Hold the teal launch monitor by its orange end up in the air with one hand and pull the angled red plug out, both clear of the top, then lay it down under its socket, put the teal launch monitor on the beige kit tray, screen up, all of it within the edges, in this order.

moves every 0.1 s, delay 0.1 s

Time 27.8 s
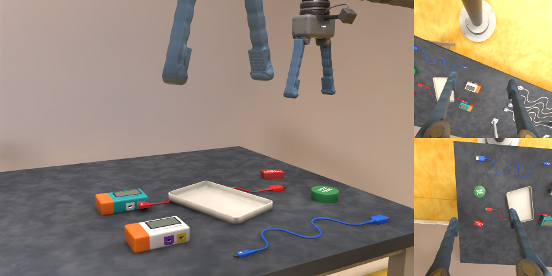C511 R559522486500600500425500434124e639471467 L507508376500600500425500434124e457461312

hold
L499501502500498499500
L498503505500496498500
L494506511500491497500
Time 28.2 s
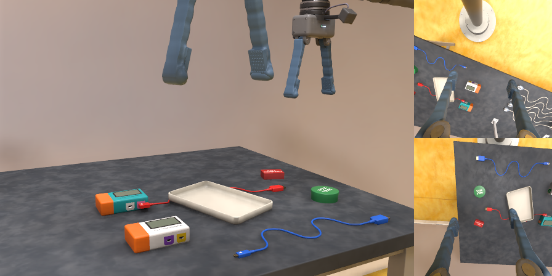C511 R559522486500600500425500434124e639471467 L507508376500600500425500434124e457461312

L491510518501486495500
L488513525501482493500
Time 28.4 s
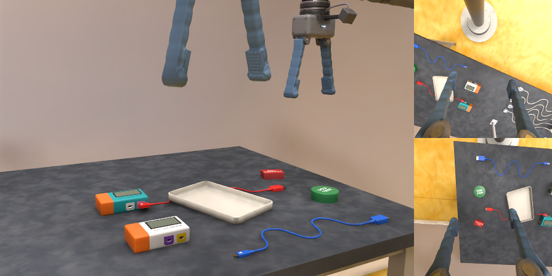C511 R559522486500600500425500434124e639471467 L506509378502600500429502430124e457463313

L487515529501479491500
L486516530501477491500
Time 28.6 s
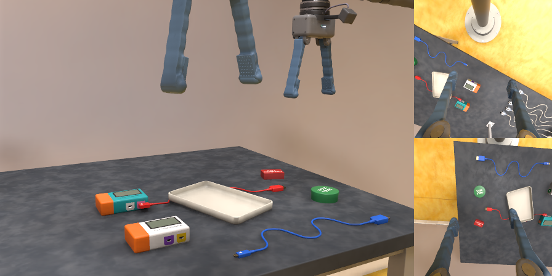C511 R559522486500600500425500434124e639471467 L505511381505600501434504425124e457465313

L485517531501476490500
L485516531502476491500
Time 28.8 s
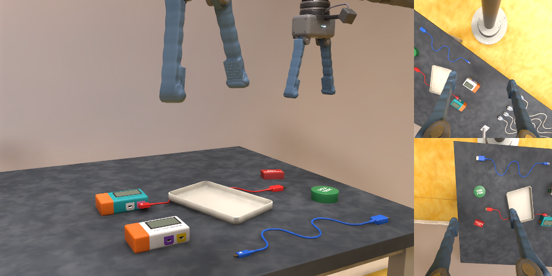C511 R559522486500600500425500434124e639471467 L503513386511599502445507417124e457468314

L484516531502476491500
L485517531502476491500
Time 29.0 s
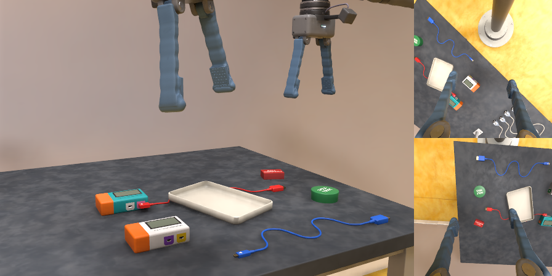C511 R559522486500600500425500434124e639471467 L500516391516599504457510410124e457472315

L485517532502476491500e503527506
L485517532502476491500e504528507
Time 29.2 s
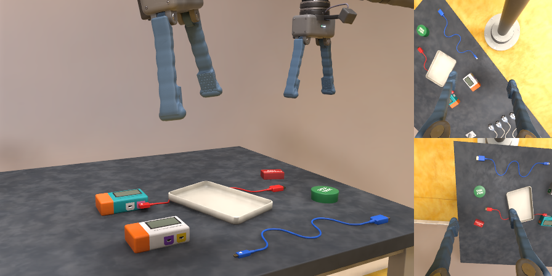C511 R559522486500600500425500434124e639471467 L498518396520598507470513406124e458476315

L484516532502476491500
L484516532501476490500
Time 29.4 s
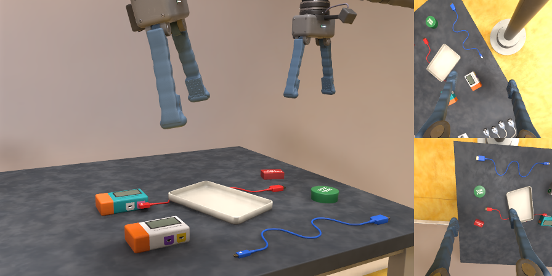C511 R559522486500600500425500434124e639471467 L495522402525596512487515402124e459482317

L484516532501476490500
L485516532502476491500
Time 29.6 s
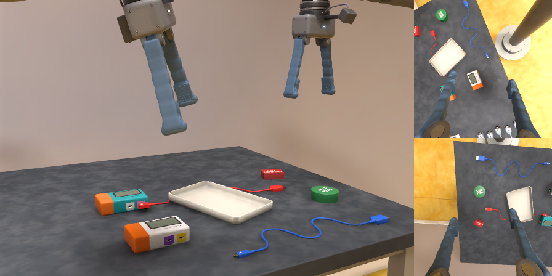C511 R559522486500600500425500434124e639471467 L493524406527595515497516401124e459484318

R500500500500500500460 L485517531502476491500
R498501499499501501460 L485517531502476491500
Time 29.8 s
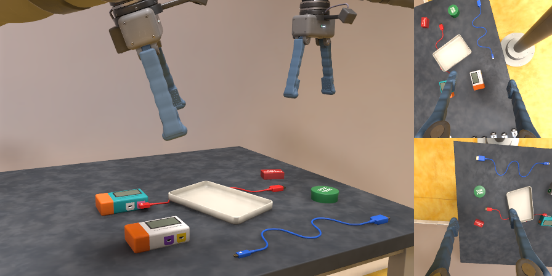C511 R559522486500600500425500434124e639471467 L490526412530593519511516402124e460487319

R495503498498502504460 L484516532502476491500
R488506495495504508500 L484516532502476491500
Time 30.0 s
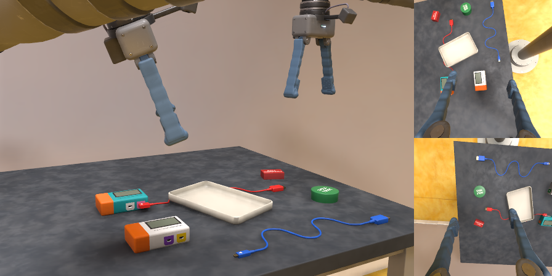C511 R559522486499600500424499435117e640472467 L487529418533591525528516405124e462493321

R481510492492506513460 L484516532502476491500
R474512489489508516460 L484517532501476491500
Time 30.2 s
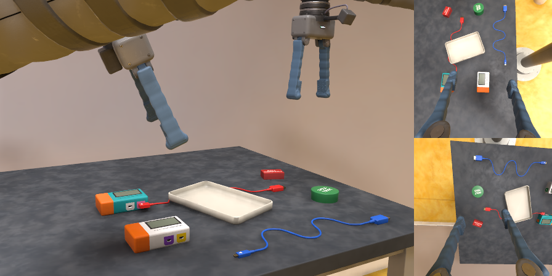C511 R558523485497600498424496436084e640472467 L485531422534590529538515409124e462494322

R470514488488509519460 L483516532501476491500e512523512
R469514488487510520460 L484516532501476491500
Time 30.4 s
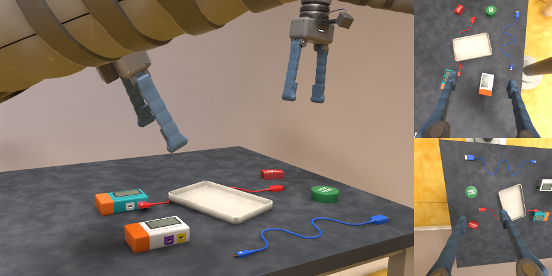C511 R554525483489599493422486439077e641475467 L483534427534588534551513415124e464497324

R468514487487510521478 L484516532502476491500
R468514487487510522500 L484516532502476491500
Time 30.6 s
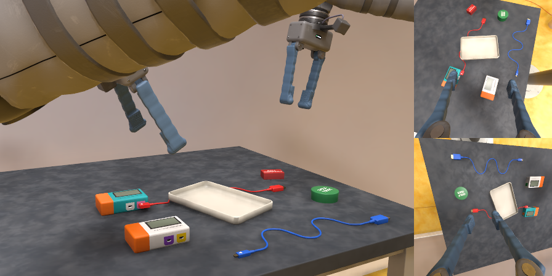C511 R549527481478597487421474445044e642479466 L480536432534586538562510422124e466501326

R468514487487510522500 L483517532502476491500
R468514487487510522500 L483516532502476491500
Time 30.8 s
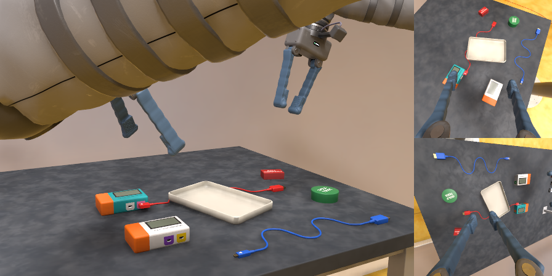C511 R544529479466592481421461452030e644484466 L477539437533584543572507431124e468504328

R468514487487510522500 L483517532502476491500
R468514487487510522500 L483516531501476491500
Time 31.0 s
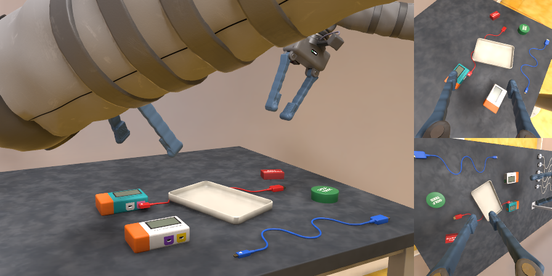C511 R539531477455586477424449459030e646489465 L474542442531582548581503442124e470506331

R468514488487510522500 L484516531501476491500
R468514488487510521500 L483516532501476491500
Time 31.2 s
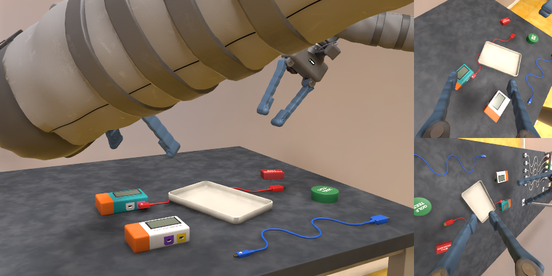C511 R534534475444578474429438467030e648494463 L472544447529580553588499453124e472509333

R468514487486510521500 L483516532502475491500
R468513487486510521500 L483516532502475491500
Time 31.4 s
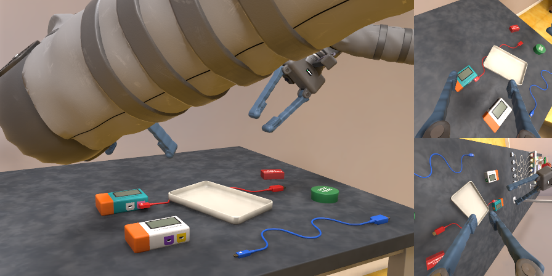C511 R529536473434569471435428476030e649500461 L469547452526578557593494465124e475510336

R468513488486511522500 L483516531502475491500
R469512488487511521500 L483515531501476491500
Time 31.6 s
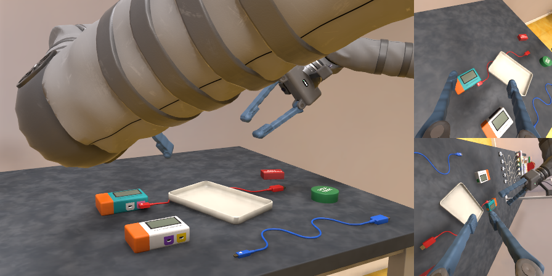C511 R523538471425559470442420485030e650505459 L466550457522576560597489478124e477512339

R471513489488510521500 L483515530501477492500e521505524
R475510491489509518500 L486513526501481493500
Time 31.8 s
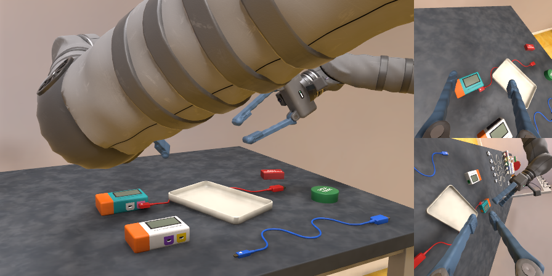C511 R518540469417548470452413495030e649512456 L463552462518575564598484491124e480513343

R481509494492507514500 L490510520501485495500
R488505496495505509500 L493506512501490497500
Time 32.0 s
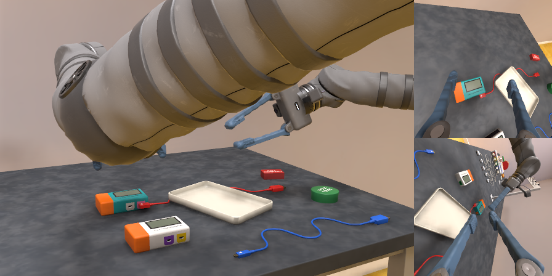C511 R514542467411537472461408503030e649519453 L461555467514574566598479502124e483513347

hold
L498501502
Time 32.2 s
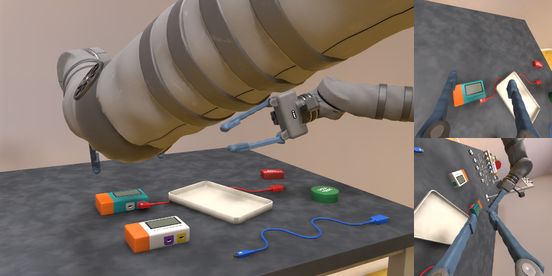C511 R511543467408530473467406508030e648523450 L460556469512573567597477509124e485513349

hold
hold
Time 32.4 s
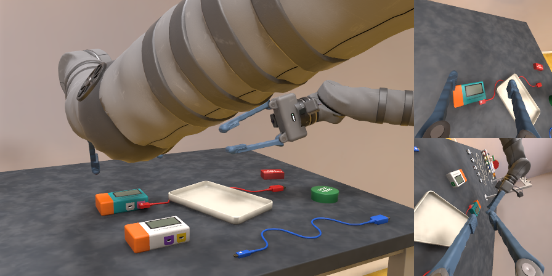C511 R511543466408528474468405509030e648524449 L459556470511573567597476511124e486513349

L500501501
L500507503
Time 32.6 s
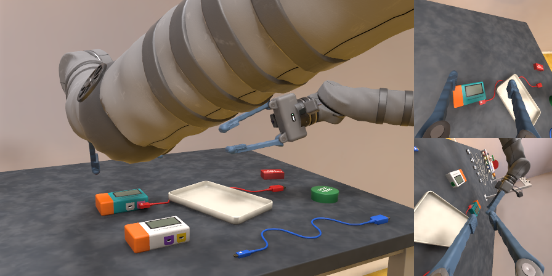C511 R511543466408528474469405509030e648524449 L459556470510573567597477511124e486513349

L500516505
L501529508
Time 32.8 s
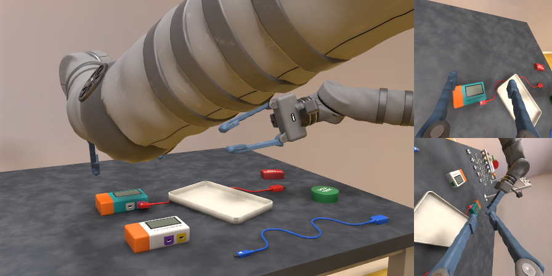C511 R511543466408528474469405509030e648524449 L459557470510573567597477511124e486513350

L501539510
L501539508
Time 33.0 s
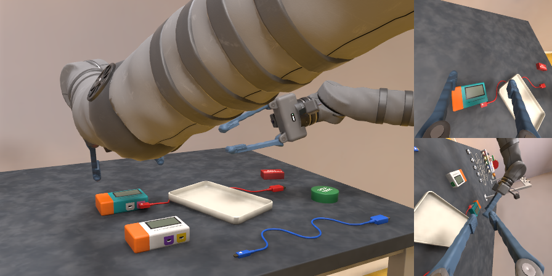C511 R511543466408528474469405508030e648524449 L459562472511573567597476510124e487513351

L501532503500501501500
L501520494499502501500
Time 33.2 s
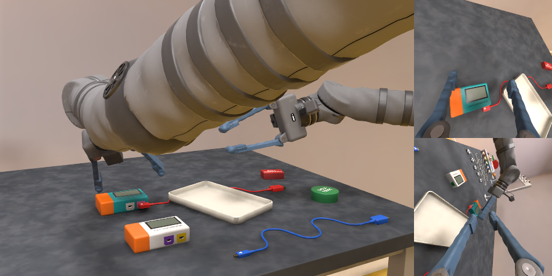C511 R511543466408528474469405509030e648524449 L459568473511573567597476510124e490512355

L499511486499504501500
L499505480498507501500
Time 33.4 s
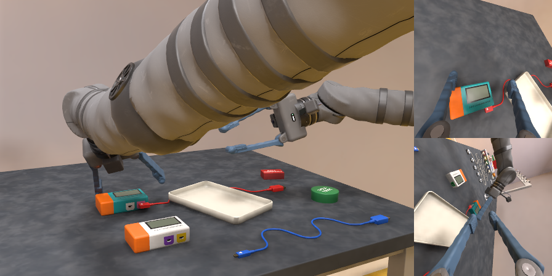C511 R511543466408528474469405508030e648524449 L460572472511573567597477509124e492513356

L499504475498509502492
L502504474497511503500
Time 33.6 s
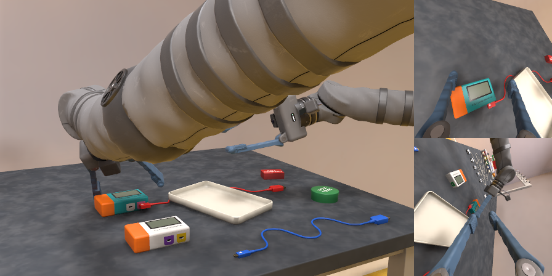C511 R511543466408528474469405508030e648524449 L459572468514574565598478504124e489515352

L503504473497512504480
L504504473496514505500
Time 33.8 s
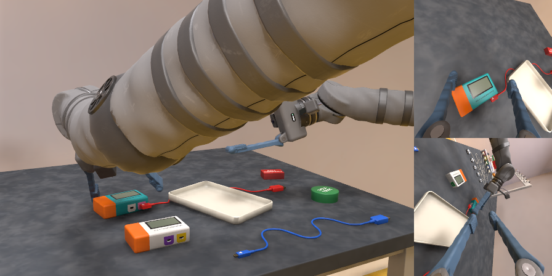C511 R511543466408528474469405508030e648524449 L460573465515575564598480500124e488516350

L503505473495515507470
L503506473495517509500
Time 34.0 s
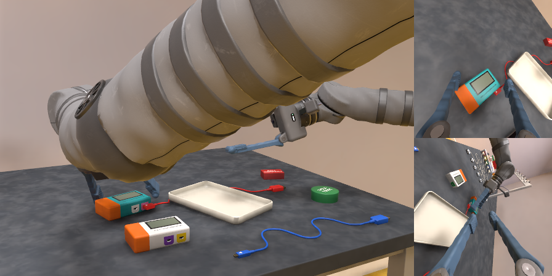C511 R511543466408528474469405508030e648524449 L460573460518577561598483493096e486517346

L501506473494518511496
L501506474494519511500
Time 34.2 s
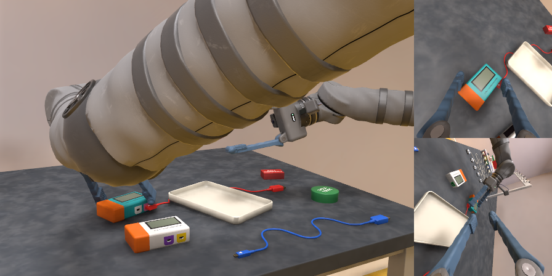C511 R511543466408528474469405508030e648524449 L461574456519580557598488484091e484517344

L501505476494519511500
L501504481495516509500e494497495
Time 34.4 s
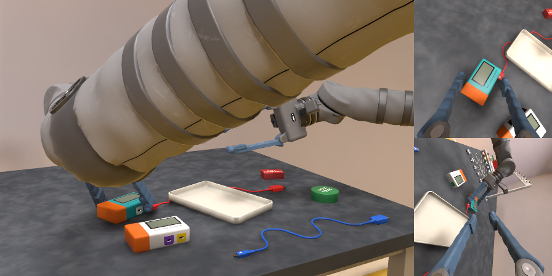C511 R511543466408528474469405508030e648524449 L461575451519584551596495472090e481516341

L501503486496512507500
hold
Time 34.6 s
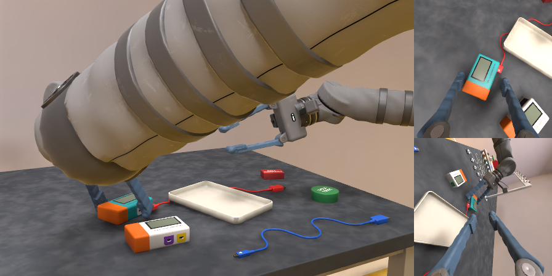C511 R511543466408528474469405508030e648524449 L461576449519585548594498466090e480516340

hold
hold
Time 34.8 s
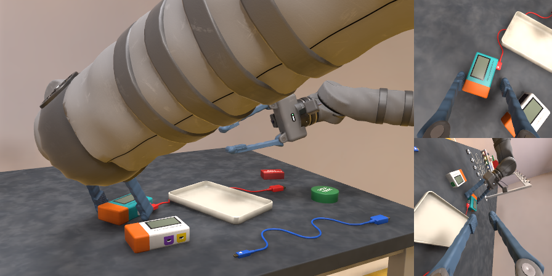C511 R511543466408528474469405508030e648524449 L461576448519586547593500462090e480516340

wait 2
L498500499500502500500
L496500498500505500500
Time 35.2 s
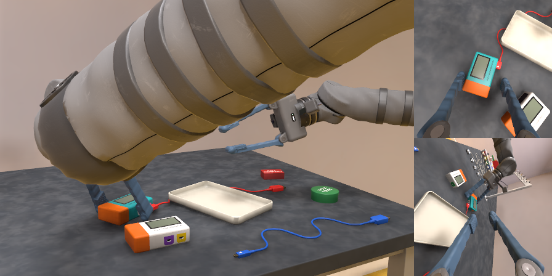C511 R511543466408528474469405508030e648524449 L461576448519587546593500462090e480516340

L491500496500509500500
L488500494500512500500
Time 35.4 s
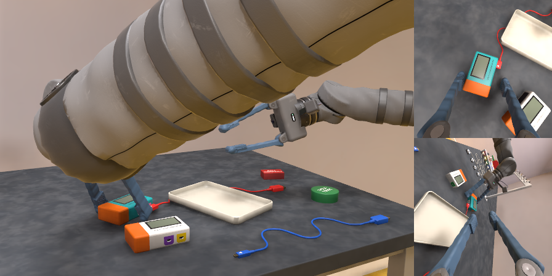C511 R511543466408528474469405508030e648524449 L461576447520587546592500460090e480515341

L488501494500512500500
L491500495500510500500
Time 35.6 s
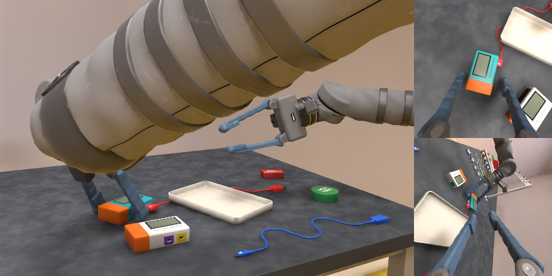C511 R511543466408528474469405508030e648524449 L459576446523587545589500455090e480513342

L495500497
hold
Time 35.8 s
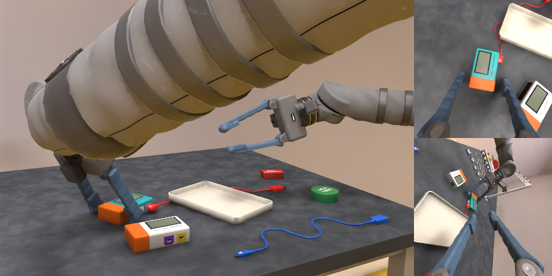C511 R511543466408528474469405508030e648524449 L457576445526586543586500449090e480510344

hold
L500500500500500500460
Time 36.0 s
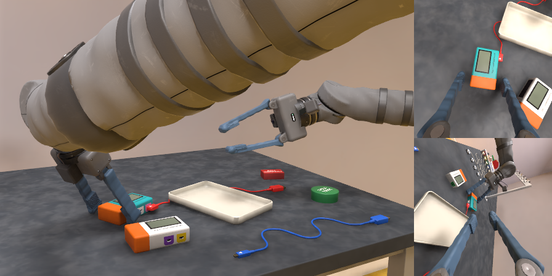C511 R511543466408528474469405508030e648524449 L457576445527586543585500447090e480510345

L500500500500500500460
L500500500500500500460
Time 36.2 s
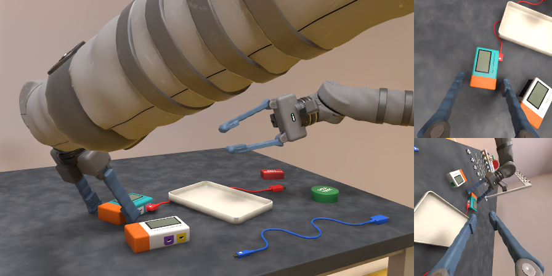C511 R511543466408528474469405508030e648524449 L457576445527586543585500447090e480509345

L500500500500500500460
L500500500500500500476
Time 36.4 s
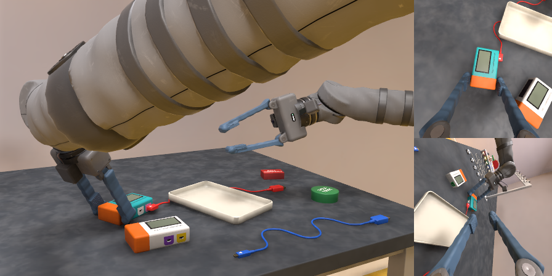C511 R511543466408528474469405508030e648524449 L457576445527586543585500447059e480509345

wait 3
L500494500
L500485500
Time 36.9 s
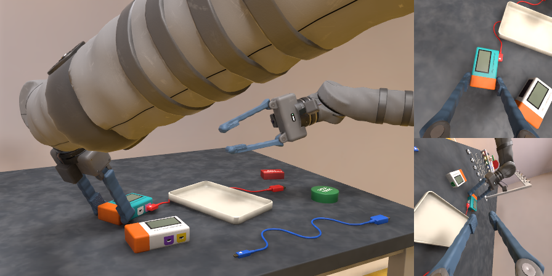C511 R511543466408528474469405508030e648524449 L457576445527586543585500447059e480510345

L501469500499498499500
R499500500 L503458501498496496500
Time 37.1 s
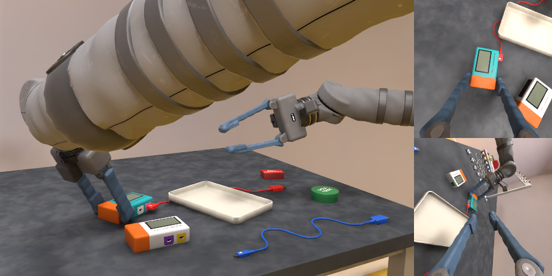C511 R511543466408528474469405508030e648524449 L457575445526587542585500447059e480509345

R494502500 L507459502497491492500
R486505500500499500500 L511468504496487488500
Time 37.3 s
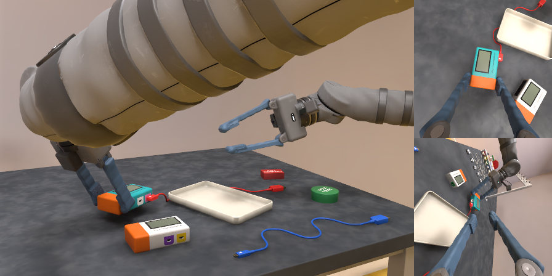C511 R511543466408528474469405509030e647524449 L457567445527587542586498450059e477506343

R471510500500498500500 L513479504495484485500
R458514500500497500500 L513485505494483484500
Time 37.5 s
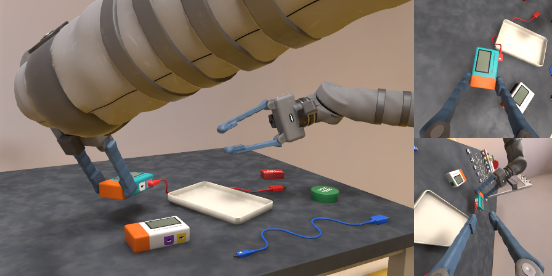C511 R509544466408528474469405508030e646525449 L458563446528586542589493454059e477505343

R448517499500496500500 L513487505494484485500
R446517498500496500500 L512489504495485486500
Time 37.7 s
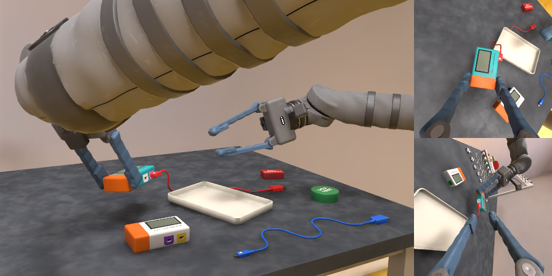C511 R501546466408528472469405508030e634526448 L461560447533584542592481466059e477504345

R455515498500497499500 L510491503496488489500
R467511498500498499500 L508494502497491491500
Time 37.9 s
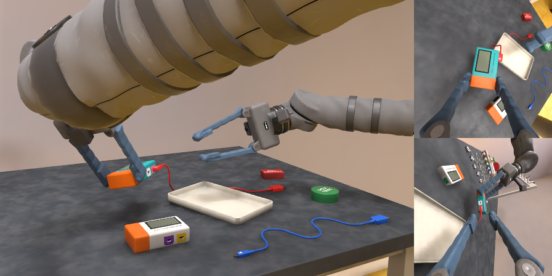C511 R493549466409528469469405507030e624527447 L463558447536583542593474474059e477504345

R481506499
R491503500
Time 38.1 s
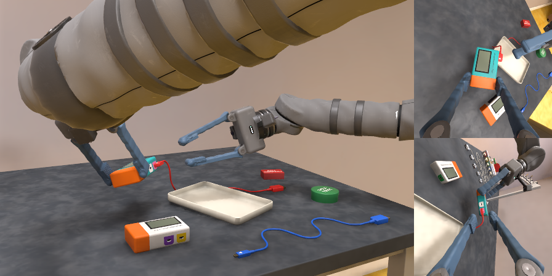C511 R488551466409528468468405507030e621526446 L464558448537582543593470478059e477504345

hold
R499500500500500500500 L500499500
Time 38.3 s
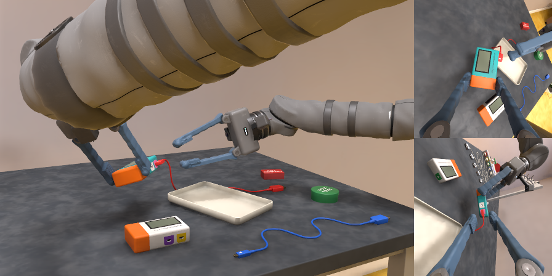C511 R486551465410528468468405507030e618526446 L464557448538582543592467480059e478504346

R500500500
hold
L500499500
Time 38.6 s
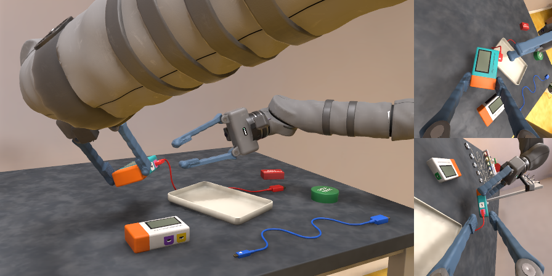C511 R486551465410528468468405507030e618526446 L464557448538582543592467480059e478504346

R497501499
R492503497
R486505495500501500500
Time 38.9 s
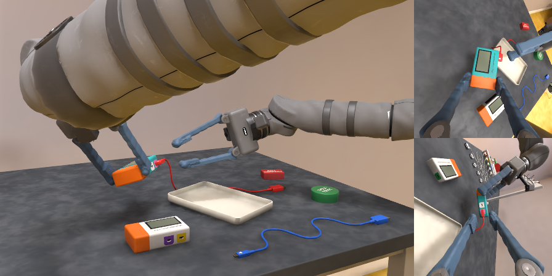C511 R486551466410528468468405507030e618526446 L464557448538582543592467480059e478504346

R481507493
R479507493
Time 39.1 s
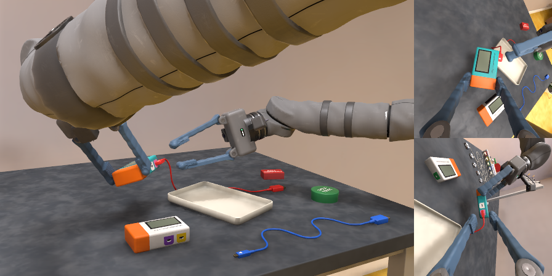C511 R484552465410528468468405507030e616526445 L464557448538582543592467480059e478504345

R480506493
R486505495
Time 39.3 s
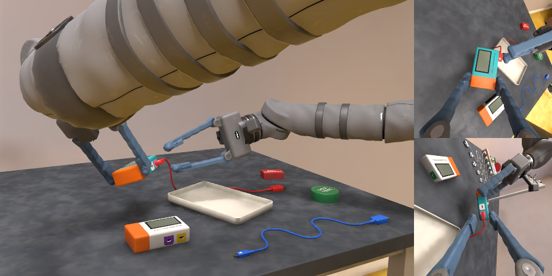C511 R480553463409528468468405507030e611526443 L464557448538582543592467480059e478504346

R492503497
hold
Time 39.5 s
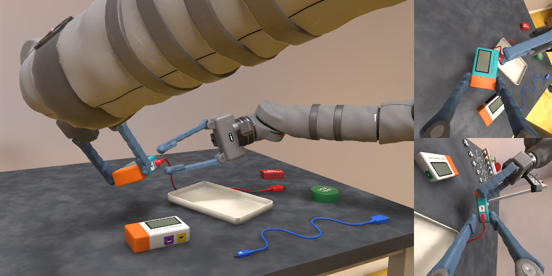C511 R478554462409528468468405507030e610526443 L464557448538582543592467480059e478504346

hold
R500500500500500500470
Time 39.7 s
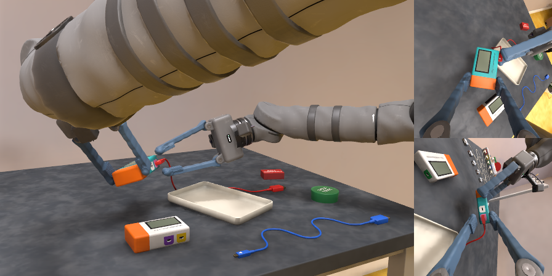C511 R477554462409528469468405507030e609526442 L464557448538582543592467480059e478504346

R500499500
hold
hold
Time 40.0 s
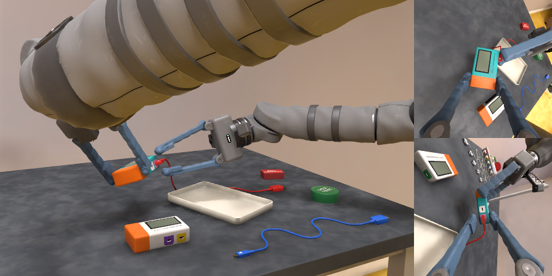C511 R477554462409528469468405507030e609526442 L464557448538582543592467480059e478504345

R500500500
hold
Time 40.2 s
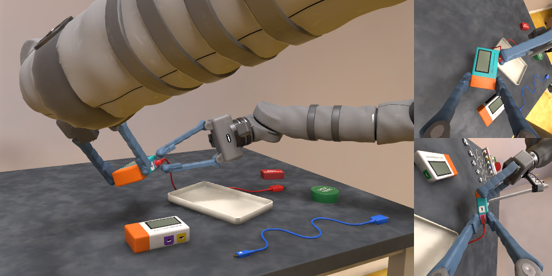C511 R477554462409528469468405507007e609526442 L464557448538582543592467480059e478504345

hold
hold
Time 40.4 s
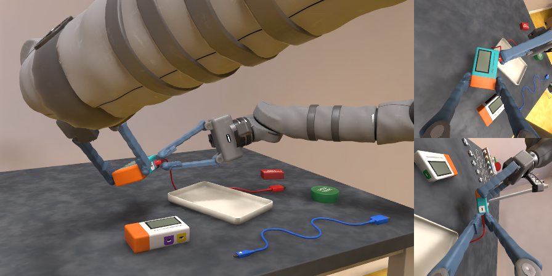C511 R477554462409528469468405507006e609526442 L464557448538582543592467480059e478504345

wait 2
R503499499
R505498499
R508497498 L500499500500499500500
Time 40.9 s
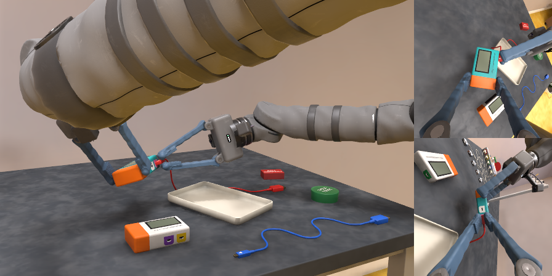C511 R477554462409528469468405507006e609526442 L465557448538582543592467480059e478504345

R509497498 L498500500
R512496497
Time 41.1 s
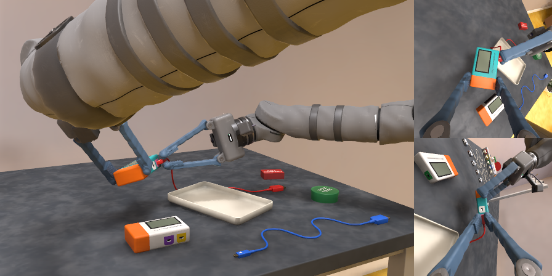C511 R479554462409528469468405507006e611527443 L465557448539581543592467479059e478504346

R514496497
R516495497
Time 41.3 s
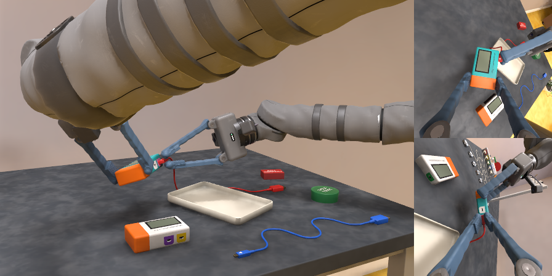C511 R479553462409528469468405507006e612527443 L466557448540581543591466477059e478504346

R516495497
R513495498
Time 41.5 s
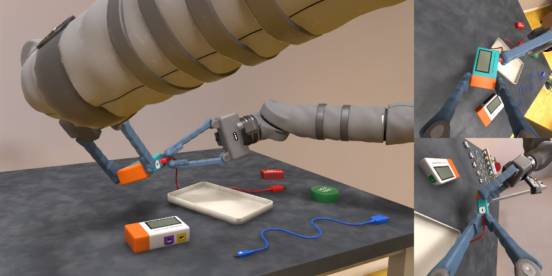C511 R481553461409528469468406507006e614527443 L467556448542580543591466476060e478504346

R510496499
L489504499498494503500
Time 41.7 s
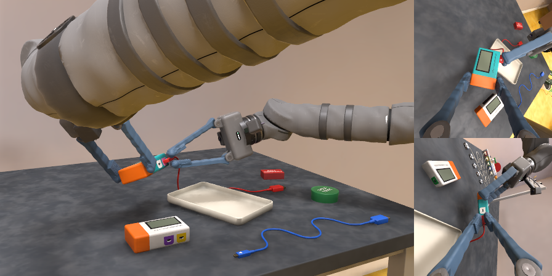C511 R482553461409528469468406507006e616528444 L467556448542580543590465475060e478504346

hold
hold
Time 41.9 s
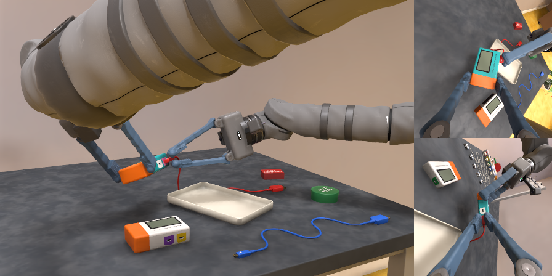C511 R483553460409528469468406507006e616528444 L467556448542580543590465475060e478504346

R506497502499500500500
R506497503
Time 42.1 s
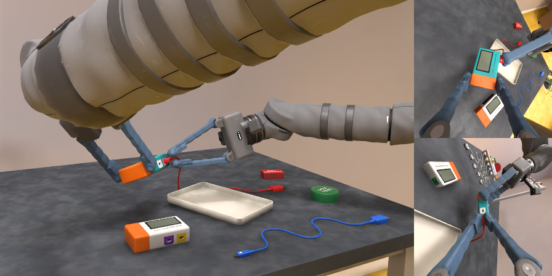C511 R483553460409528468468406508006e616528444 L467556448542580543590465475060e478504346

R507497504498500500500
R507497505497500500500
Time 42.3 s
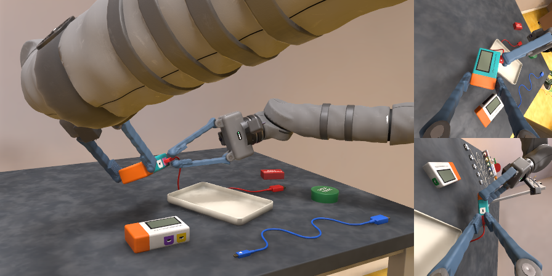C511 R483553460409528468468406508006e616528444 L467556448542580543590465475060e478504346

R507497505497500500500
R507497505497500500500
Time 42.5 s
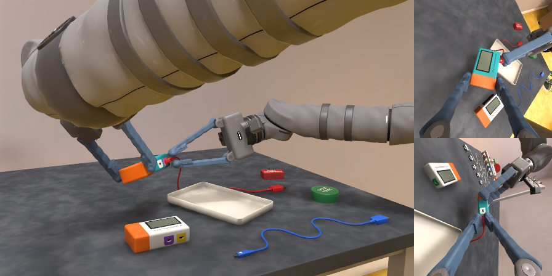C511 R483553461410527467468406510006e616528444 L467556449542580543591466475060e478504346

hold
R507498505499501500500
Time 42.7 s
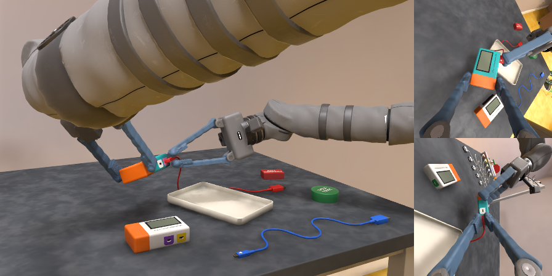C511 R483553461410527467468406511006e616528444 L467556449542580543591465475060e478504346

hold
hold
R508497504
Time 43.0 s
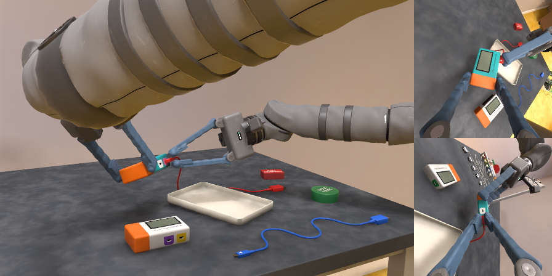C511 R483553461410527466468406512006e615528444 L467556449542580543591466476060e478504346

R510496504
R511495504
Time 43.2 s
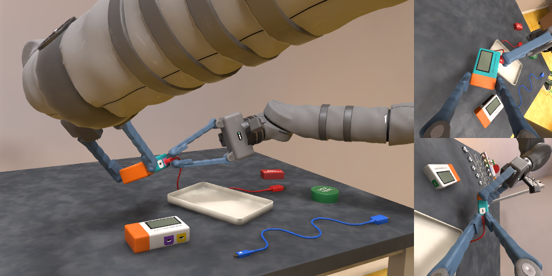C511 R483553461410527467468406512006e616528444 L468556449542580543591465475060e478504346

R512495504
R513495504
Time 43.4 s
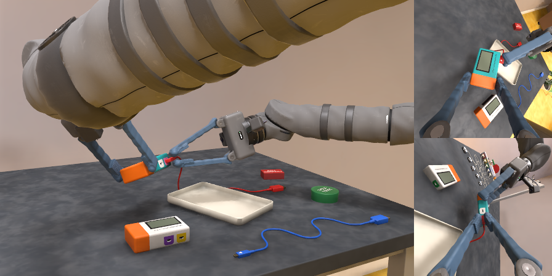C511 R484552461410527467468406512006e616528444 L468556449542580543590465475060e478504346

R514495504
R510497501
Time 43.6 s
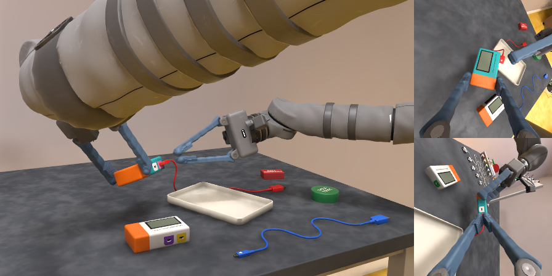C511 R486551462409527468468406512000e618528444 L464557448538582543592467480060e478504346

R505499500
R503499500
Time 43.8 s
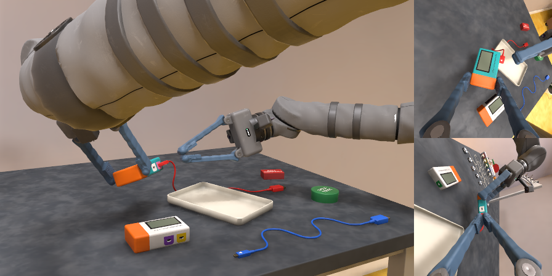C511 R488551462409527468468406512000e621528445 L464557448538582543593468481060e477505345

hold
hold
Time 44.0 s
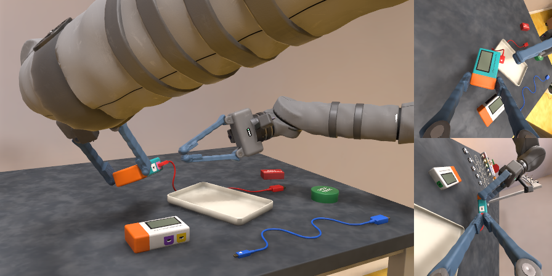C511 R488551462409527467468406512000e621528445 L464557448538582543593468481060e477505345

hold
R499501500501503499530
R497502499501506499500
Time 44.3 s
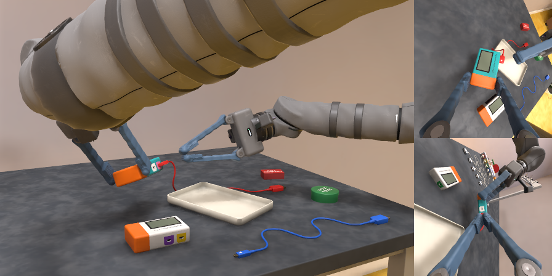C511 R488551462409527467468406512000e622528445 L464557448538582543593468481060e477505345

R494503498503512498500
R492504498504517497500
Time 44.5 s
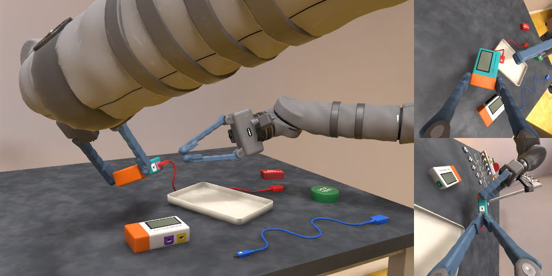C511 R488551462409528470467406512000e622528445 L464557448538582543593468481060e477505345

R492503497504519497500
R493502497504518498500e513483515
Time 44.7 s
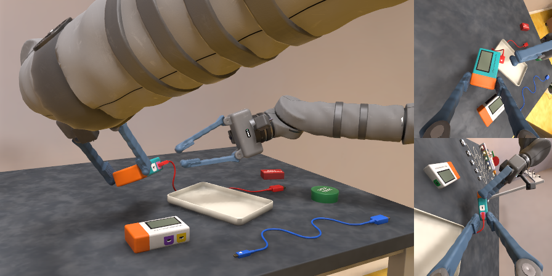C511 R487552462407530478467407513028e625528446 L464557448538582543593468481060e477505345

R494501496504515499500e508487511
R494501494504514499500e502506496
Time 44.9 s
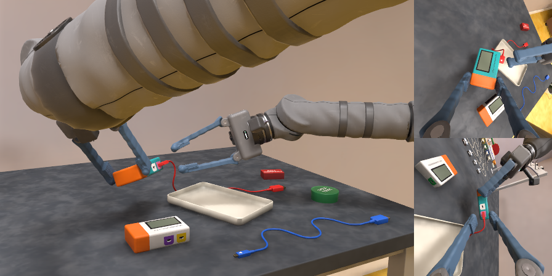C511 R485553461406532489466407515030e627526448 L464557448538582543593468481060e477505345

R492501493504515498500e495533472
R491502496504518498500
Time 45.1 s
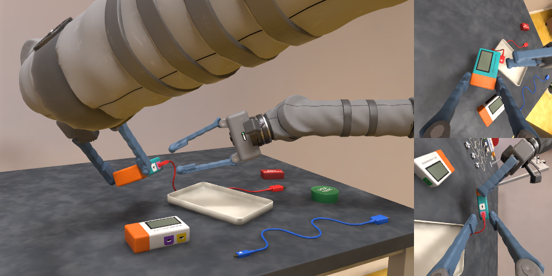C511 R484553460406533498467407515030e628528447 L464557448538582543593468481060e477505345

R489504502505520497500
R488506508505520497500
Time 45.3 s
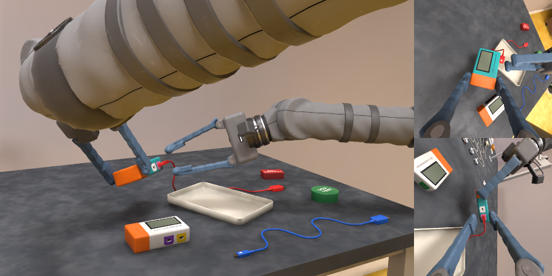C511 R482553458406534507467407516030e625536439 L464557448538582543593468481060e477505345

R487507510504517498500
R487507509504514498500
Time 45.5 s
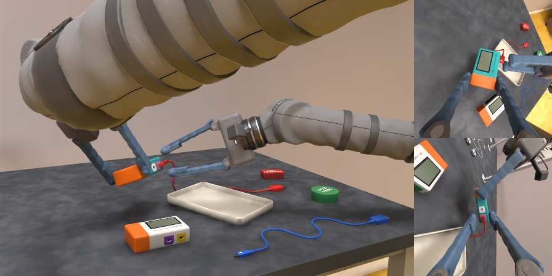C511 R480554459408535517467407517030e621541432 L464557448538582543593468481060e477505345

R491506506
hold
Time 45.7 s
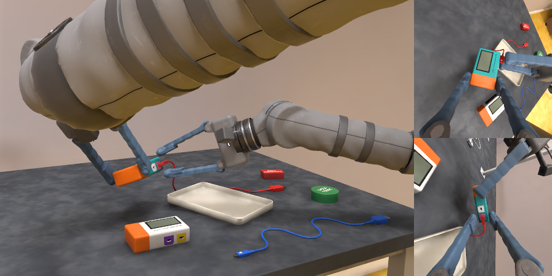C511 R479555461409536523468407517030e619543429 L464557448538582543593468481060e477505345

hold
R500501501500501500470
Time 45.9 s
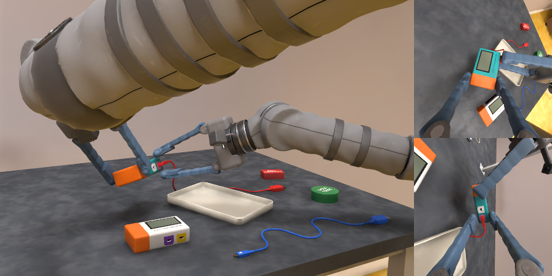C511 R477555461411536527468407517030e617544426 L464557448538582543593468481060e477505345

hold
hold
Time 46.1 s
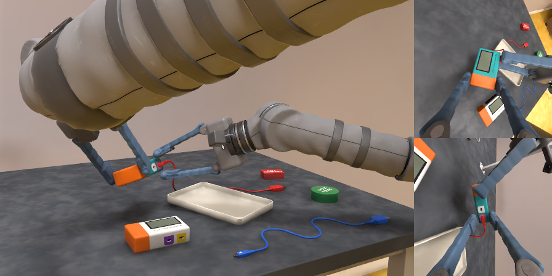C511 R477555461411536527468407517030e616544426 L464557448538582543593468481060e477505345

hold
hold
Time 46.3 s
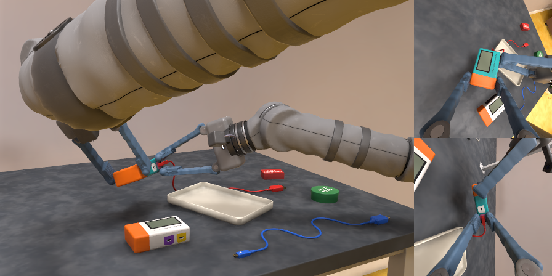C511 R477556461411536527468407518006e616545425 L464557448538582543593468481060e477505345

R500500500
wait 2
R503499499500501499500
R506497498
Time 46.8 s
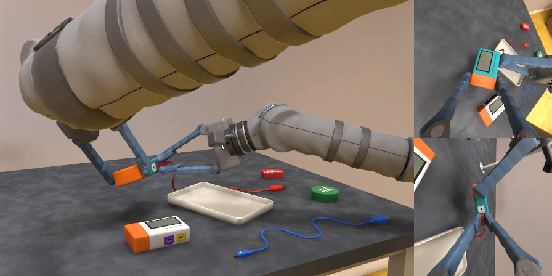C511 R477556461411536527468407518006e616545425 L464557448538582543593468481060e477505345

R509496497501502499500
R511495496501502499500
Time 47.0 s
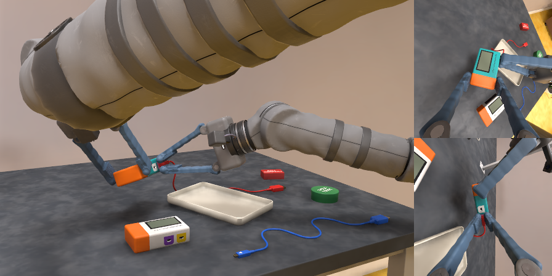C511 R478555461411537528467407518006e616545425 L465557448538582543592467480060e478505345

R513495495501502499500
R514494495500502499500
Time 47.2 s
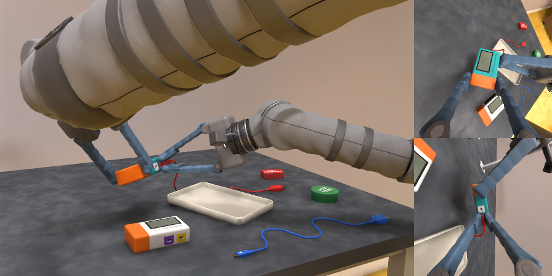C511 R479555461412537529467407518006e617546424 L465557448539581543592467479060e478504346

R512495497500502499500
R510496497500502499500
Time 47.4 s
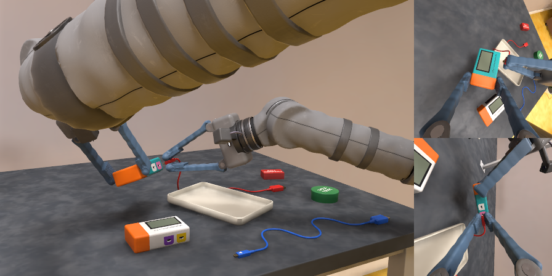C511 R482554460412537530467407518006e619547423 L464557448538582543593468481060e477505345

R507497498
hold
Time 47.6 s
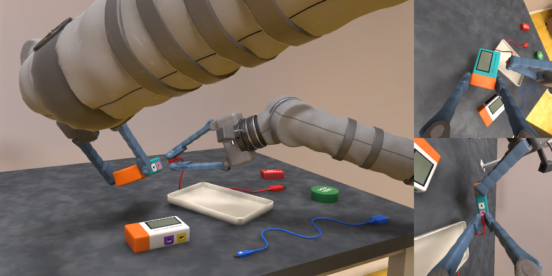C511 R483553460413538531466408518006e620548422 L464557448538582543593468481060e477505345

hold
hold
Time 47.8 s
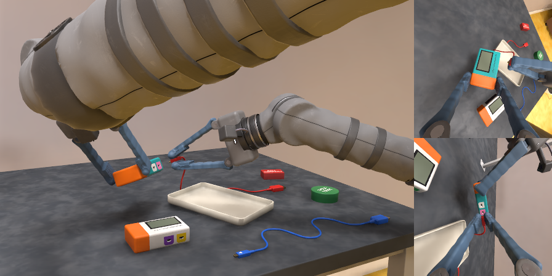C511 R484553459413538532466408518006e620548422 L464557448538582543593468481060e477505345

R499504499500500497500 L497498498500498500500
R497508498499499494500 L495496496500496500500
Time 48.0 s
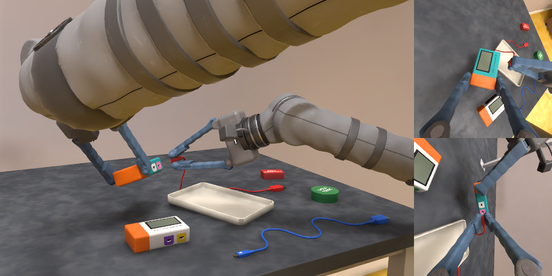C511 R484553459413539532466408518006e620548422 L464557448538582543593468481060e477505345

R493516496497497488500e486488513 L491495493500493500500
R490522495496496483500e478482518 L489494491501492500500
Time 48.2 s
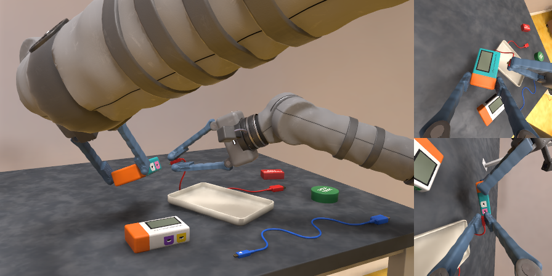C511 R484554459414541531463409518006e620548422 L463556447536582544593468483060e477505344

R488526495495494479500e470477519 L488493490501491500500
R486528494494494476500e462475516 L488493490501490499500
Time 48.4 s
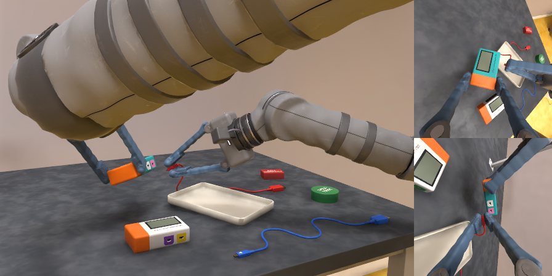C511 R482558458418550528454413519006e617546424 L462556446534582546594468488060e476506342

R484526494494493475500e455471513 L488492490500490499500
R483524494494493475500e449468510 L488493491500490499500
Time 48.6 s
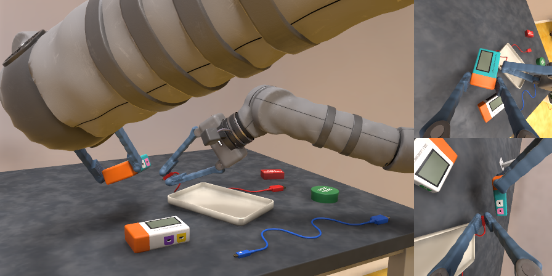C511 R480563457424561524443421520006e611542427 L460554444532582548594468493060e474508338

R482522494494493475500 L487493490500490500500
R482520495494494475500 L488493491500490500500
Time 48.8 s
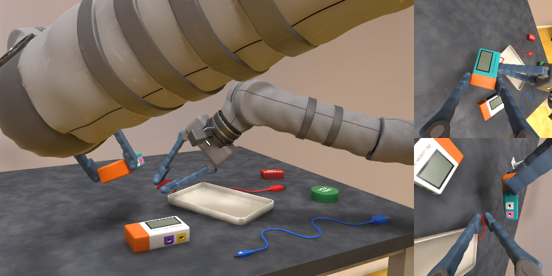C511 R477567456432571519432430520006e604537429 L458553443529582549594467498060e473508335

R483519495494494476500 L488493491500491500500
R486519495495495479500 L491494493500493500500
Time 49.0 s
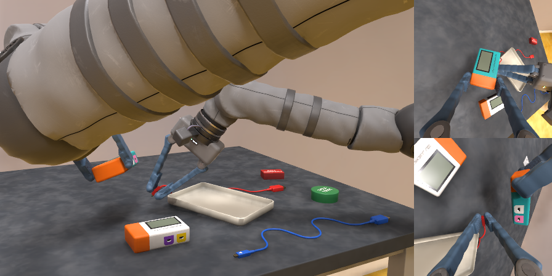C511 R473571455445582513420443519006e590528429 L455552441526582551594468505060e472510332

R491518496497497486500 L493496495
R496517497
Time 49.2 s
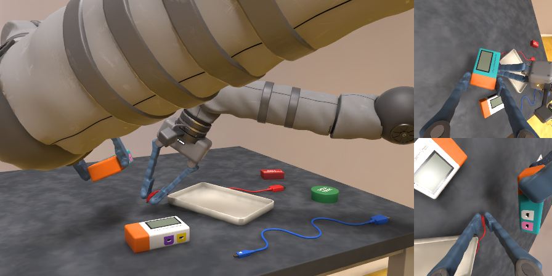C511 R471574455453588510414452518006e582522427 L454551440524582552594468508060e471510330

R499512499500500497500 L499499499501499500500
R500507500500500499516
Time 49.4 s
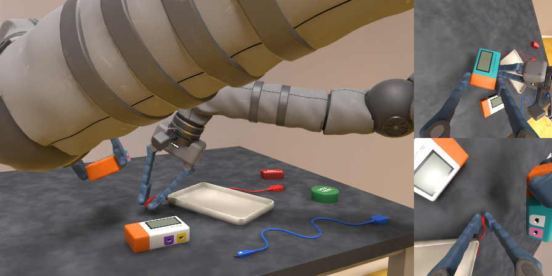C511 R471576454455589509413454519006e581521427 L454551440524582552594468508060e471510330

hold
hold
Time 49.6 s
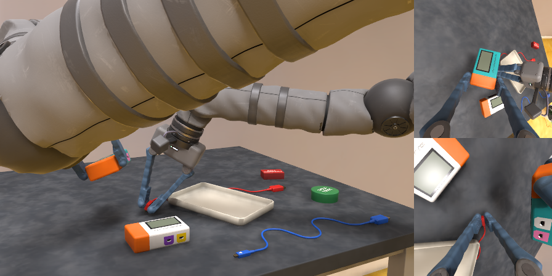C511 R471577454456589509413455518006e580521426 L454551440523582552594468508060e471510330

hold
hold
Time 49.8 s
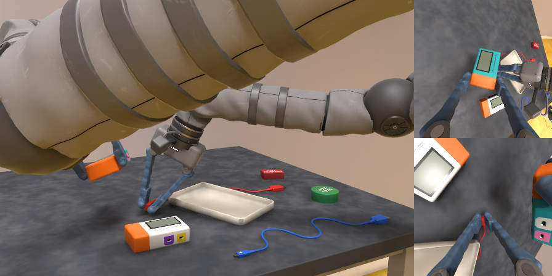C511 R471577454456589509413455518011e580521426 L454551440523582553594468508060e471510329

hold
hold
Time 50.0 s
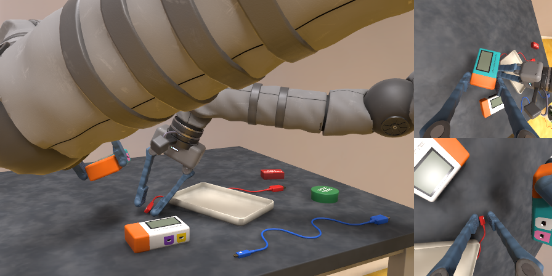C511 R471577454456589509413455518022e580521426 L454551440523582553594468508060e471510329

hold
hold
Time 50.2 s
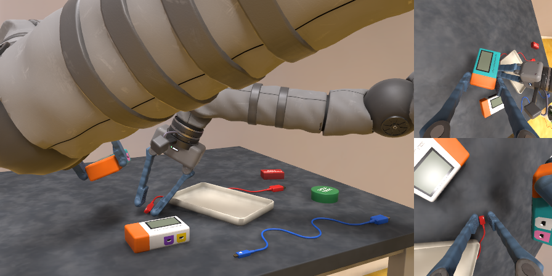C511 R471577454456589509413455518022e580521426 L454551440523582553594468508060e471510329

hold
hold
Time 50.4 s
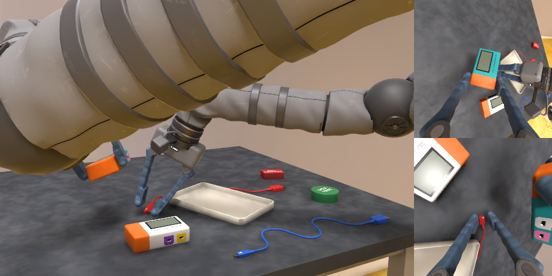C511 R471577454456589509413455518022e580521426 L454551440523582553594468508060e471510329

R503495497
R508488493
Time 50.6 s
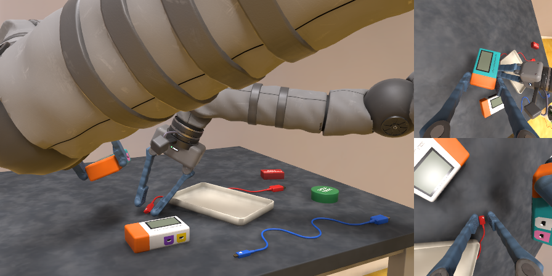C511 R471577454456589509413455518022e580521426 L454551440523582553594468508060e471510329

R517474488
R527463486500500500528
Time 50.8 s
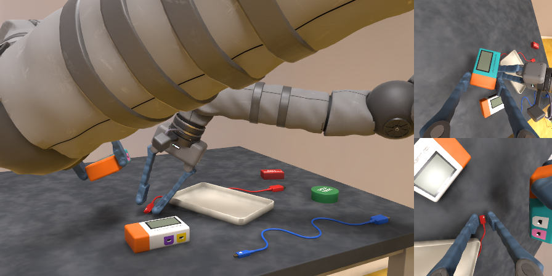C511 R472575453456589510413455518022e581522426 L454551440523582553594468508060e471510329

R538457494e532512518 L505500502500498501500
R546458507 L511501504499495502500
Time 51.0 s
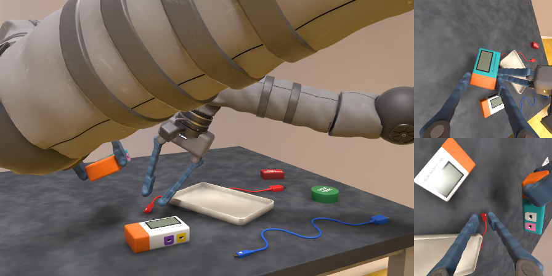C511 R477569451455589510413454518022e585525428 L454551440523582553594468508060e471510329

R552467523 L523504508499490504500
R554476535 L534506511499485506500
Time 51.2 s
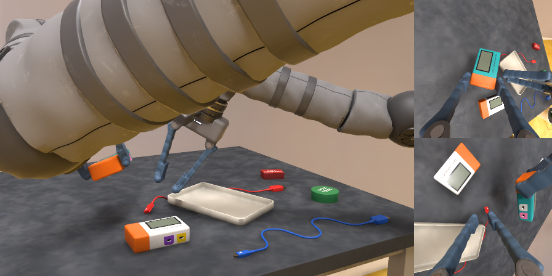C511 R484562452455589510413454518033e591527431 L456551440521582553594469512060e471511329

R556483542 L544507514499482508500e509517498
R556486546 L549507516499480508500e506508503
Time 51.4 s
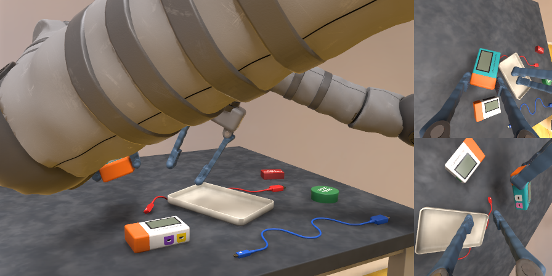C511 R493558458455589510413454518050e598527435 L461553442513584553594473520060e473514328

R556487547 L551507517499479508500e504498511
R556488547 L552507516499478508500e504490519
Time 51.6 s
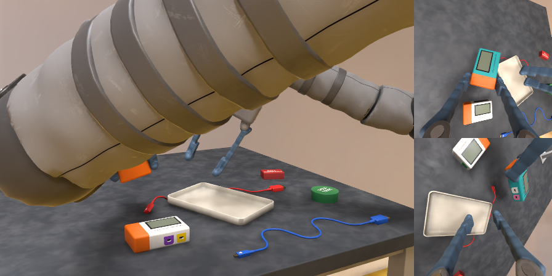C511 R501556466455589510413454518050e605528439 L469554445502585553592478531060e474516328

R555488547 L553507516499478508500e504482529
R555487547 L554507516499478509500e503465540
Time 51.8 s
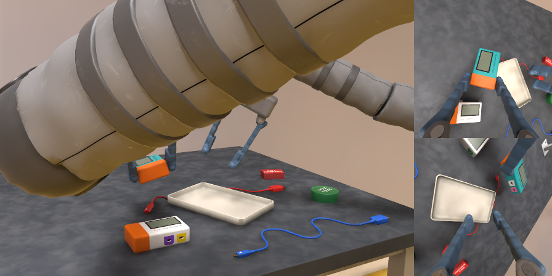C511 R510554473455589510413454518050e612527443 L477555448492585552589482542060e474515331

R555487547 L553507516499478509500e505447551
R555486547 L551507515498478509500e513437561
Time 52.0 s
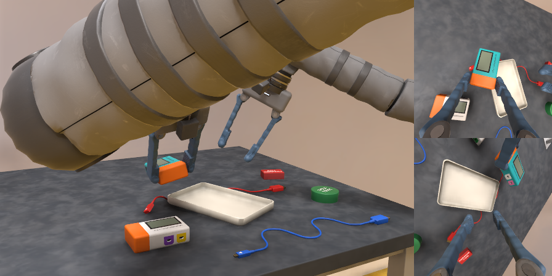C511 R519552481455589510413454518050e619526446 L486557450481585550584487553060e475511336

R556487546 L549508514498478509500e528440567
R555487546 L548508513498478509500e543450568
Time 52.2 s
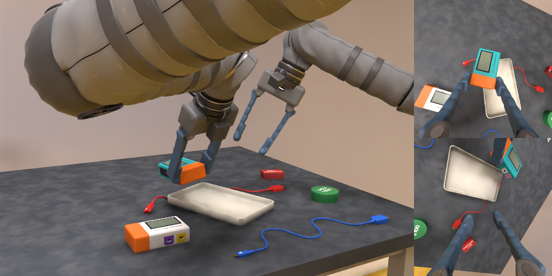C511 R528550488455589510413454518050e625524449 L495558453471584546577492563060e476502345

R554488545 L547507513499478509500e554460565
R550488542 L545506512499479508500e561468559
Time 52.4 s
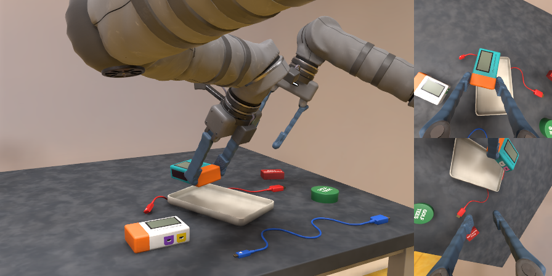C511 R539547498455589510413454518050e634521452 L504560456459582540567497574060e486490361

R541490534 L536504510499483507500e555477546
R529493524 L526502508499488505500e544485532
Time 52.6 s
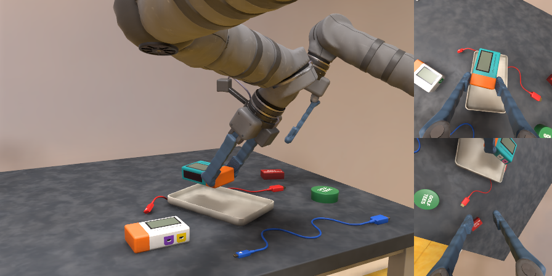C511 R545546503455589509413454518050e636520452 L510561457453581535560500580060e491487366

R517496514 L515500504e527492518
R508498507500500500500
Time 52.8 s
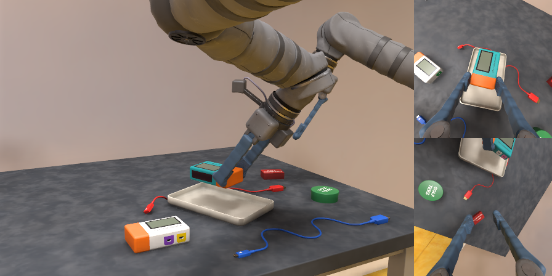C511 R549545506455589509413454518050e639519453 L514561459449580532555502584060e499484373

L503500500
hold
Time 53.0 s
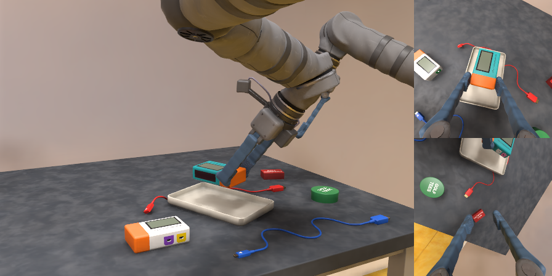C511 R550545507455589509413454518050e640518454 L515561459448580531554502584060e502483374

L500500500501500501500
hold
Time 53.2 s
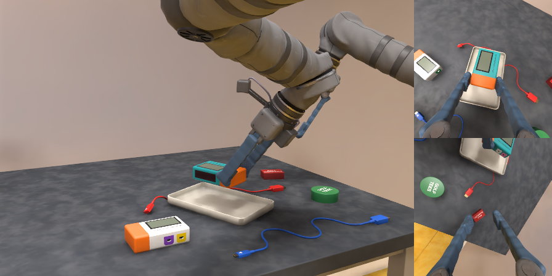C511 R550545508455589509413454518050e641518454 L515561459448580531554502584060e502483374

hold
hold
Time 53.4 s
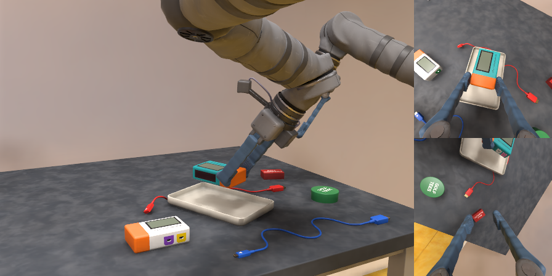C511 R550545508455589509413454518050e641518454 L515561459448579531554502584060e502483374

L501504500
L501510500e505501502
L500520500499500500500e507503504
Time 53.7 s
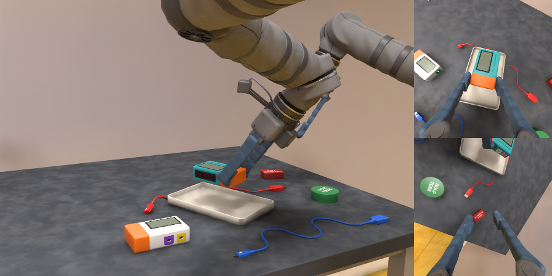C511 R550545508455589509413454518050e641518454 L515561459448579532554502584060e502484374

L500526500e509504504
L500527500e510504505
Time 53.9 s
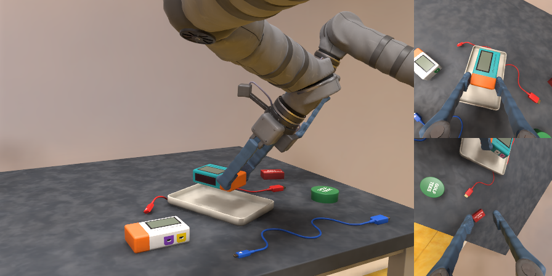C511 R550545507455589509413454518050e640518454 L515564459447579531554502584060e503484375

L500524500e509502504
L500519500e508500504
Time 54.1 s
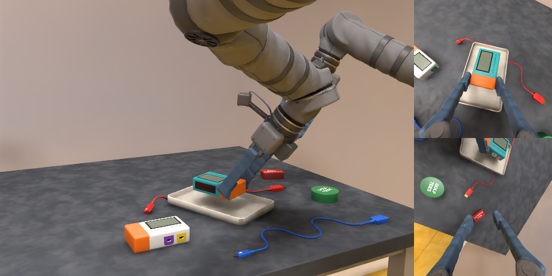C511 R550545508455589509413454518050e640518454 L515570459448580531554503584060e505485376

L500514500e506499503
L500509500
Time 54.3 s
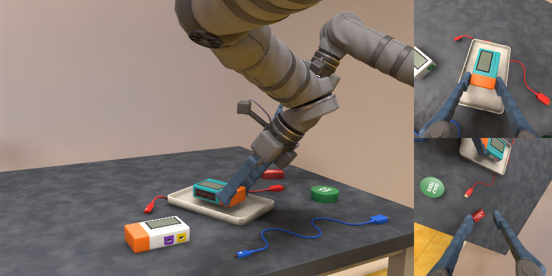C511 R550545507455589509413454518050e640518454 L515572459448579531554503584060e506485377

L500505500500500500515
hold
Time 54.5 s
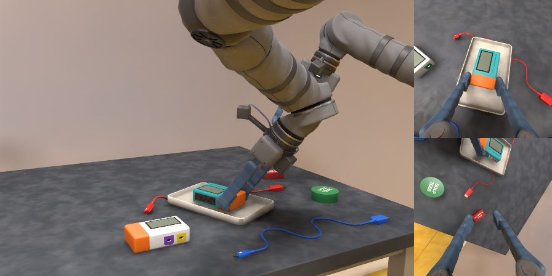C511 R550545508455589509413454518050e640518454 L515574459448580531554503584060e507485377

L500500500
hold
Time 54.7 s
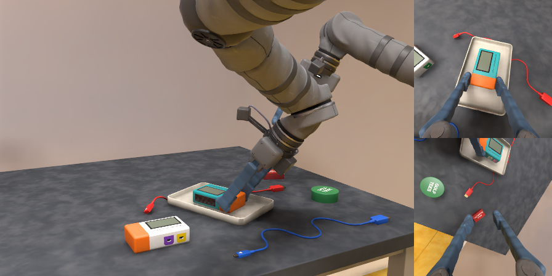C511 R550545507455589509413454518050e640518454 L515574459448579531554503584060e507485377

hold
hold
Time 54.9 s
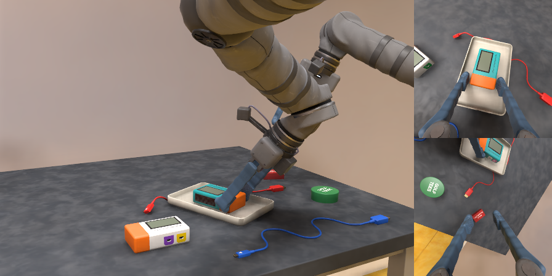C511 R550545508455589509413454518050e640518454 L515574459448579531554503584075e507485377

hold
hold
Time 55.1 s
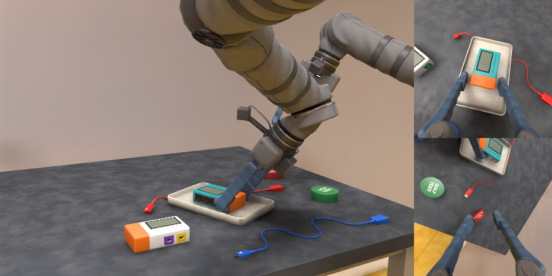C511 R550545507455589509413454518050e640518454 L515574459448579531554503584075e507485377

L501493500
L502483499
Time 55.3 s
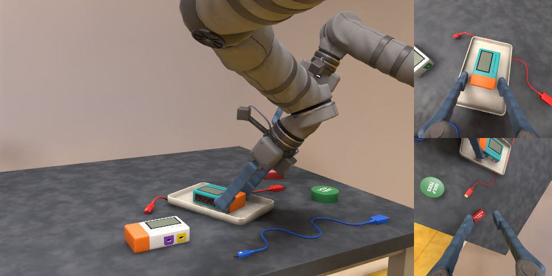C511 R550545507455589509413454518050e640518454 L515574459448579531554503584075e507485377

L503466498
L504451497500500500520
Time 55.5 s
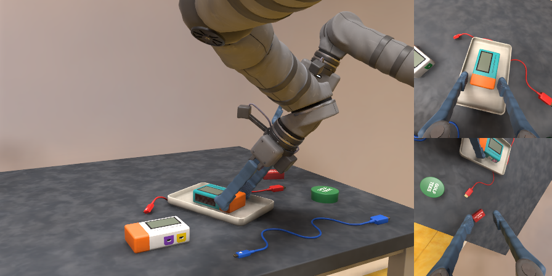C511 R550545508455589509413454518050e640518454 L515573459448579531554503584075e507484377

L505440497
L506437497
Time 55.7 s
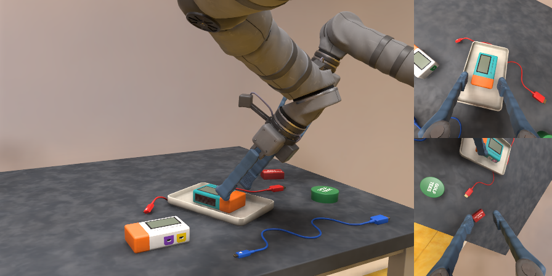C511 R550545508455589509413454518050e640518454 L516566459448579531554503584075e505479377

L505447497
L504461497
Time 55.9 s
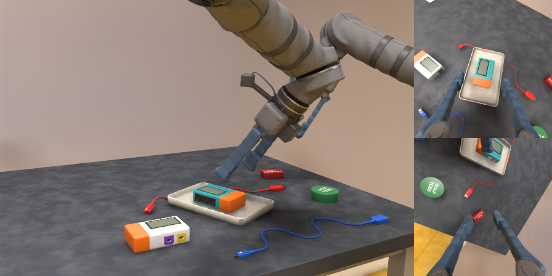C511 R550545507455589509413454518050e640518454 L516556458448579531554502584095e504472377

L502478498
hold
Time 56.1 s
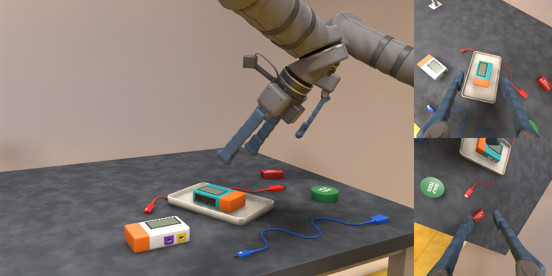C511 R550545507455589509413454518050e640518454 L517548458448579531554503584095e503466376

L500496500
hold
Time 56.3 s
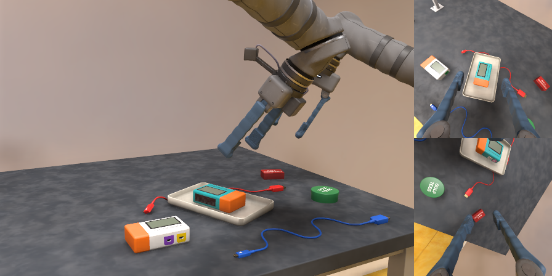C511 R550545507455589509413454518050e640518454 L517546457448579531554503584095e503464376

hold
hold
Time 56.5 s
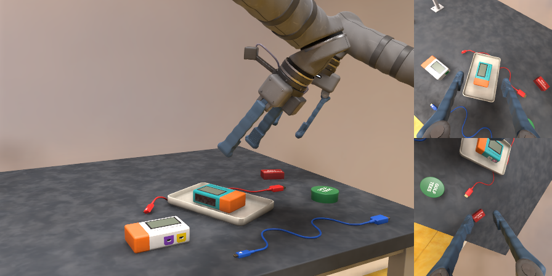C511 R550545507455589509413454518050e640518454 L517545457448579531554503584095e503464376

hold
hold
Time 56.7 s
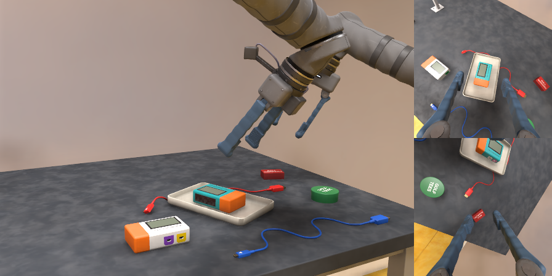C511 R550545507455589509413454518050e640518454 L517545457448579531554503584095e503464376

hold
hold
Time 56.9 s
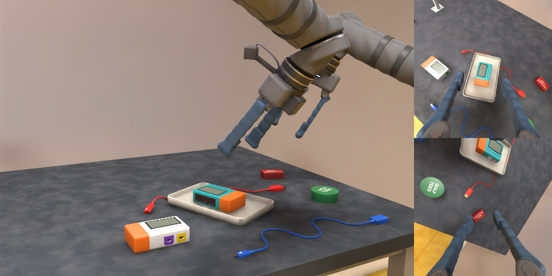C511 R550545507455589509413454518050e640518454 L517545457448579531554503584095e503464376

hold
hold
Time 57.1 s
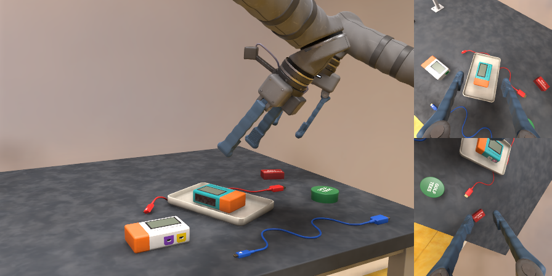C511 R550545507455589509413454518050e640518454 L517545458448579531554503584095e503464376

done
